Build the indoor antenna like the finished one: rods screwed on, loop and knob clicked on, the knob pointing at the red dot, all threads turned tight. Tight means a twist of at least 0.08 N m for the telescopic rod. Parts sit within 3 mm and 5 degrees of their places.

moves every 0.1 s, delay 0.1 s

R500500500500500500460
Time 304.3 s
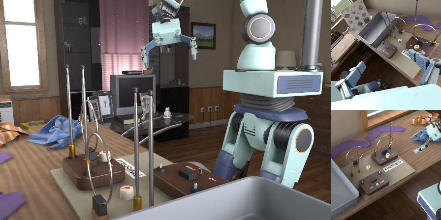C509 R506499477507565425402517505138e556385521

R499499493500496505460
R498497482500489513460
R498496469501481522460
R497495460503475528460
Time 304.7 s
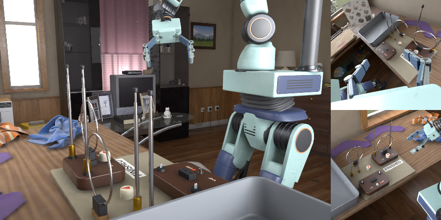C509 R506499469507567426401499489104e558384519

R496496455505471530460
R496498453507469531460
R496500453509468530460
R496501455510468528471
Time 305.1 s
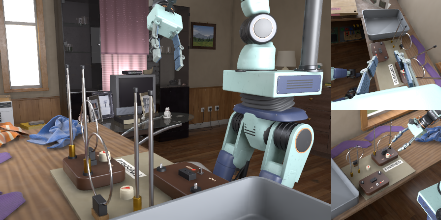C509 R504498449507577436426461445046e561384513

R496502454510467527500
R496502455510466525500
R496501456510464523500
R496502456510463521500
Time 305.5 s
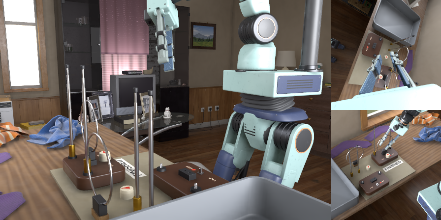C509 R503498430506588452483454413031e556386506

R496502455510462520500
R496502455510461518500
R496501455510460516500
R496501455511460515500
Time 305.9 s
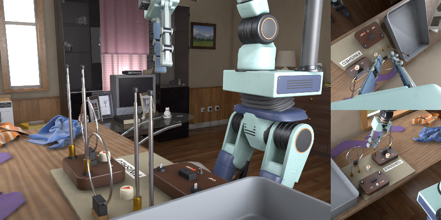C509 R501499412505594467540468414031e550390496

R496500456511459513500
R496500456511459511500
R496501458510458509500
R497502459510456507500
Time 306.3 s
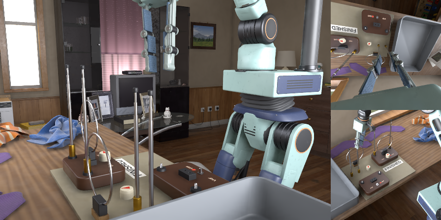C509 R500499391502599488591493459031e540405473

R497503465509457505500
R497505472507459503500
R498507482504464502500
R499507491501472501500
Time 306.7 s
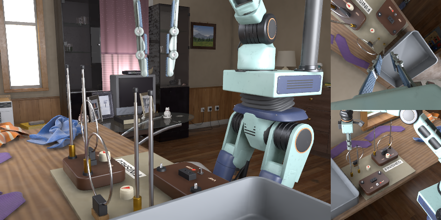C509 R499502379501600500598499519031e536423458

R499505497500483501500
R499502499499493501500
hold
hold
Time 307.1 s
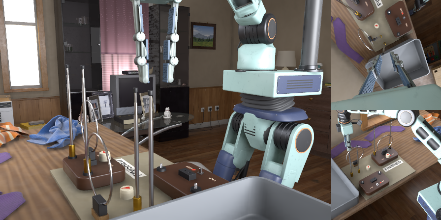C509 R499503378500600500594500534031e536424457

R500502500
R497512500
R495523500
R494531500
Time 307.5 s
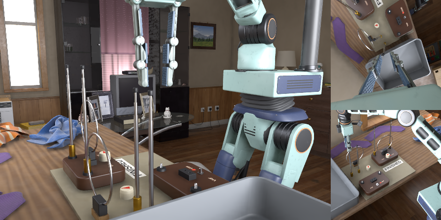C509 R498508378500600500594500534031e535425457

R495534500500500499500
R497535500
R498534500
R499530500
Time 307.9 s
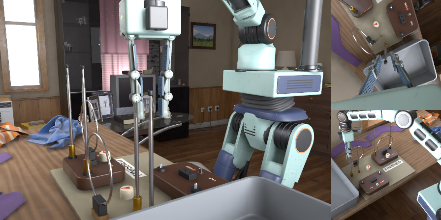C509 R496523378501600500594499534031e532431455

R499523500
R500512500
hold
hold
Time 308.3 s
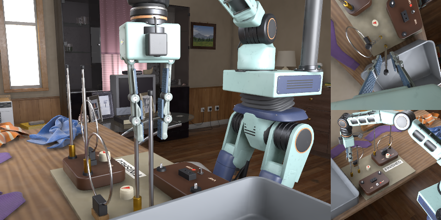C509 R496529378501600500594499534031e531433454

hold
hold
R500500501500500501469
hold
hold
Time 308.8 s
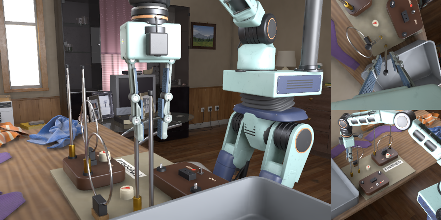C509 R496529378500600500594500534023e532433455

hold
hold
hold
R500488500500497500500
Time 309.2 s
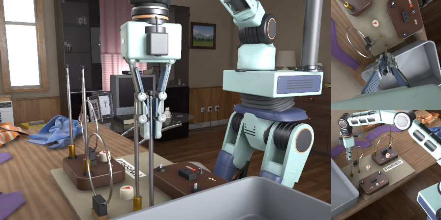C509 R496529378500600500594500534008e532433455

R501477501500492500500
R503475503500479500500
R507480506500466500500
R513484510501456500500
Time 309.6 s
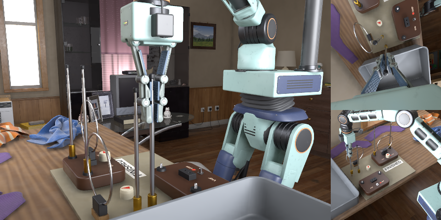C509 R498520379500600500579500561008e532427458

R518486514501451500500
R521488516500448500500
R521489517500448499500
R522489517501448499500
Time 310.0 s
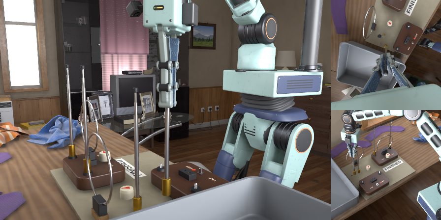C509 R505515385499600499525501597008e531420464

R522490517501447500500
R522490517501447500500e494488522
R521491517501447499500e493491521
R517496515501450499500e493495517
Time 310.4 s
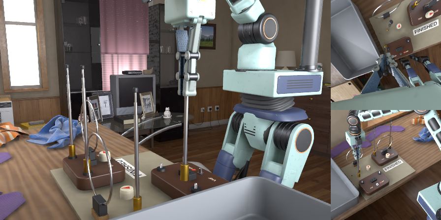C509 R515510394500600500440500580008e529412476

R514502511500454499500
R509508506500465499500
R504511503500476500500
R501508501501487500500
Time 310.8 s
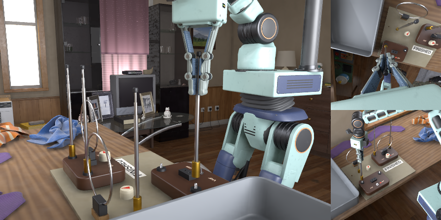C509 R520513397500600500407500537008e526413480

R500503500
hold
hold
hold
R500501499
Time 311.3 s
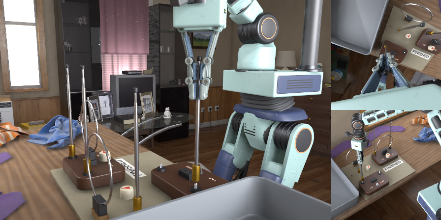C509 R520513397500600500406500533008e526414479

R500503499
R500504499
R500505500
R500505500
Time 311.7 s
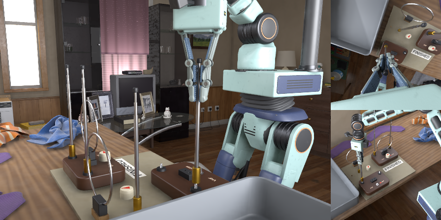C509 R520515397500600500406500533008e525414478

R500505500
R500505500
R500505500
R500504500
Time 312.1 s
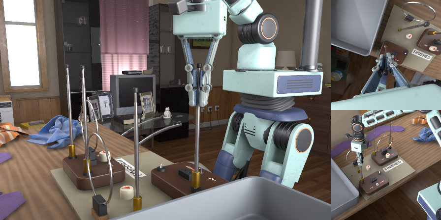C509 R520517397500600500406500534008e525415478

R500500500
hold
hold
hold
hold
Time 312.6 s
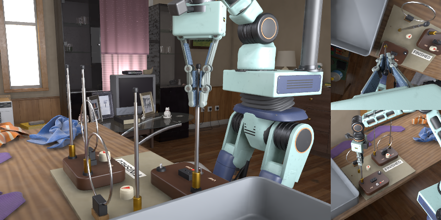C509 R520517397500600500406500534008e525415478

hold
R501500500499511500500
R500500499499524499500
R500500499500540499500
R500499499500552500500
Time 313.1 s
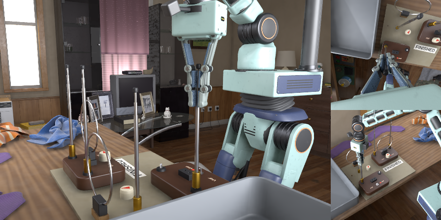C509 R519517397501600500423501564008e527413477

R500499499500557500500
R500499499500557500500
R499499499500557500500
R499499499500558500500
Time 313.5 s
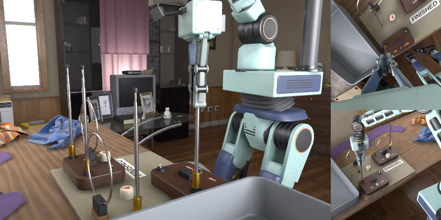C509 R519518397501600500499500600008e534409475

R499499499501558500500
R499499500501557500500
R499499500501558500500
R500499500500559500500
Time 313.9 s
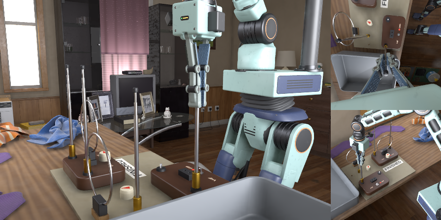C509 R519518397502600500576499566008e540406472

R500499500501559501500
R500498500501558500500
R500498500501557500500
R500498501500558500500
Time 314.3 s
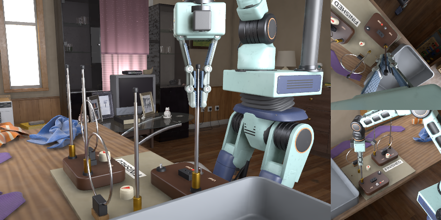C509 R519518397501600500599499484008e547404469

R501498501500559500500
R501498500500559499500
R501498500501559499500
R501498500501558499500
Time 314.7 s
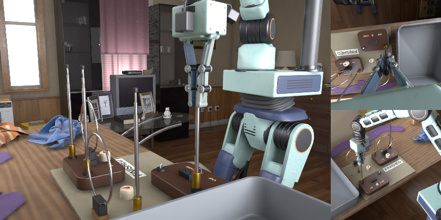C509 R519518397501600500550499413008e553403466

R501498500500558500500
R501498500500558500500
R501498500500557500500
R500498499500557500500
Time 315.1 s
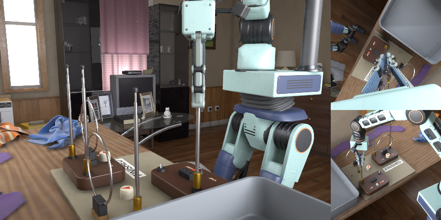C509 R520518397501600500466500406008e559403462

R500498499500559499500
R500498499500559499500
R501498499501557499500
R501498499501556499500
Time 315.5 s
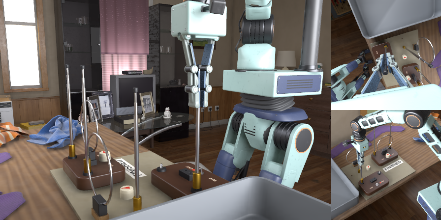C509 R520518397501600499410501456008e564404460

R501498499501551500500
R501497499500540500500
R500497499500524500500
R500498500
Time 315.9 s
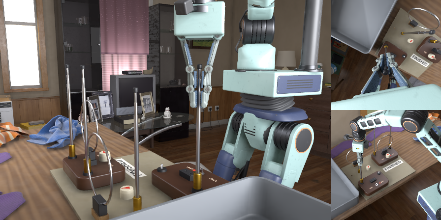C509 R520518397501600500403501523008e569405457

hold
hold
R500499500
hold
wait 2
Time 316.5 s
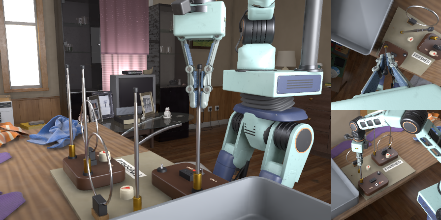C509 R520518396501600500403501526008e569406456

R500500500
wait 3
R500500500500498500514
R500499500501489500500
R499498501501477500500
R499499501501462500500
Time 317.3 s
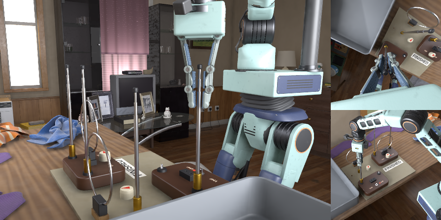C509 R520518396500600501401500514022e568406457

R500499501500450500500
R500500500500444500500
R500500500500443500500
R500500500500443500500
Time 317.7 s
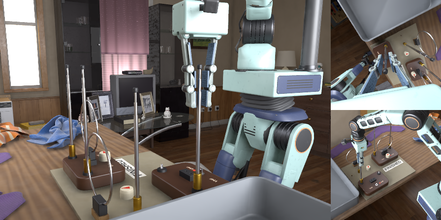C509 R520518397500600501418501442022e563404460

R500500500500443499500
R500500500500442499500
R500500500500443499500
R500500501500444500500
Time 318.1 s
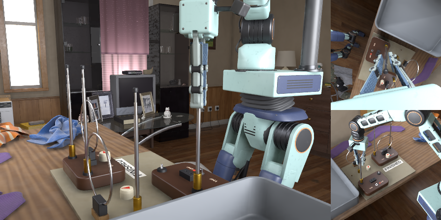C509 R520518396500600501491501400022e557404463

R500500501500443500500
R500500500500443499500
R500501500500443499500
R500501500500444499500
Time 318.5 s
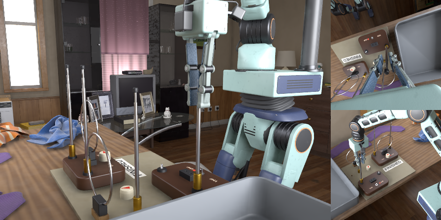C509 R520517396500600501570501429022e551404466

R500500500500443499500
R499500500500442500500
R499500501500443500500
R501500501500443499500
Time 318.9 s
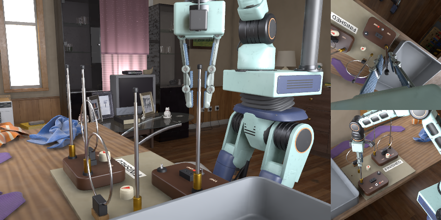C509 R519518396500600501600500506022e545405469

R500500500500442499500
R500501500500442499500
R500501500500444499500
R500500500500450500500
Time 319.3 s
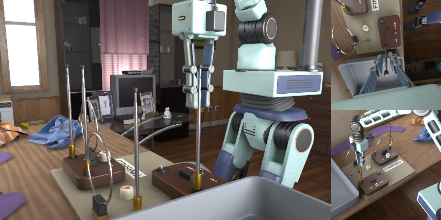C509 R520518397501600501560499580022e539407472

R500500500500460500500
R500500500500476500500
hold
hold
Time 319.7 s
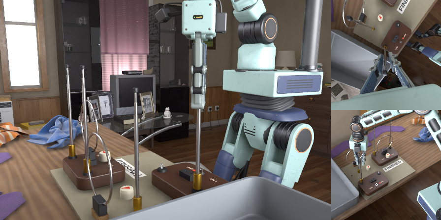C509 R520517396500600501516499599022e536408473

hold
R500500500499511499478
R500500499499524499500
R500500500500539500500
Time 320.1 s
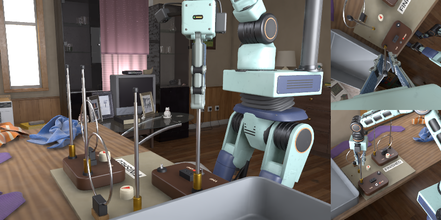C509 R519518396501600500527499596015e537408473

R501500500500550500500
R502499501500554500500
R502499501500554500500
R502499500501555500500
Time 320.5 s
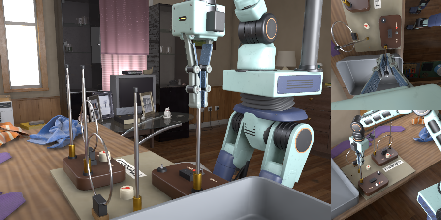C509 R520518396501600500585499553008e543405470

R502499500501556500500
R502499500501556500500
R502499500500554500500
R502499499500555500500
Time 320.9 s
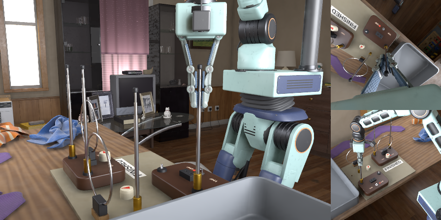C509 R520518397501600500596500473007e549404467

R502499499500555500500
R502498499500554500500
R502498498500554499500
R501498498500556499500
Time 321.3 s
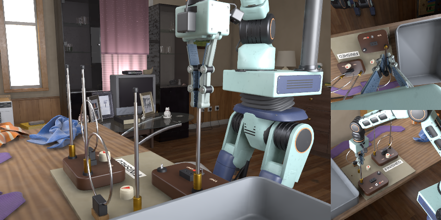C509 R521518396500600500545500411007e555403464

R500498498500555500500
R499498498500555500500
R499498498500554500500
R499498498500554500500
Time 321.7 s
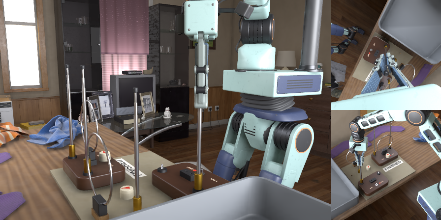C509 R521518396501600500464500407007e561404461

R500498499501555500500
R499498499501555500500
R499498499501555500500
R499498499500556500500
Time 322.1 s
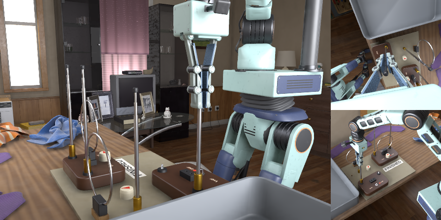C509 R520518395501600500407501463007e566405457

R499498499500555500500
R500498500501549500500
R500498500501539500500
R500498500500524500500
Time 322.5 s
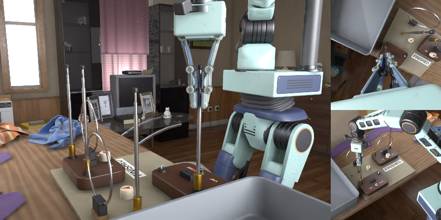C509 R520518395501600500407500538007e571407454

hold
hold
hold
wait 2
R500496500
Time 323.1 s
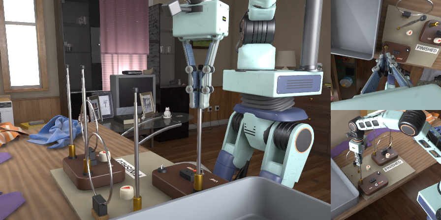C509 R520518395500600500414500550007e572407454

hold
hold
hold
R501497501501489500514
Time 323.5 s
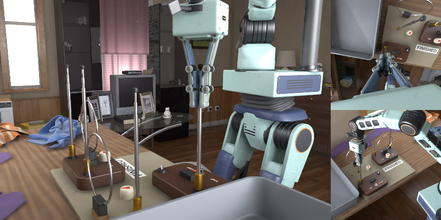C509 R520518395500600500413500550007e571407454

R502497502501476501500
R501498503501462501500
R501501502501451500500
R500501500501446499500
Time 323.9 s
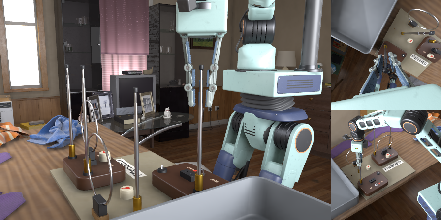C509 R520517396500600501400500499022e569405457

R500501500500445499500
R500501501500445500500
R500500501500446500500
R500499500500445499500
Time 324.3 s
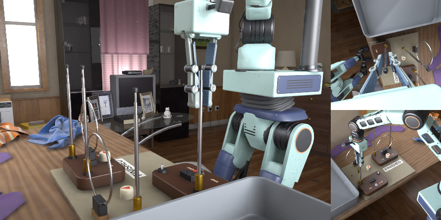C509 R520517396500600501434501425022e563404460

R500500500500445499500
R500500500500445500500
R500500500500445500500
R500500500500445499500
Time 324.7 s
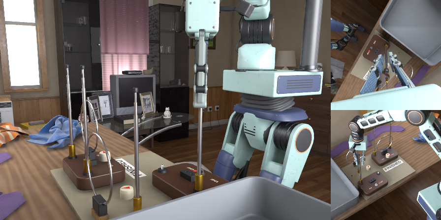C509 R520517396500600501510501401022e557404463

R500501501500445499500
R500501501500445500500
R500500500500445500500
R500500500501444499500
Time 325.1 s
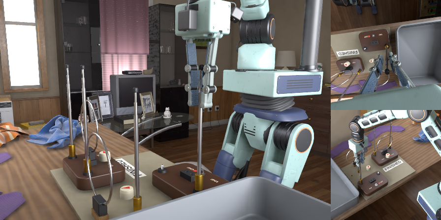C509 R520517396500600501580501441022e552404466

R500500500501445499500
R500500500500445500500
R500500501500445500500
R500501500500445499500
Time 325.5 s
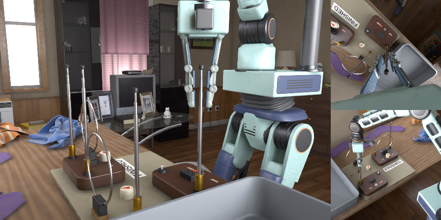C509 R521517396499600501598500519022e546405468

R500501500500445499500
R500500500500445499500
R500500500500446499500
R499500500500452500500
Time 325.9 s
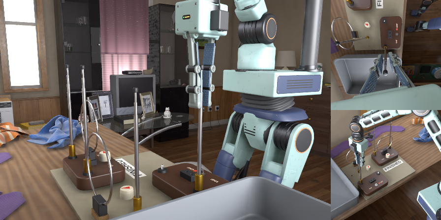C509 R521517396500600501551499586022e539407471

R500500501500461500500
R501500500500476500500
R500500500
hold
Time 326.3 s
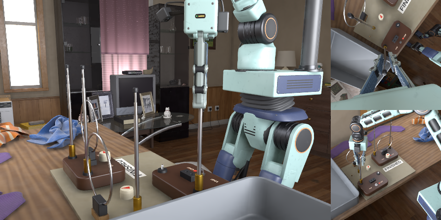C509 R520517396500600501516499599022e537408473

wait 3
R500501500
R500502500
hold
hold
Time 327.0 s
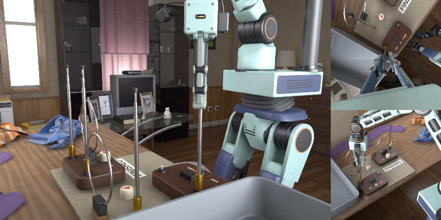C509 R520518396500600501516499599022e537408472

hold
R501500498
R501500497
R501500498
hold
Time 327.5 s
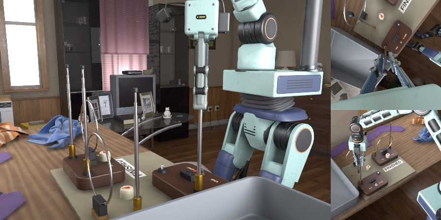C509 R521518395500600501516499599022e537409472

hold
R500500500500511500478
R500500500499524500500
R500500499499538500500
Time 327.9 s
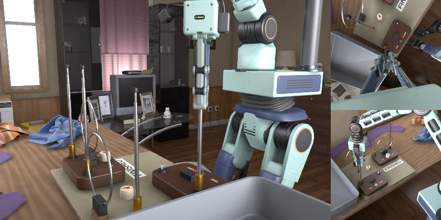C509 R521518395500600500533500594009e538408471

R500500500500549500500
R500500500500554500500
R500500500500556500500
R501499500500555500500
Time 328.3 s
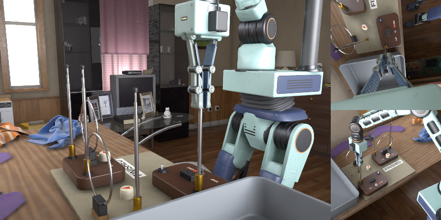C509 R521518395500600500590500544008e544406469

R501499500500555500500
R501499500500554500500
R501499500500555500500
R501499500501556500500
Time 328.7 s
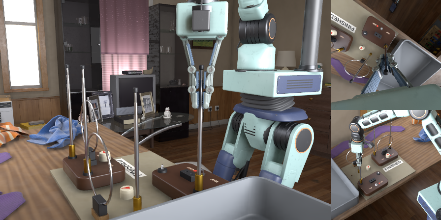C509 R521518395500600500593500463008e550404466

R501499500501554500500
R501499499500555500500
R502499499500554500500
R502499499500555500500
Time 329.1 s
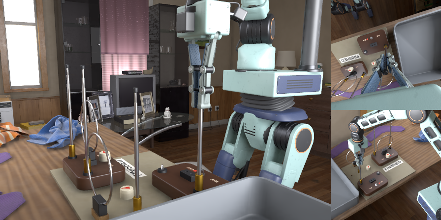C509 R521518395500600500536500407008e556404463

R501499499500556500500
R501499500500556500500
R501499500500555500500
R501499499500555500500
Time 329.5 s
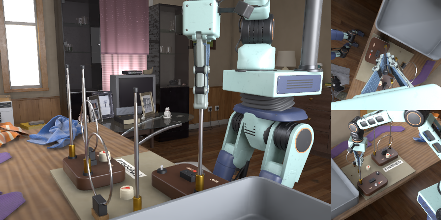C509 R521518395500600500455500411008e561404460

R501499499500555500500
R501498499500555500500
R501498499500555500500
R500498499500555500500
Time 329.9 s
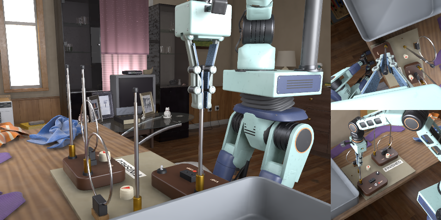C509 R521518395500600500407500463008e566405458

R500498499500554500500
R500498499500549500500
R500498499500541500500
R499498499500523500500
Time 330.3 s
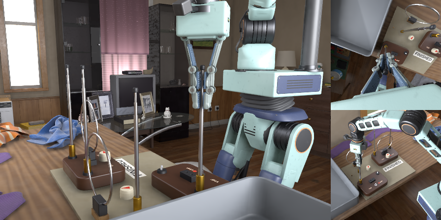C509 R521518395500600500410500544008e572407454

hold
hold
R500498500
R500498500500498500514
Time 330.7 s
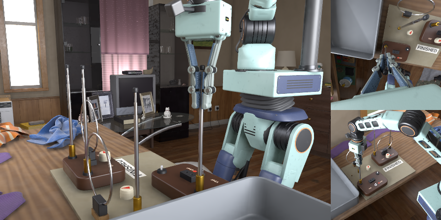C509 R521518395500600500413500550008e572407454

R500498500500489501500
R500498501500477501500
R501501502501462500500
R500501501501450500500
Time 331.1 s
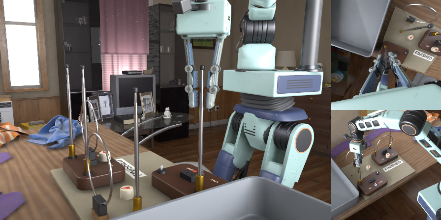C509 R521518395499600501402499517022e570406455

R499500500500447500500
R500500500500445500500
R500501501500444500500
R500501501500445500500
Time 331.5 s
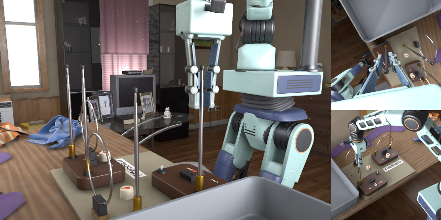C509 R521518395499600501414500449022e566405458

R500500501501444500500
R500499500501444500500
R500500500500445500500
R499500500500445500500
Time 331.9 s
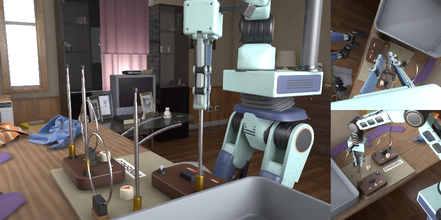C509 R521518395499600501490500400022e559404462

R499500500501444500500
R500500500501446500500
R500501500500446500500
R500500501500444500500
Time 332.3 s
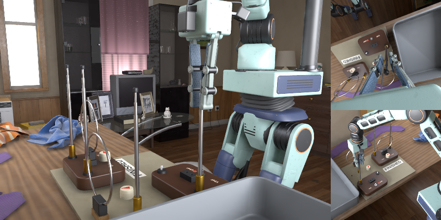C509 R521518395499600500567501426022e553404464

R500500501501445500500
R500501500501445500500
R500501500501445499500
R500500500501445499500
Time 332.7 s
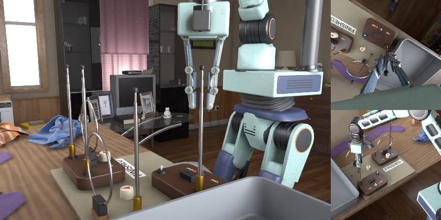C509 R521518395499600501600501501022e547405467

R500500500500445500500
R500500500500445500500
R500500500501446500500
R500500500501446500500
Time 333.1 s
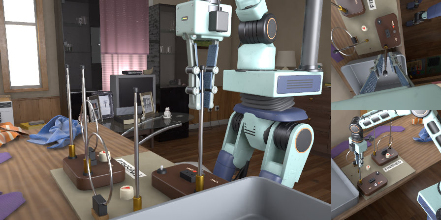C509 R521518395499600501568500574022e542407470

R500501500501450500500
R500501501500459499500
R500500500500477499500
R500500500500492500500
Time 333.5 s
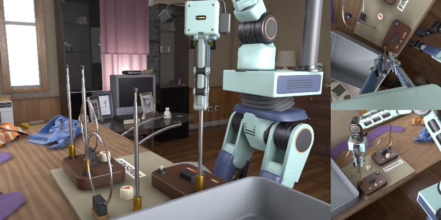C509 R521518395500600501515499599022e537408472

hold
hold
R500500499
R501500498
hold
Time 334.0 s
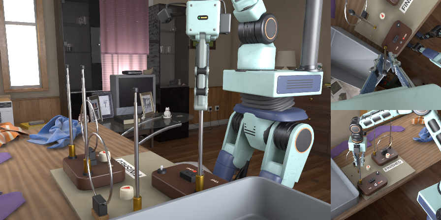C509 R521518395499600500515500599022e537409471

hold
hold
R500500499500511500478
R500500499500524500500
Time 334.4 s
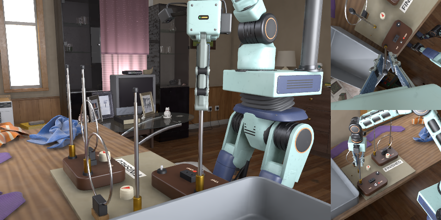C509 R521518394499600501517500599022e538409471

R500499499499538500500
R500499500499549500500
R500499500499555500500
R500499500500556500500
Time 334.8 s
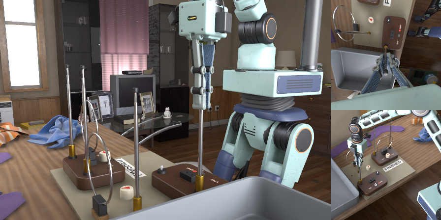C509 R521518394500600500563500578008e541407470

R500499500500556500500
R500499499500555500500
R501499499500555500500
R501499500500555500500
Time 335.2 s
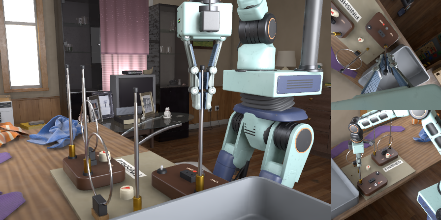C509 R521518394500600501600500494008e549405466

R501499500499554500500
R501499499499554500500
R501498499500555500500
R501498499500554500500
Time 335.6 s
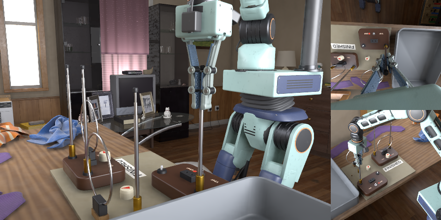C509 R521518394500600500563500423008e554405463

R501498500500555500500
R501498500500556500500
R500498500500555500500
R500498499500556500500
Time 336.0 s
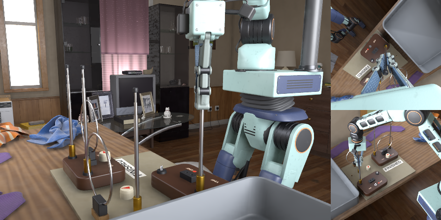C509 R521519394500600501485501401008e560405460

R501498499500554501500
R501498499500554501500
R500498500499555500500
R500498500499556500500
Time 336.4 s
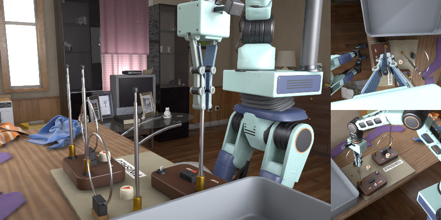C509 R521519394500600501417500444008e566405457

R500498500500555500500
R500498500500555500500
R500498500500549500500
R500498500500541500500
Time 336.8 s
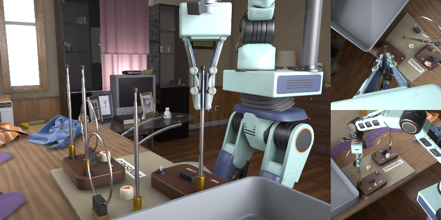C509 R521519394500600500402500522008e571407454

R500498500500523500500
R500498500500507500500
R500498500500501500500
hold
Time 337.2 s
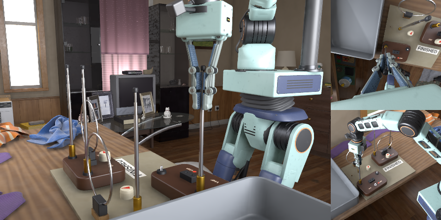C509 R521519394500600500413500549008e573408453

R500498500500498500514
R500498500500489501500
R500498500501477501500
R501501501501461500500
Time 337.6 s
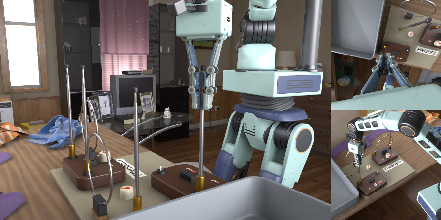C509 R521518394499600500408499538019e572407454

R500501501501449500500
R500500502501444500500
R500500501500443500500
R500500500500442500500
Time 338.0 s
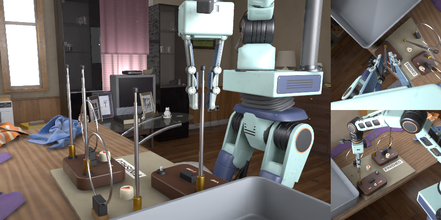C509 R521518394499600501407499464022e566405457

R500500500501443500500
R500500500501442500500
R500500500500442500500
R500500501500443500500
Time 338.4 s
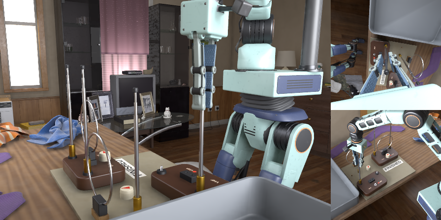C509 R521518394499600501467500406022e560404461

R500500500501443500500
R499501500501443500500
R499501500501442499500
R500500501501442499500
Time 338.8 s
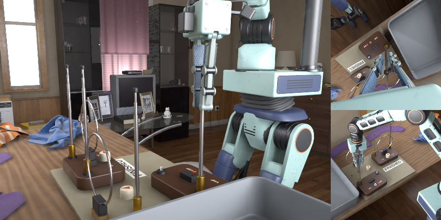C509 R521518394499600501550501414022e554404463

R500500500501443500500
R500500500501443500500
R500500500501442500500
R500500501500442499500
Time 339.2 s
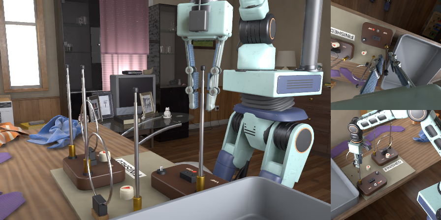C509 R521518394499600501598501482022e548405466

R501501501500443499500
R500501500501443500500
R500500500501443500500
R500500500501442500500
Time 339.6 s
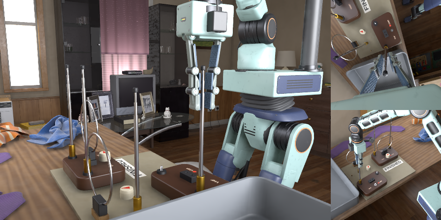C509 R521518394499600501577500564022e542407469

R500501501501443499500
R500501500501444499500
R499500500500444500500
R500500500500450500500e484508508
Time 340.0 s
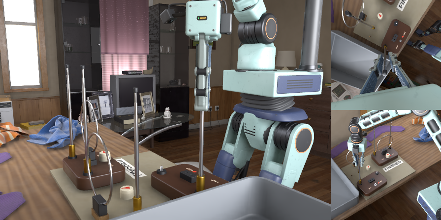C509 R521518394499600501501499600022e535410472

R500500500500460499500
R500500500500477499500
R500500500500492500500
hold
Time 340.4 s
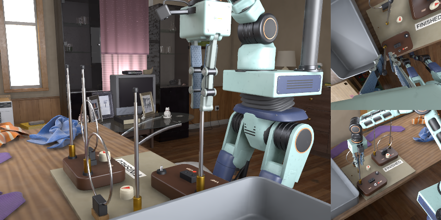C509 R521518394499600500454499589022e531412474

hold
R500500499
R501500498
R501500498
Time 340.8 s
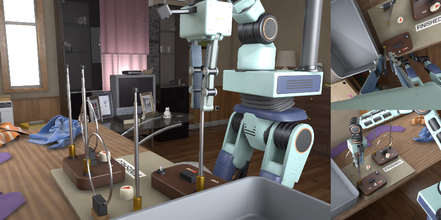C509 R522518394499600500454499589022e532412473

hold
hold
hold
R500500500500511500478
R500500500499525500500
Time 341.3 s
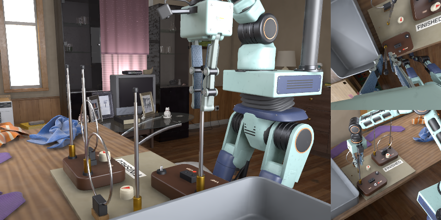C509 R522518394499600501459499591021e532412473

R500500500499540500500
R500500500499552500500
R500499500500558500500
R500499500500559500500
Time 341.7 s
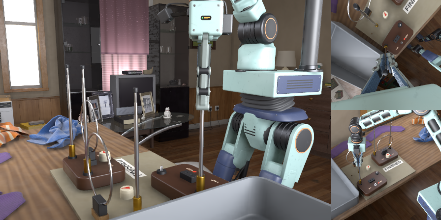C509 R522518394499600500519500598008e536410472

R500499500499560500500
R500499500499559500500
R500499500500559500500
R500499500500559500500
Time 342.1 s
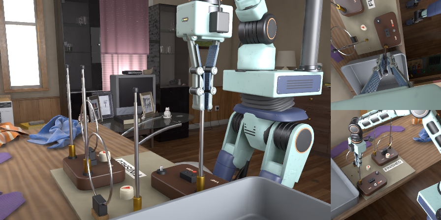C509 R521519394500600500593500538007e544407468

R501499500499560500500
R501499500499560500500
R501498500500559500500
R501498499500558500500
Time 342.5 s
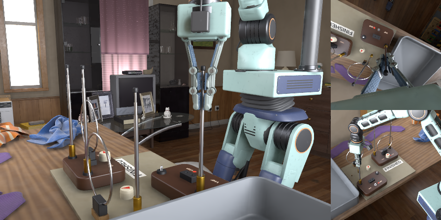C509 R521519394500600500587500451007e551405465

R500498499500558500500
R500498499499559500500
R501498500499559500500
R501498499499558500500
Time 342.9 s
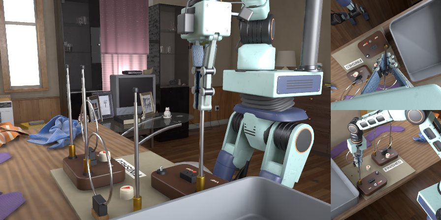C509 R521519394500600500517500401007e557405462

R501498499499558500500
R500498499499559500500
R500498500499558500500
R500498500499558500500
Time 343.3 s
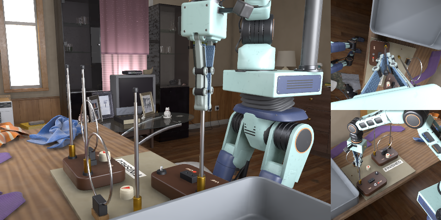C509 R522519394500600500435500424007e563405459

R500498500499551500500
R500498500500542500500
R500498500500533500500
R501498500500523500500
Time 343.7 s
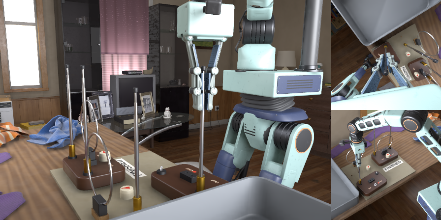C509 R521519394500600500403500474008e567406457

R501498501500512500500
hold
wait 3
R500498501
R500497501
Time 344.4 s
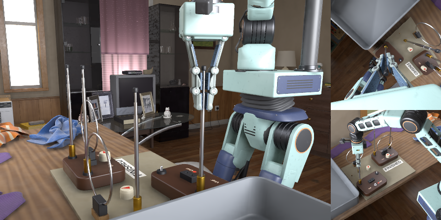C509 R522519394499600500401499489007e568406456

hold
hold
hold
R500498500500508500500
R500498500500516500500
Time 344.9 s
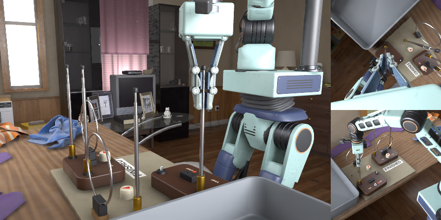C509 R522519394500600500400500490007e569406456

R501498500500519500500
R501498500500518500500
R501498500500511500500
hold
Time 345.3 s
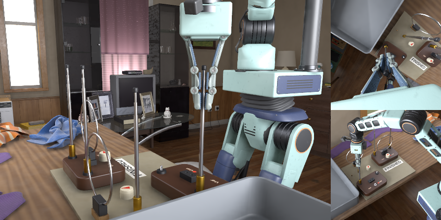C509 R522519394499600500401499516008e570406455

hold
R501498500500506499500
R501498500500513499500
R501498500500515500500
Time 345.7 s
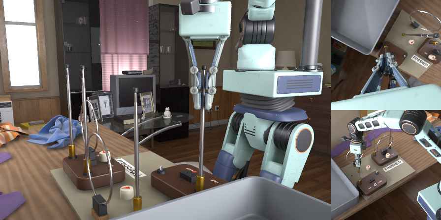C509 R521519394500600500403500523007e571407455

R501498501500514500500
R501498501500508500500
R500498500
hold
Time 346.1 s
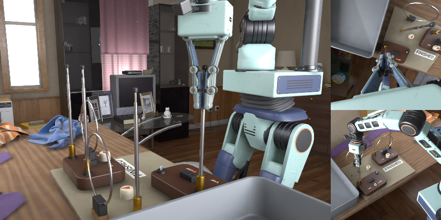C509 R522518394499600500408499538008e572407454

hold
R501498500499500500523
hold
hold
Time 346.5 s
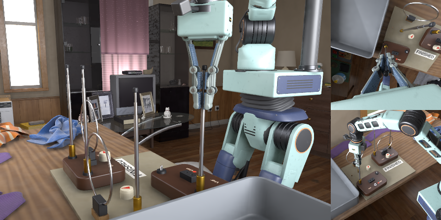C509 R521518394499600500408499538012e572407455

hold
hold
hold
R499498501
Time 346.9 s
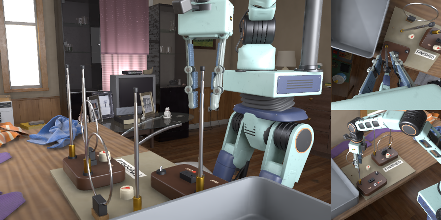C509 R522518394499600500408500538031e572407455

R499487501
R500475501500498500500
R501477501501486500500
R500487502501472500500
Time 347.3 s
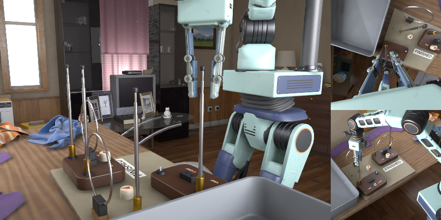C509 R522511394499600499406500534031e572405457

R498496502500461499500
R497500505500453498500
R495504506499450498500
R493505506499447499500
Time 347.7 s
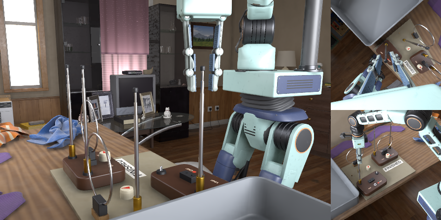C509 R521510396502600500407502465031e566402461

R489503506499448499500
R485501504499449500500
R481496502499448500500
R478491500499447501500
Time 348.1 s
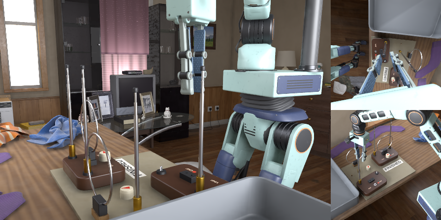C509 R514510397503600500459502409031e558403463

R476488499499448501500
R475487498499448501500
R474487496499448501500
R474487494499448501500
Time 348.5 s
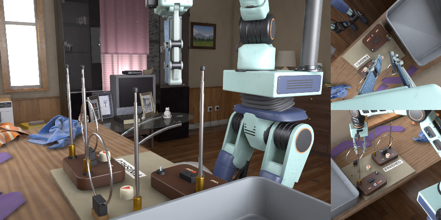C509 R503504396501600500536500407031e549406465

R475488493499448501500
R476490493499448502500
R479494493500448501500
R482497493500449501500
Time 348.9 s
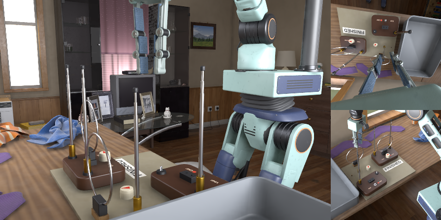C509 R493500393500600500591500459031e541411465

R485501494499450501500
R490504496499455501500
R495506498500463501500
R498507498500472501500
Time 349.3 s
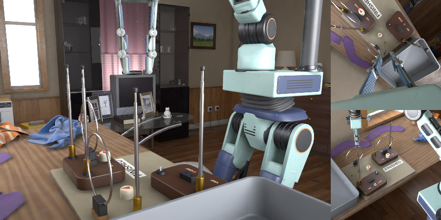C509 R488501391500600499597500525031e535416465

R500504499500485500500
hold
R499500500
hold
R500502500
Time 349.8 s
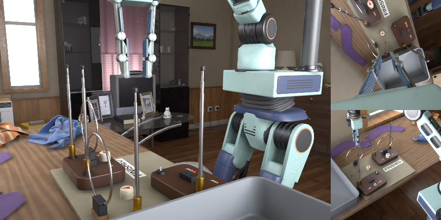C509 R488502391500600499593500538031e534417465

R500513500
R499525500501500500500
R498533500
R498535500501500500500
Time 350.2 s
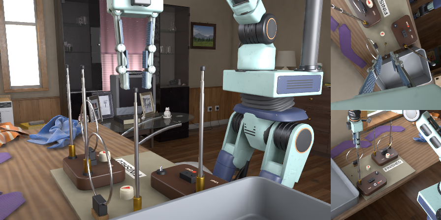C509 R488512391500600500593500538031e533420463

R499535500
R500535500
R500530500
R500523500
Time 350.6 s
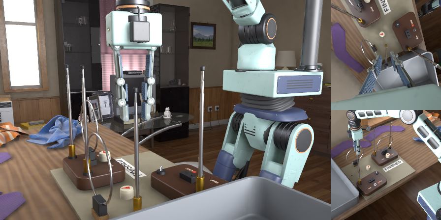C509 R488525391500600501593499538031e531424461

R500512499
R500504500
hold
hold
hold
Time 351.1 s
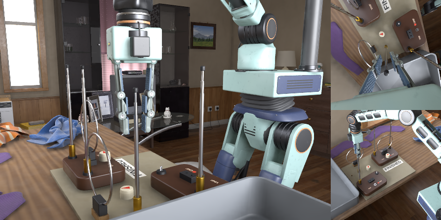C509 R488530391500600501593500538031e530427460

hold
R500500499
R500501499
hold
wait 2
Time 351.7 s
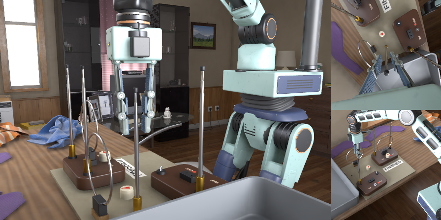C509 R488530391500600501593500538031e530427460

R501499500500500500469
R502498500
hold
hold
hold
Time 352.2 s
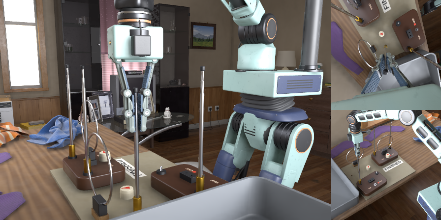C509 R488529391500600501593500538008e530426460

R500490501500499500500
R500479501500495500500
R502477504500484500500
R503481508501473500500
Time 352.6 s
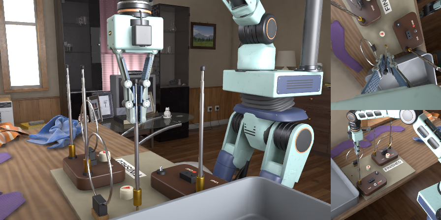C509 R488522391500600501588500548008e531423462

R506484517501463500500
R509485524500457500500
R511486529500454499500
R511488530501454499500
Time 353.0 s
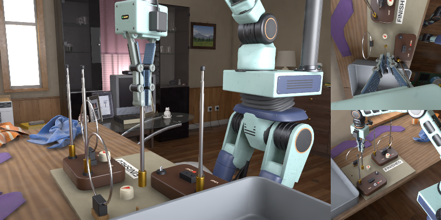C509 R492516401499600500543500590008e531413473

R511489530501453499500
R512489530501453499500
R512489530501453499500
R511491528501454499500
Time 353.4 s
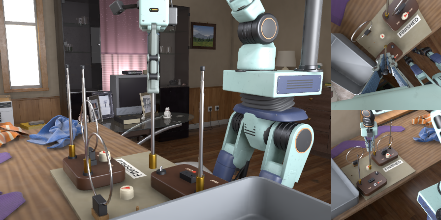C509 R497511414499600501473499596008e531405487

R509496524501457499500
R507502519501461499500
R504508511501470499500
R502511504501479499500
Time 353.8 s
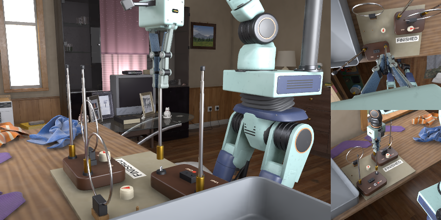C509 R500511422499600501426499567008e530402495

R500509501501489500500
R500503500500497500500
hold
hold
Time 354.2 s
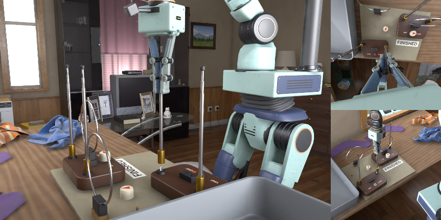C509 R500513422500600501419499559008e529403495

R500502497
R500503496
R500502497
hold
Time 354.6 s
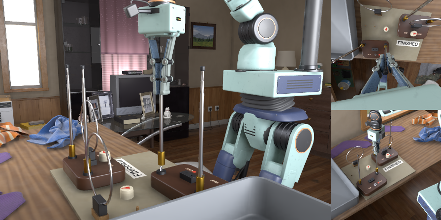C509 R500514421500600502420499559008e528404494

R500500500
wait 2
R500501500
R500502500
R500503500
R500504500
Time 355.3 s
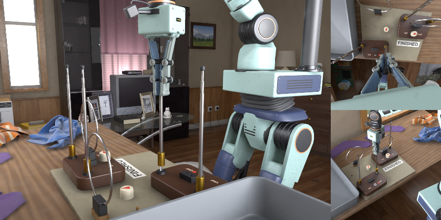C509 R500515421500600501420499559008e528404493

R500505500
R500506500
R500505500
R500505500
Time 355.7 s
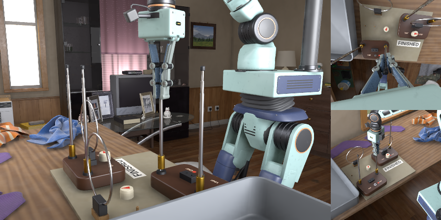C509 R500517421500600502420499559008e527405493

R501500500
hold
hold
hold
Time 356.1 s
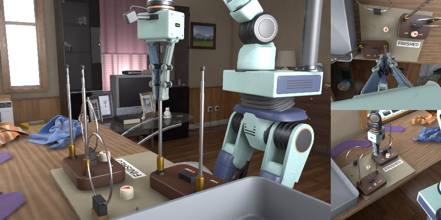C509 R500517422500600501420499560008e527405493

hold
R502499499
R502499499500502500500
R501499499499512500500
R500499499498525500500
R500499500498540500500
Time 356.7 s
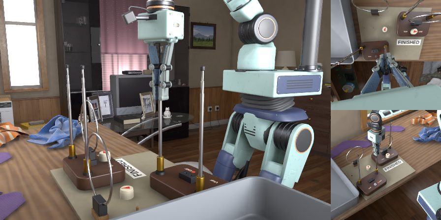C509 R500517422500600500433500574008e528404493

R500499500499552500500
R500499501500558500500
R500499501500559500500
R501498502500558500500
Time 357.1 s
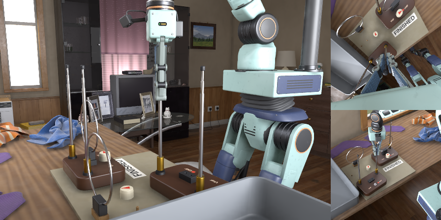C509 R500517422500600499509501600008e534401489

R501498502500558500500
R501499502500559500500
R501499502500558500500
R501499502501557499500
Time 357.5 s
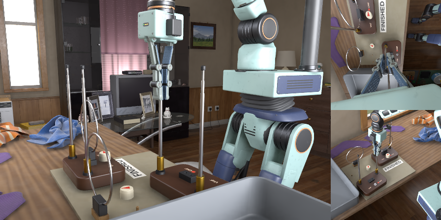C509 R500517422500600499582501557008e540399485

R501499502501558499500
R502499501500557499500
R502498498499558500500
R502498498500559500500
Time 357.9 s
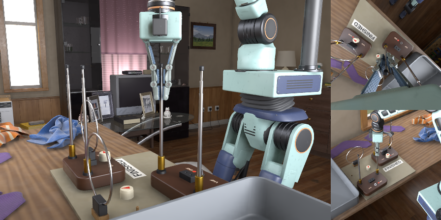C509 R500517423500600500597500475008e545398481

R502499498500559500500
R502499498499558499500
R502499498499559499500
R502499498499559499500
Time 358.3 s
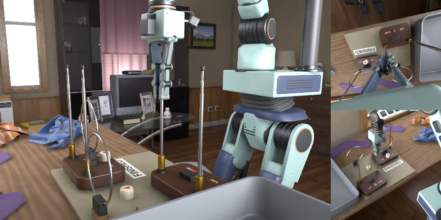C509 R500517423499600500552500414008e549398478

R502500497499558499500
R501500497499557499500
R501500497499557499500
R501500498498557499500
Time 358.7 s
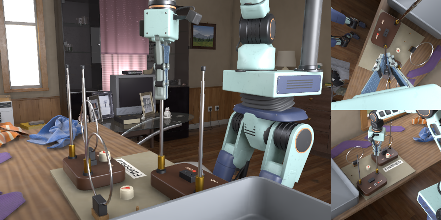C509 R500517422499600501457500410008e555398472

R500500498498559499500
R500500499499559499500
R500500499500557499500
R500500499500558499500
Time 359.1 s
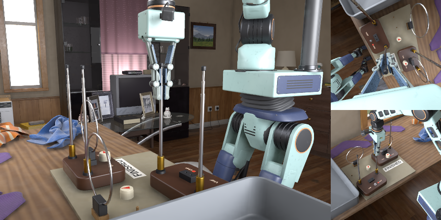C509 R500517422500600500406500465008e558399469

R500500499500557499500e513506486
R500500500500550499500
R500499500500540500500
R500499500500523500500
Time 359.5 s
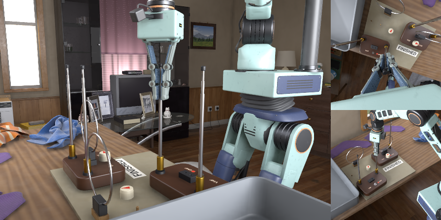C509 R500518422499600500412500547008e564402463

hold
hold
R500499500500498499514
R500499500501489499500
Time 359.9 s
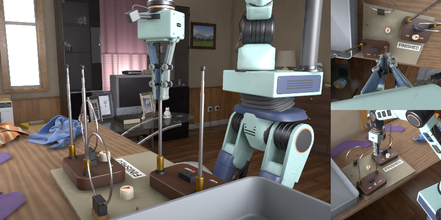C509 R500518422499600500415500552008e564402462

R501499500501477500500
R501500501501461500500
R501501501501449500500
R499501500500445500500
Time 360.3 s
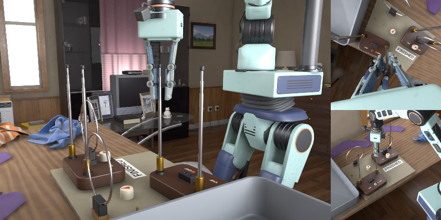C509 R500517422500600501400500500022e561401465

R500500500500444500500
R500499500500443500500
R500500500500443500500
R500500500500443500500
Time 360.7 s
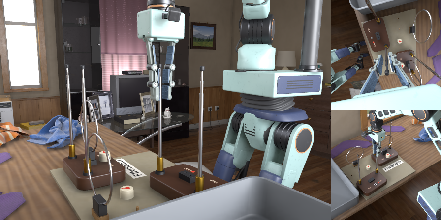C509 R500517422500600501434500425022e556399470

R500500500501443499500
R500500500501443499500
R500501500500444500500
R500500500500444500500
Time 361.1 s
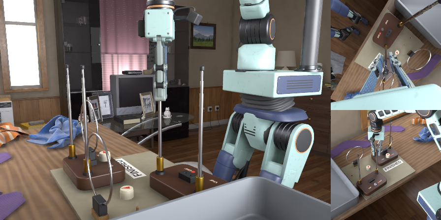C509 R500517422500600501513501401022e551399474

R500500500500443500500
R500500500500443499500
R500500500500443499500
R500500500500444500500
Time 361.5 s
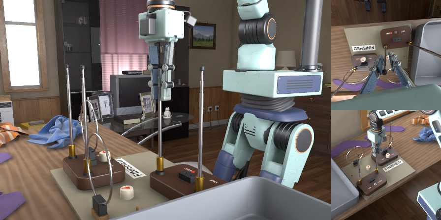C509 R500517422500600501583500444022e546399478

R500501500500443500500
R500501500501443499500
R500500500501443499500
R500500500500443500500
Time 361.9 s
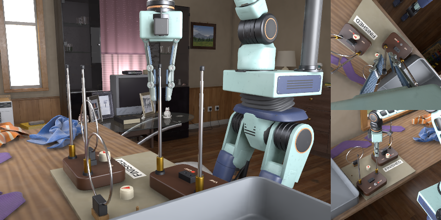C509 R500517422500600501596499528022e541400482

R500500500500446500500
R500500500500450499500
R500500500500459499500
R500500500500477500500
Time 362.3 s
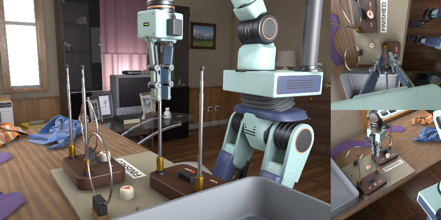C509 R500517422500600501553499585022e537401486

hold
hold
hold
R500500500500511500478
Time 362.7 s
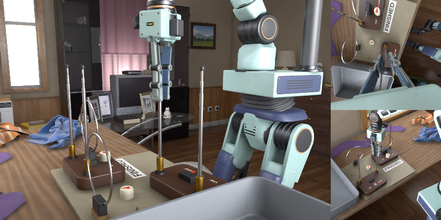C509 R500517422500600501547499588022e536401486

R500500500499524500500
R499500500499538500500
R500500500500549500500
R500500500500555500500
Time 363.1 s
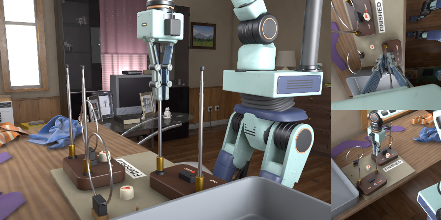C509 R500517421500600500579500561008e538400485

R500499500500556500500
R500499500500555500500
R500499500500555500500
R500499501500555500500
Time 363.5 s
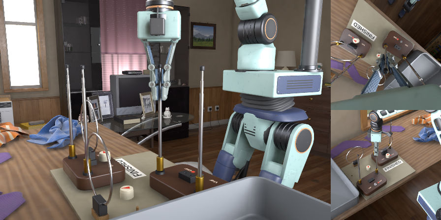C509 R499518422500600500596500471007e544399480

R500499500500555500500
R500499500500555500500
R501499500500555500500
R501499500500556500500
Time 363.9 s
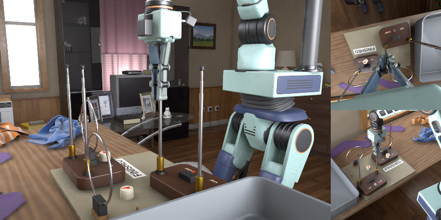C509 R499518422500600501543501410007e549399476

R501499500500554500500
R501499500500555500500
R501500500499555500500
R501500500499554500500
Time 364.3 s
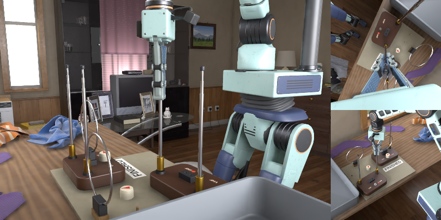C509 R499518423500600501463501407007e553399472

R502500499500555500500
R502499499500555500500e514502487
R502500499500555500500
R501500499500555500500
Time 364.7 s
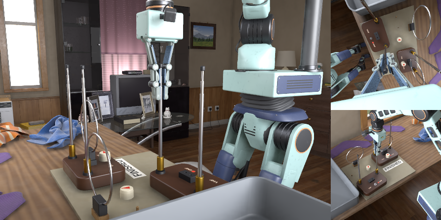C509 R499517423500600501406500465007e559400467

R501500499500555500500
R502500499500555500500
R502500498500555500500
R502500498500549500500
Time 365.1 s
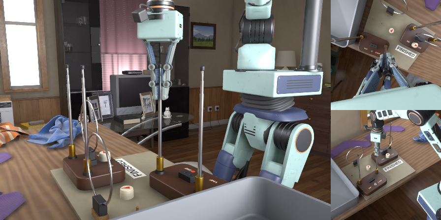C509 R500518423500600501411499545007e564402463

R501500499499540500500
R501500499499523500500
R501500499500508499500
hold
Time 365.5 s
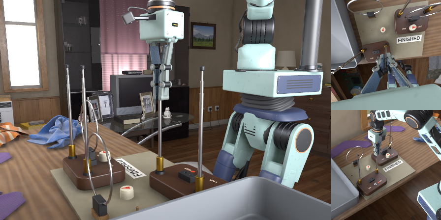C509 R500518423500600501435499576007e566403460

hold
R499500499500488500514
R499500499500475500500
R499500499500461500500
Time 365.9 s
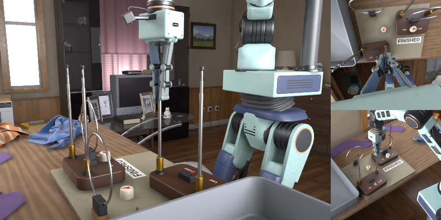C509 R500518422500600501423499563019e565402461

R499500501500450500500
R499500500500446500500
R500500500500445500500
R500500500500445500500
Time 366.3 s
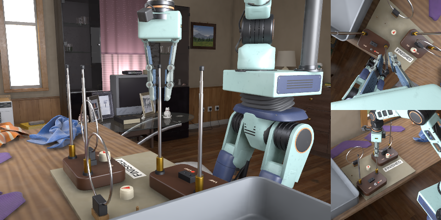C509 R499518422500600501401500490022e560400466

R500500501501445500500
R500500501501446500500
R500500500500446500500
R500500500500446500500
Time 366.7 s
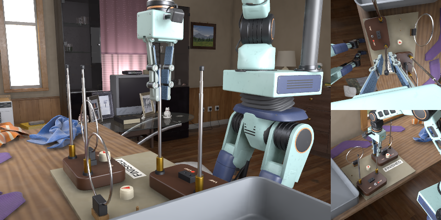C509 R499518422499600501441500419022e555399471

R500500500500446500500
R500500499500444500500
R500500500501445500500
R500500500501446500500
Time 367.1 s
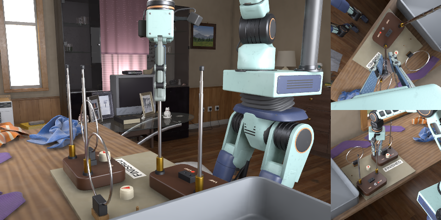C509 R499518422499600501520501402022e551398475

R500500500501446499500
R499500500500446499500
R499501500500444500500
R500500500500445500500
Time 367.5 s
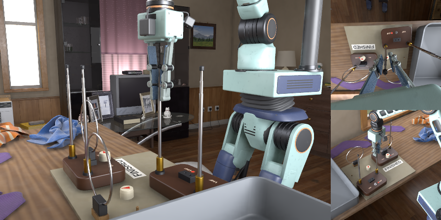C509 R499518422499600500586501448022e546398479

R501500500501445500500
R500500500501444500500
R500501500501444500500
R500500500500444499500
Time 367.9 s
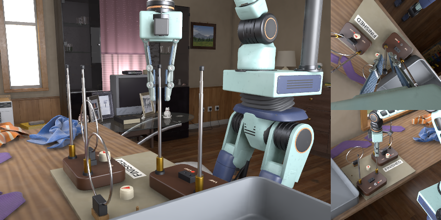C509 R499518422499600501596501529022e541399483

R500500501500446499500
R499500501500452500500
R500501500500460500500
R500500499500477500500
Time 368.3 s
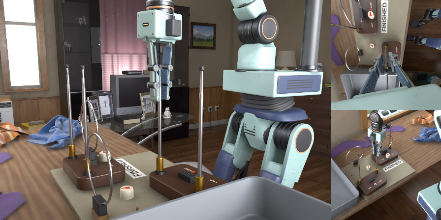C509 R499518422500600500553500585022e537400486

R500500500
hold
hold
R500500500500511500478
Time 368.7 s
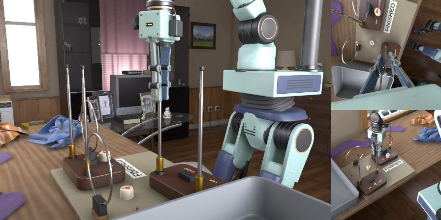C509 R499518422500600500547500588022e536400487

R500500500500524500500
R500499500500538500500
R500499500500550500500
R500500500500554500500
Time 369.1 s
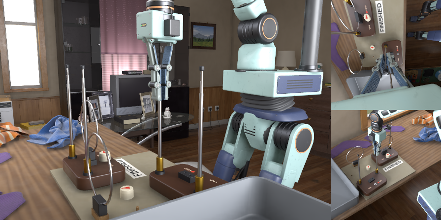C509 R499518422500600501586500551008e540400484

R501499500500554500500
R501499500500555500500
R501499500500556500500
R501499500500555500500
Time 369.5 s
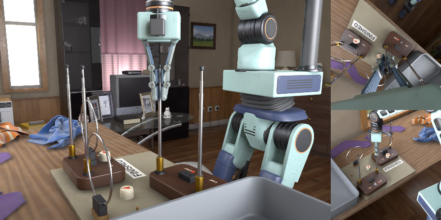C509 R499518422500600501596500472007e544399480

R501499500500555500500
R501499499500554501500
R501499499500555501500
R501499499500555500500
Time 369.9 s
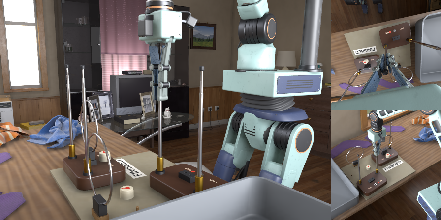C509 R499518422500600501544501410007e549398476

R501500500499555500500
R501500500499554500500
R501499499500556500500
R501499499500555500500
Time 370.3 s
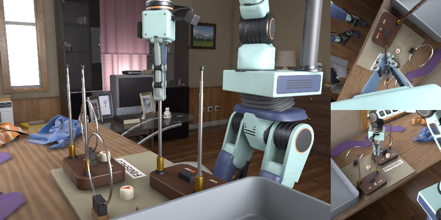C509 R499518423500600501463501407007e553399472

R501500499500555500500
R501500499500555500500e514503487
R501500499500554500500
R501500499500554501500
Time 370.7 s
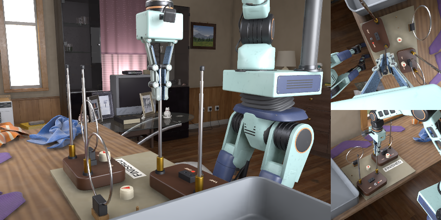C509 R499518423500600501407500464007e559400467

R500500499500556500500
R500500499500555500500
R501500499500553500500
R501500499500548500500
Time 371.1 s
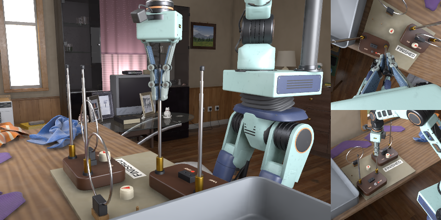C509 R499518423500600501410499545007e564402462

R501499499500541500500
R501499499500523500500
hold
R500500500500501499500
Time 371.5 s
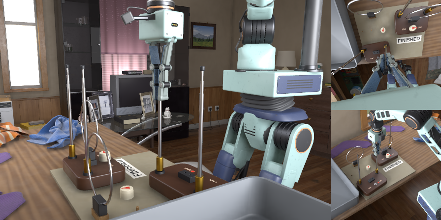C509 R499518423499600501434499575007e566403460

hold
hold
R501499500500488500514
R501499500500475500500
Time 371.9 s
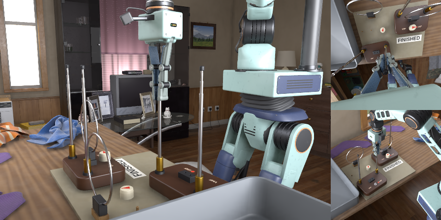C509 R499518423500600501433499574007e566403460

R501500501500461500500
R499501501500451500500
R499500501500447500500
R500499500500445500500
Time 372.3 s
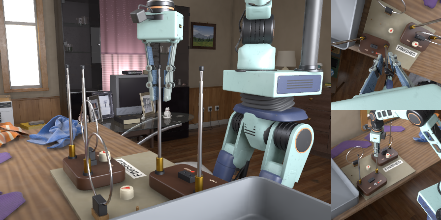C509 R499518423500600501401500512022e561401465

R500500500500444500500
R500500500500445500500
R500500501501445500500
R500500501501445500500
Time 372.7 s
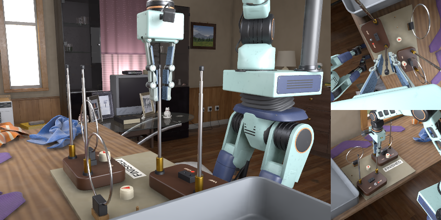C509 R499518423500600501425500434022e557399469

R500500500500445500500
R500500500500446500500
R500500500500445500500
R500500500500445500500
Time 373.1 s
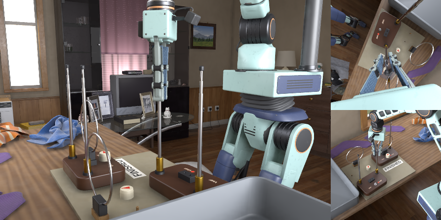C509 R499518423499600501498501400022e552398474

R500500500501445500500
R500500500501446500500
R500501499501444499500
R499501500501445499500
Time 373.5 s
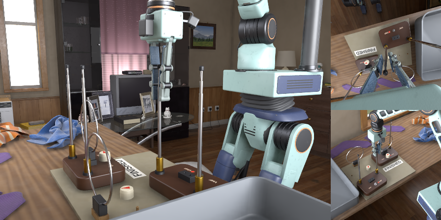C509 R499518422499600501573501432022e547398478

R499500500500446500500
R500500500500445500500
R501500500500445500500
R500500500501444499500
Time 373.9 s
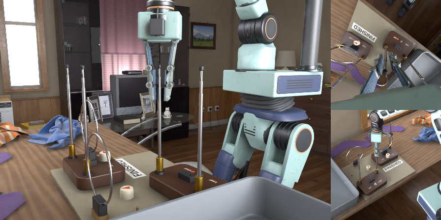C509 R499518422499600500600501508022e543399482

R500500501501445499500
R500500500500446500500
R500501500500452500500
R500501500500461500500
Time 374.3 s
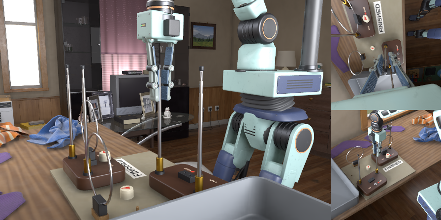C509 R499518422499600501564500577022e538400486

R500500500500477500500
R500499500500492500500
R500500500
hold
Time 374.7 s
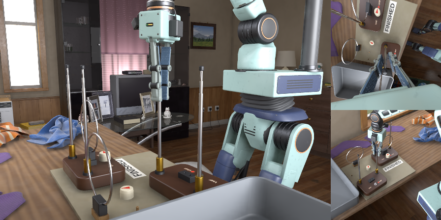C509 R499518422499600500547500588022e536400487

hold
hold
R500500500500512500478
R500500499500525500500
R500499499500538500500
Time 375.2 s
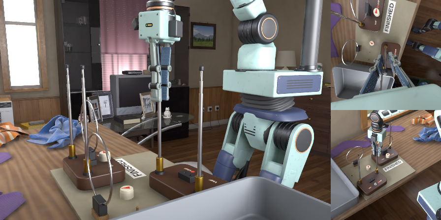C509 R499518422500600501558500582019e537400486

R500499500500548500500
R500500500500554500500
R500499501500555500500
R500499501500556500500
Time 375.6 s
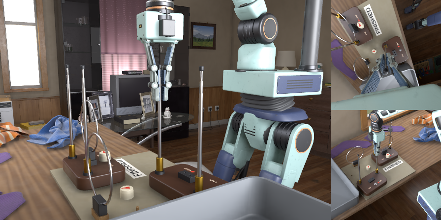C509 R499518422500600501597500523008e542399482

R500499501500555500500
R500499501500555500500
R501499500500555500500
R501499500500556500500
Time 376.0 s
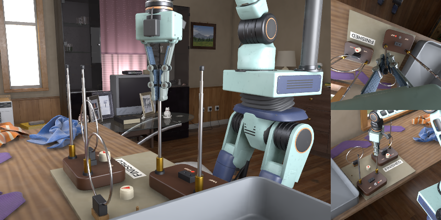C509 R499518422500600500582500443008e546399478

R501499500500554500500
R501499499500555500500
R501499499500555500500
R501499499500556500500
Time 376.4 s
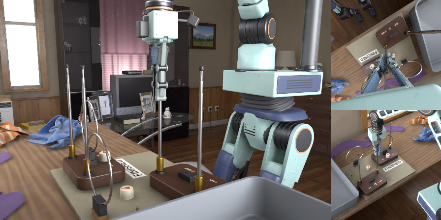C509 R499518423500600501514501401008e551399474

R501500500500556500500
R501500500500555500500
R501500499500556500500
R501499499500554500500
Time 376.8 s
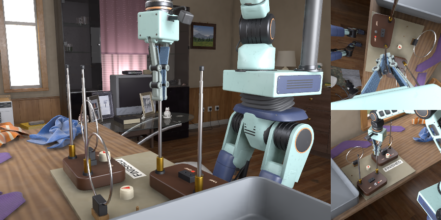C509 R499518423500600501443501418008e554399471

R501499499500555500500e514504487
R501500499500555500500
R501500499500556500500
R501500499500555500500
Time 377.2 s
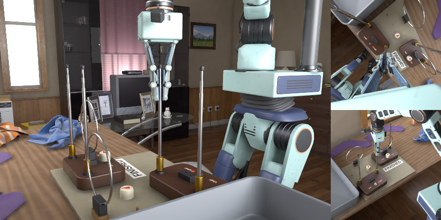C509 R499518423500600501400500496008e561401465

R501500499500553500500
R501499498500548500500
R501499498500539500500
R500499499500524500500
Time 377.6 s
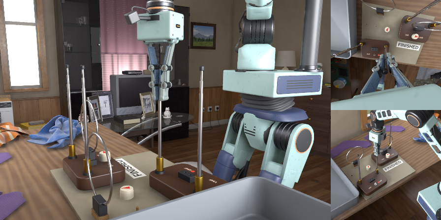C509 R499518423500600501425499566008e566403460

hold
hold
hold
R500499499500489500514
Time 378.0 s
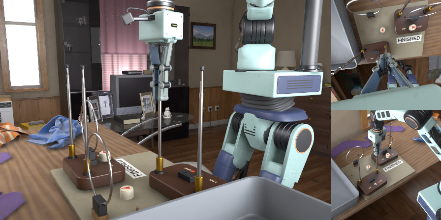C509 R499518423500600501434499576008e566403460

R500499500500476500500
R500500500500461499500
R499501501501449500500
R499500500500443500500
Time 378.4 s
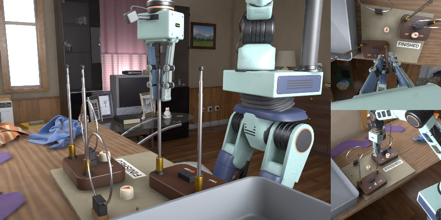C509 R499518423500600501408500540022e562402463

R501500500500443500500
R500500501500444500500
R500500501500444500500
R500500500500442500500
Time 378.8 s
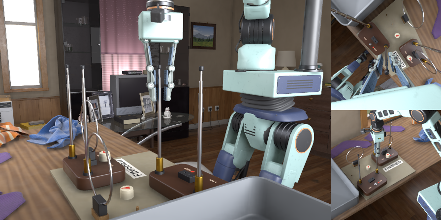C509 R499518423500600501410500457022e557400469

R500500500500442500500
R499500500500442500500
R499500500500442500500
R500500500501443500500
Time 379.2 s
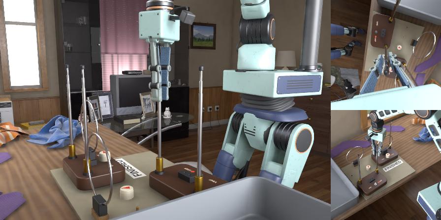C509 R499518423500600500476500403022e552399473

R500500500501443500500
R500500500500443500500
R500500500500444499500
R500500500500442499500
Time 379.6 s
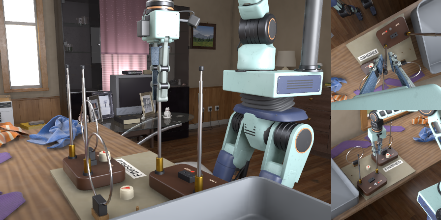C509 R499518423500600500557501418022e548399477

R500501500500443500500
R500501500500443500500
R500500500501444500500
R500500500500444500500
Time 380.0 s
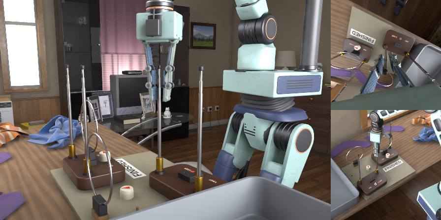C509 R499518422500600501600500490022e543399481

R500500500500442500500
R500500501500443500500
R500500500501444499500
R500501500501442499500
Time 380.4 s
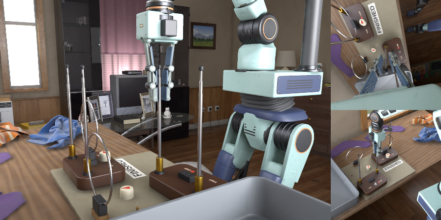C509 R499518422500600501572500570022e537400486

R499501500500444500500
R500500500500450500500
R501500500500459500500
R500500500500477500500
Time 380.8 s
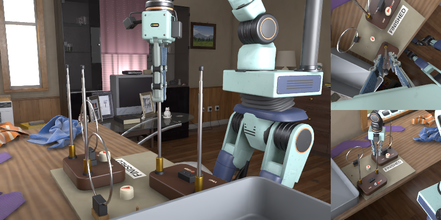C509 R499518422500600501501499600022e533402490

R499500500500492500500
hold
hold
R501500501499511499478
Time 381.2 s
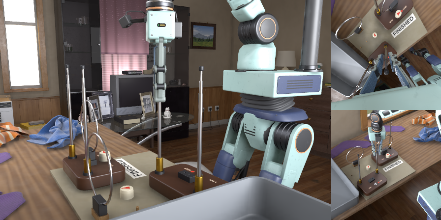C509 R499518422500600501488499599022e532403490

R501500501499524499500
R500500500499540500500
R500500500500553500500
R500500500500558500500
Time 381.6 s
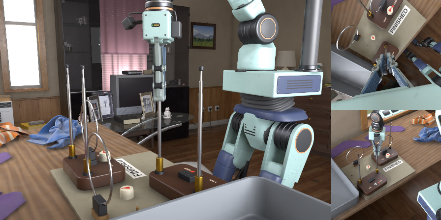C509 R499518422500600500532500595008e535401488

R500500500500559500500
R500499500500559500500
R500499501500558500500
R501499501500558500500
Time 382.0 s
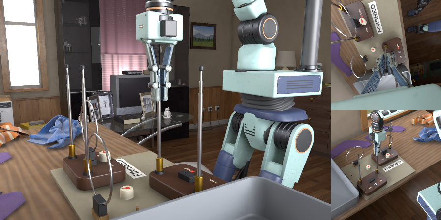C509 R499518422500600499594500534008e541399483

R501499500500558499500
R501499500500560499500
R501499500500559499500
R501499500500559499500
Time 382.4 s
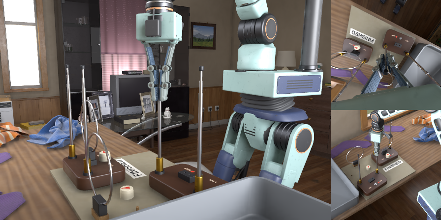C509 R499518423500600499587500450008e546398479

R501499500500559499500
R501499499500559499500
R501499499500558499500
R501499499500559499500
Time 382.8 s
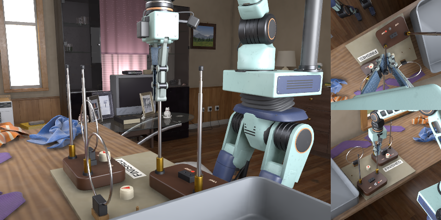C509 R499518423500600500516500401008e551398475

R501499499500559499500
R501499499500558499500
R501499499499559500500
R501500499500559500500e514502487
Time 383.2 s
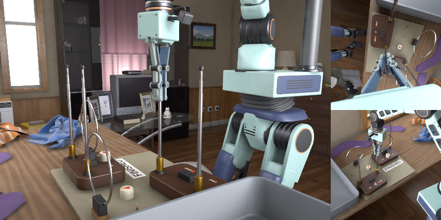C509 R499518423500600500434500425008e556399470

R501500499500557499500
R501499499500551499500
R500500499500543500500
R500500499500532500500
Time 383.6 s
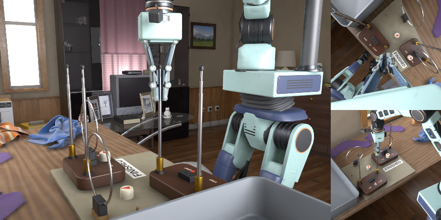C509 R499518423500600500400500496008e560400465

R501499499500522500500
R501499499500512500500
hold
R500500500
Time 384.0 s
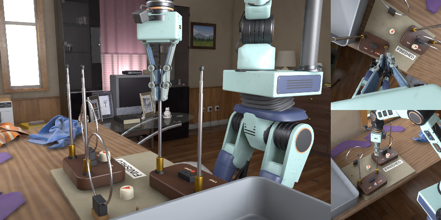C509 R499518423500600500403500524007e562401464

hold
R500500500500502499500
R500499500500508499500
R500499500500514500500
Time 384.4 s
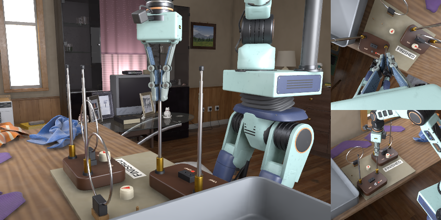C509 R499518423500600500404500527007e562401464

R501499500500518500500
R501499500500518500500
R500499500500511500500
hold
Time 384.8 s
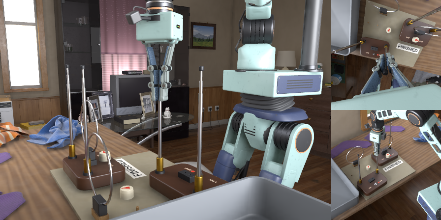C509 R499518423500600500412500547008e563402463

hold
R501499500500500500526
hold
hold
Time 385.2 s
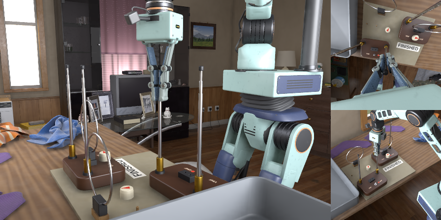C509 R499518423500600500413500550013e563402463

hold
hold
hold
R500498500
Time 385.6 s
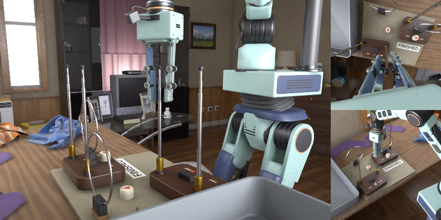C509 R499518423500600500413500550034e563402463

R500488500
R499478500500499500500
R498477497500495500500
R497483491500491500500
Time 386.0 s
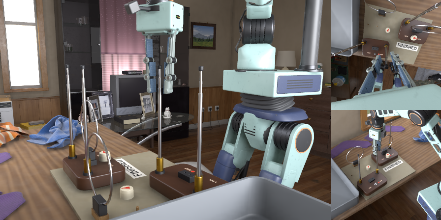C509 R499511423500600500412500547034e565399465

R492492479501487500500
R486502469502483501500
R478509460502478501500
R472513455501473500500
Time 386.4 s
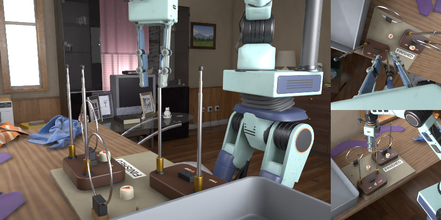C509 R493510410499600502403498523034e559407458

R465514457499469500500
R460513460498465500500
R463512466498468499500
R469512471499472499500
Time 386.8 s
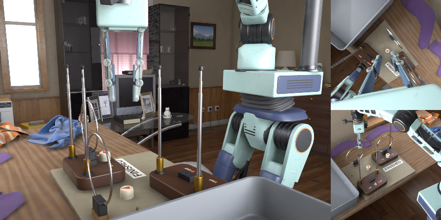C509 R478516392500600501403501476034e541428450

R476514477499475500500
R484518485498478501500
R491516491498483501500
hold
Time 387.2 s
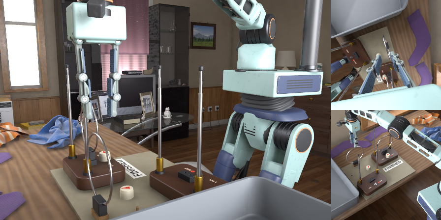C509 R470523385500600500416500446034e531446448

hold
R500499500500500500500
R500500500
hold
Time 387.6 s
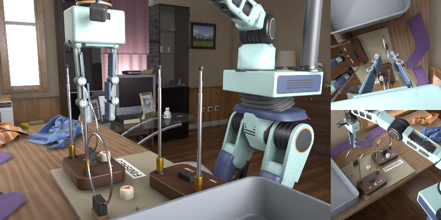C509 R470523385500600500417500444034e531447448

hold
R498512500499501500500
R496523500499502500500
R496527501
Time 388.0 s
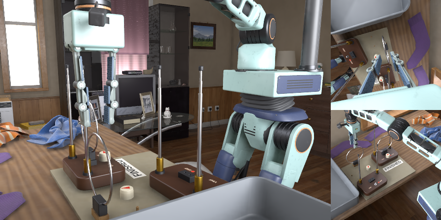C509 R469528385500600500416500446034e531449448

R498521500
R500512500
hold
hold
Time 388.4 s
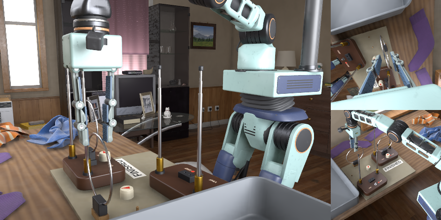C509 R469534385500600499416500446034e530452448

hold
R501500500500500500466
R501500501
R501500501501500500500
hold
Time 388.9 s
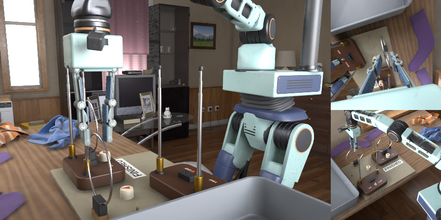C509 R469534385500600500416500446019e530451447

hold
hold
R500489500500499500500
R501479501500496500500
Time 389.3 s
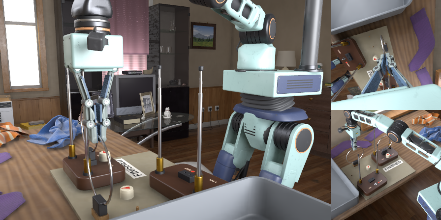C509 R469534385500600500416500446003e530451447

R506475508500487500500
R514479516500479499500
R524483524501476499500
R534486530502476499500
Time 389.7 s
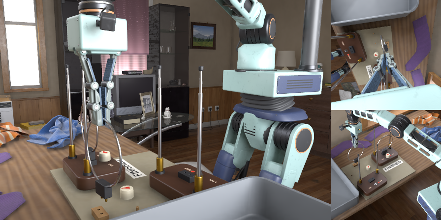C509 R472525389501600500427500431003e534439449

R543488533502477498500
R548490533502481497500e531452519
R551493528501486497500
R553495521500492497500
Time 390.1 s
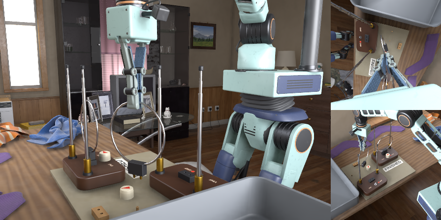C509 R492519404502600501457502410003e550410460

R551496516500498497500
R546496512500504497500
R536496508500510498500
R524496507501516500500
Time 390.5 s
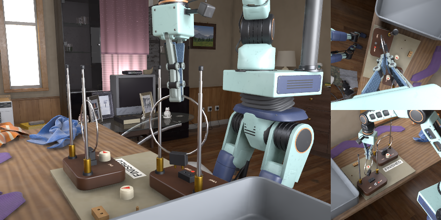C509 R513517410505600500457502410003e560399467

R510498507501523502500
R498501506501527503500
R494508504501525502500
R495513503500520501500
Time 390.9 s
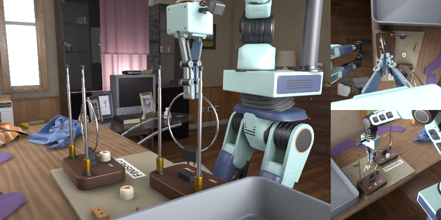C509 R517516413502600500432501426003e565397468

R498510501500511501500
R499504500
hold
R499499500500500500500
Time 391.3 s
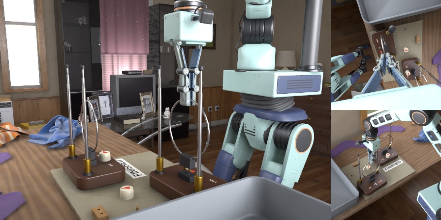C509 R515520413500600500420500440003e565399466

R500499500
R500501500
R501503500
R500504500
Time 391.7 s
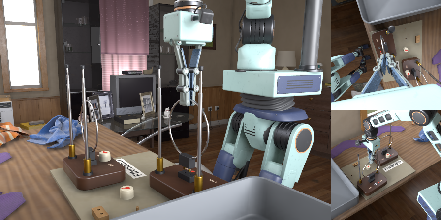C509 R515520413500600500420500440003e565399465

R500505500
R500505500
R500505500
R500505500
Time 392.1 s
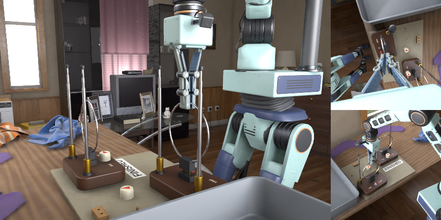C509 R515522413501600500420500440003e565400464

R500506500
R501505500
R500503500
R500500500
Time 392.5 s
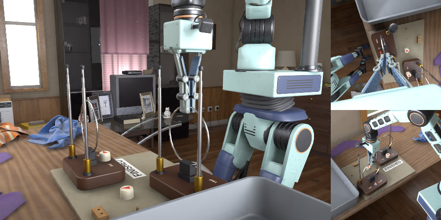C509 R515524413500600500420500440003e564401464

hold
hold
hold
hold
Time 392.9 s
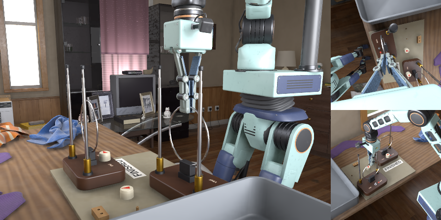C509 R515524413500600500420500440003e564400464

hold
R500503500
R500506500
R500508500
R500510500
R500511501
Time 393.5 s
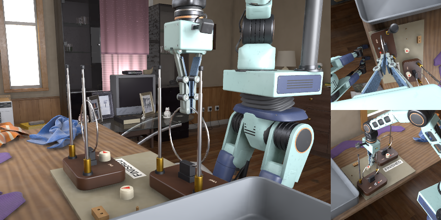C509 R516524413500600500420500440003e564401463

hold
R499512501
hold
hold
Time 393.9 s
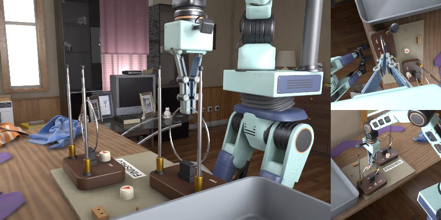C509 R516525413500600499420500440003e564401464

hold
R500505501
R500500501
R499499501
hold
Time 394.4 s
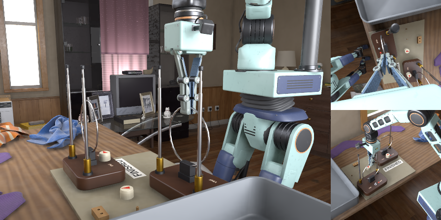C509 R516525413501600500420500440003e564401464

hold
R499499501500500500540
R499499501500500500540
R499499500500500500540
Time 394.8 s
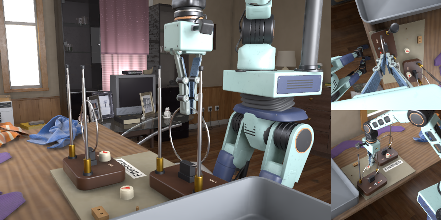C509 R515524414501600500420500440015e564401464

R500500499500500500537
hold
hold
hold
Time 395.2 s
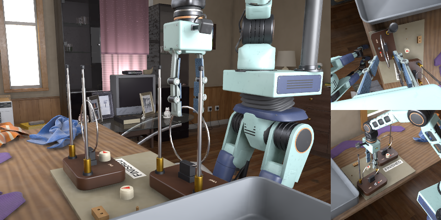C509 R515524413501600500420500440052e564401464

hold
R500494500
R500484500
R500476500
R500474501
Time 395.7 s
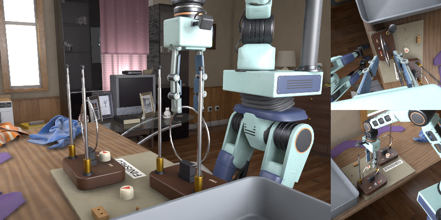C509 R515520413501600500420500440052e565398466

R500480501
R500491500
hold
hold
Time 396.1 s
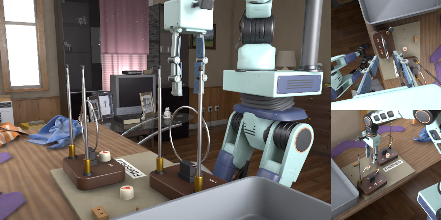C509 R515513414501600500420500440052e566397469

hold
B496498500
R500500500 B486491500
B473483500
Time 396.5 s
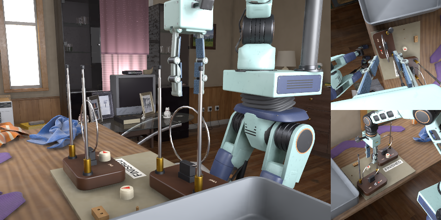C509 R516514414501600500420501440052e568397471

B464478500
B464479500
B474484500
B489493500
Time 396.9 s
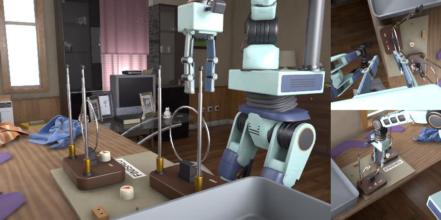C509 R526513429501600500420500440052e577397485

hold
hold
hold
hold
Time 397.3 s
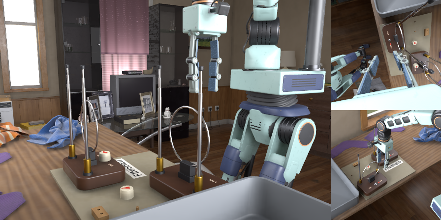C509 R526513430501600500420500440052e577397485

hold
hold
R496498503498505499500
R490497507495510499500
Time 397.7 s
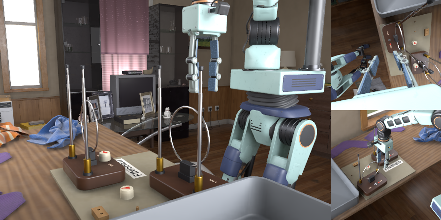C509 R526513430501600499418500443052e577396485

R480507513490511498500
R472520516486511497500
R462531517484511496500
R457536515483511497500
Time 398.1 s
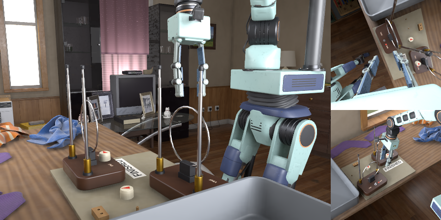C509 R514521436504598480409495458052e567396491

R454539512483511497500
R452540508483510497500
R452540500483509497500
R455539492482509496500
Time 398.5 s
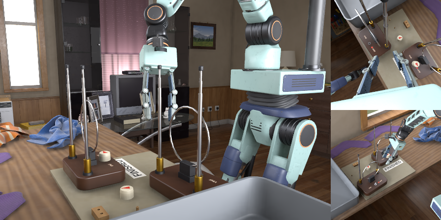C509 R494538439505590456404492474052e542408496

R460539479481508494500
R467536467481506492500
R478533457483503492500
R487528455485501493500
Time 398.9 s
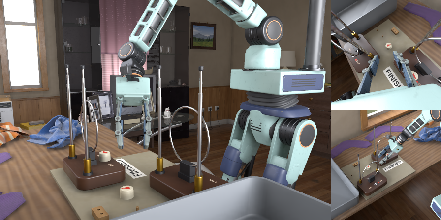C509 R480554426510574434401499484052e520433501

R495522462489499496500
R499518473492498499500
R501510485
hold
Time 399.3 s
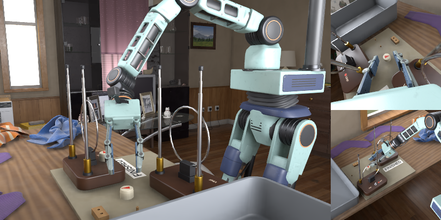C509 R479562415514566426402502483052e515448499

R501500499
R501500500500500501500
hold
hold
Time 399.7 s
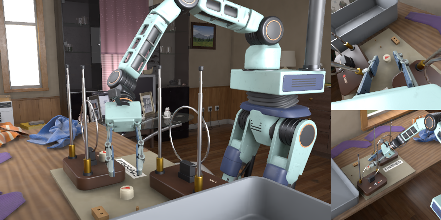C509 R479562414513566426402501483052e515447499

R501511494
R502522489
R503525488
R502519490499500500500
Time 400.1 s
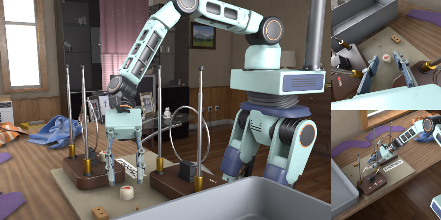C509 R480569411514566426402501482052e515454497

R501511494
hold
R500500500
hold
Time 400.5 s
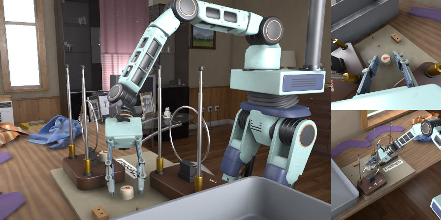C509 R480572409514565425402501482052e514458496

R500500501500500500460
R500500501500500500460
R501500502500501500460
R501500501501501500460
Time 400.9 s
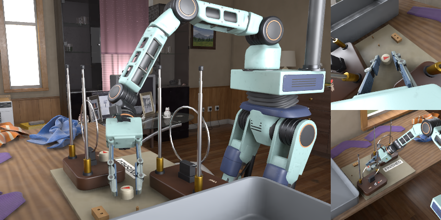C509 R480572410513565425401501483031e514457496

R500500501501500501469
hold
hold
hold
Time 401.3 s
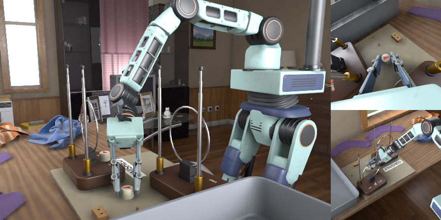C509 R480572410513566426401500483031e514457496

hold
R500490504501501499500
R501478510504503498500
R502472522510507499500
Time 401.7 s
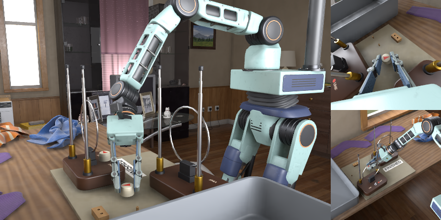C509 R480567412512568427401502486031e515451497

R505473533516510499500
R509473540520513500500
R514476541521515501500
R521478538521518501500
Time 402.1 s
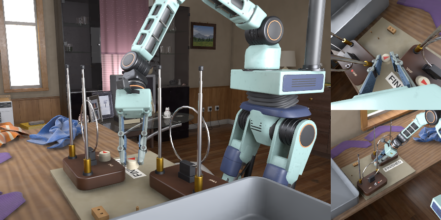C509 R484556428499584446400502505031e528425494

R528482532519521502500
R538486521515525504500
R544489511511525506500
R534494503506519506500
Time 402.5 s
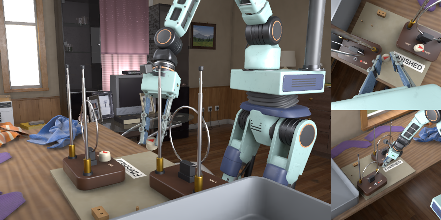C509 R499549439479593470408491538031e551408485

R521501499502512504500
R514505499499507502500e477499524
R513501497498506503500e468501532
R512497495497506503500e479502522
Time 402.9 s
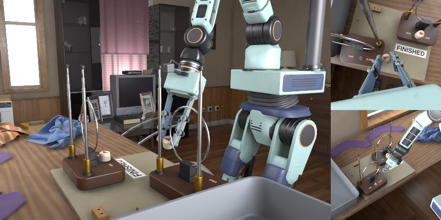C509 R506549438469591474415486551031e547407492

R513499494498506503500e491503507
R513500494498506503500e496503500
R513501494498507503500e497504497
R520504487493511507500e488515494
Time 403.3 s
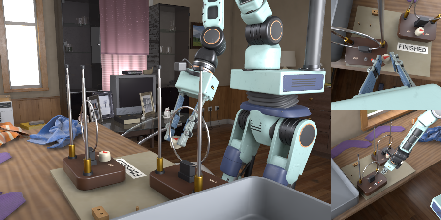C509 R512549435462589474421484559031e544408493

R529507476485515512500e482529482
R529508470480515513500e480542473
R524511470479512510500e484547468
R515515478482510506500e488544472
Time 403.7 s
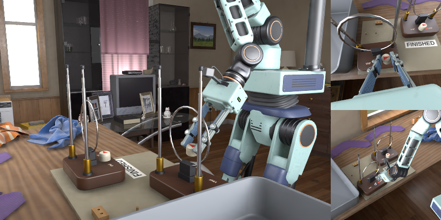C509 R524552424442573463438491578031e537424483

R508517487486508502500
R503512495492505500500
R501505499
hold
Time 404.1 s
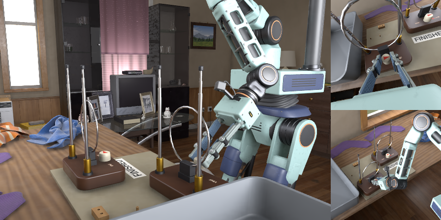C509 R526557420438566458445501583031e535434477

hold
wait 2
R500501500
R499502498
R499503498
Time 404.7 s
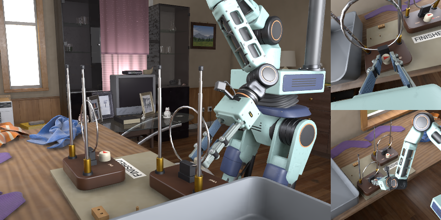C509 R526557420438567458445501583031e535435477

R500504499
R500505500
R500506500
R500506500
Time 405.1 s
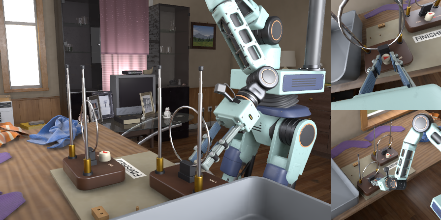C509 R526559420438567458445501583031e534436476

R499498500
hold
hold
hold
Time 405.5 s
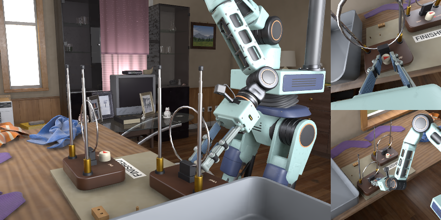C509 R526559420438567458445501583031e534436477

hold
hold
R500497500
R500495500
R500496500
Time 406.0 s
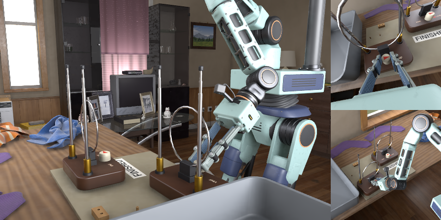C509 R526558420438567458445501583031e534435477

hold
hold
hold
R501501500
R502503499
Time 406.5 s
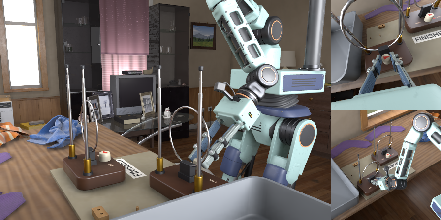C509 R526558420438567458445501583031e535435477

R501504499
R500505500
R500505500
R500505500
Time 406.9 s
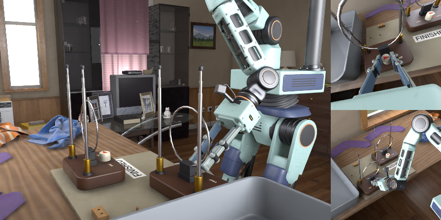C509 R526559420438567458445501583031e534437476

R500506500
R500506500
R500505500
R500504500
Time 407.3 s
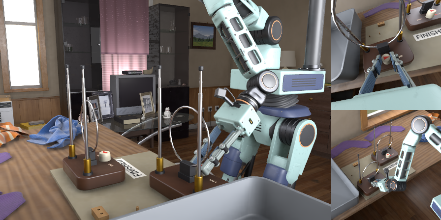C509 R526561420438566458445501583031e534439475

hold
R500500500500500500500
hold
hold
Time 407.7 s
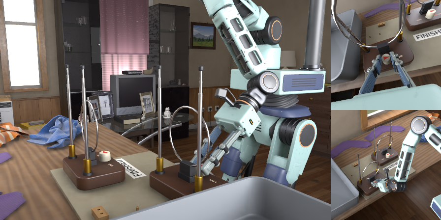C509 R526561420438566458445501583031e534439475

hold
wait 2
R500501500501500500510
R500501500501500500508
hold
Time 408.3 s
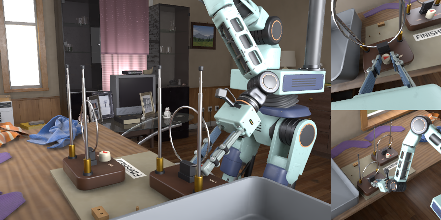C509 R526562420438566459445500583039e534439475

hold
R500498500
R500490500
R500482500
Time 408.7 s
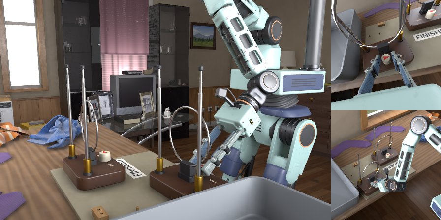C509 R526560420438566459445500583039e535437476

R500486500
R500495500
hold
hold
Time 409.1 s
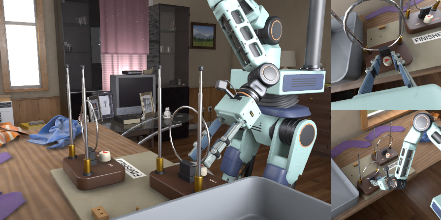C509 R526556420438566459445500583039e535434477

R500500500500500500469
hold
hold
hold
hold
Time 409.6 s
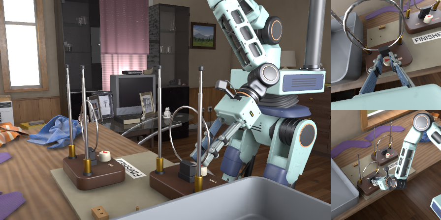C509 R526556420438566459445500583011e535434477

hold
hold
R500502500499500500500
R501504500
R500507500
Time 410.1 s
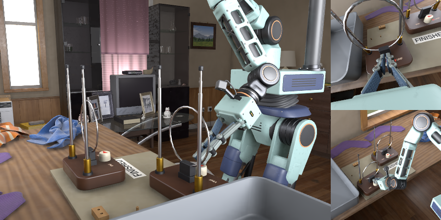C509 R526557420438566458445501583005e535435477

R500509500
R501513500500500499500
R501517500
R501519500
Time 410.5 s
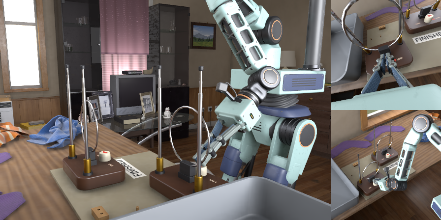C509 R526557420436564457445501583005e534437476

R500520500
R500521500
hold
hold
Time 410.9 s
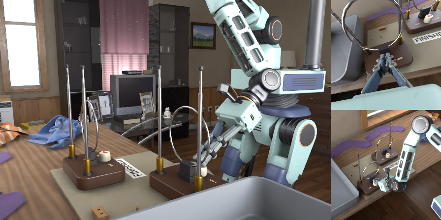C509 R526558420435563457445501583005e534438475

R503499502503500496540
R508478504503500496540
R515460509500500498540
R521454515500500499540
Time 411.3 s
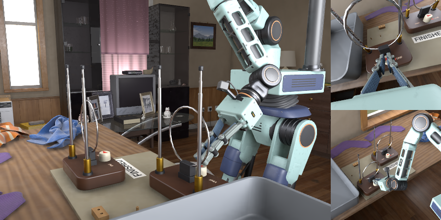C509 R528551421437566458445501583021e537428480

R524460516500500499533
R525464516500500500500
R521471514
R516479511
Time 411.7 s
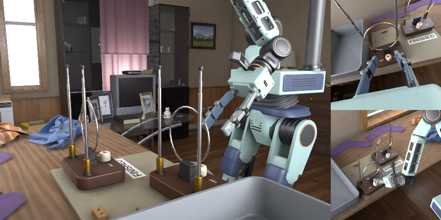C509 R539534428438566457444502583060e545413486

R508490506
hold
hold
hold
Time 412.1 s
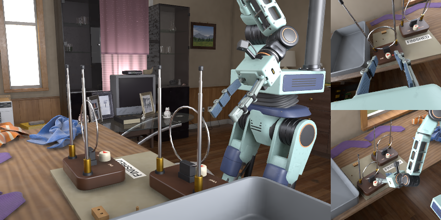C509 R542530430438566458445501583060e547410487

R500500500
hold
hold
hold
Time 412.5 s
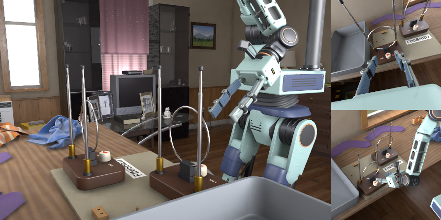C509 R542530430438566458445501583060e547410487

hold
hold
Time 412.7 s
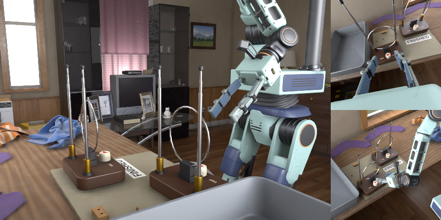C509 R542530430438566458445501583060e547410487

hold
hold
hold
hold
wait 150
done
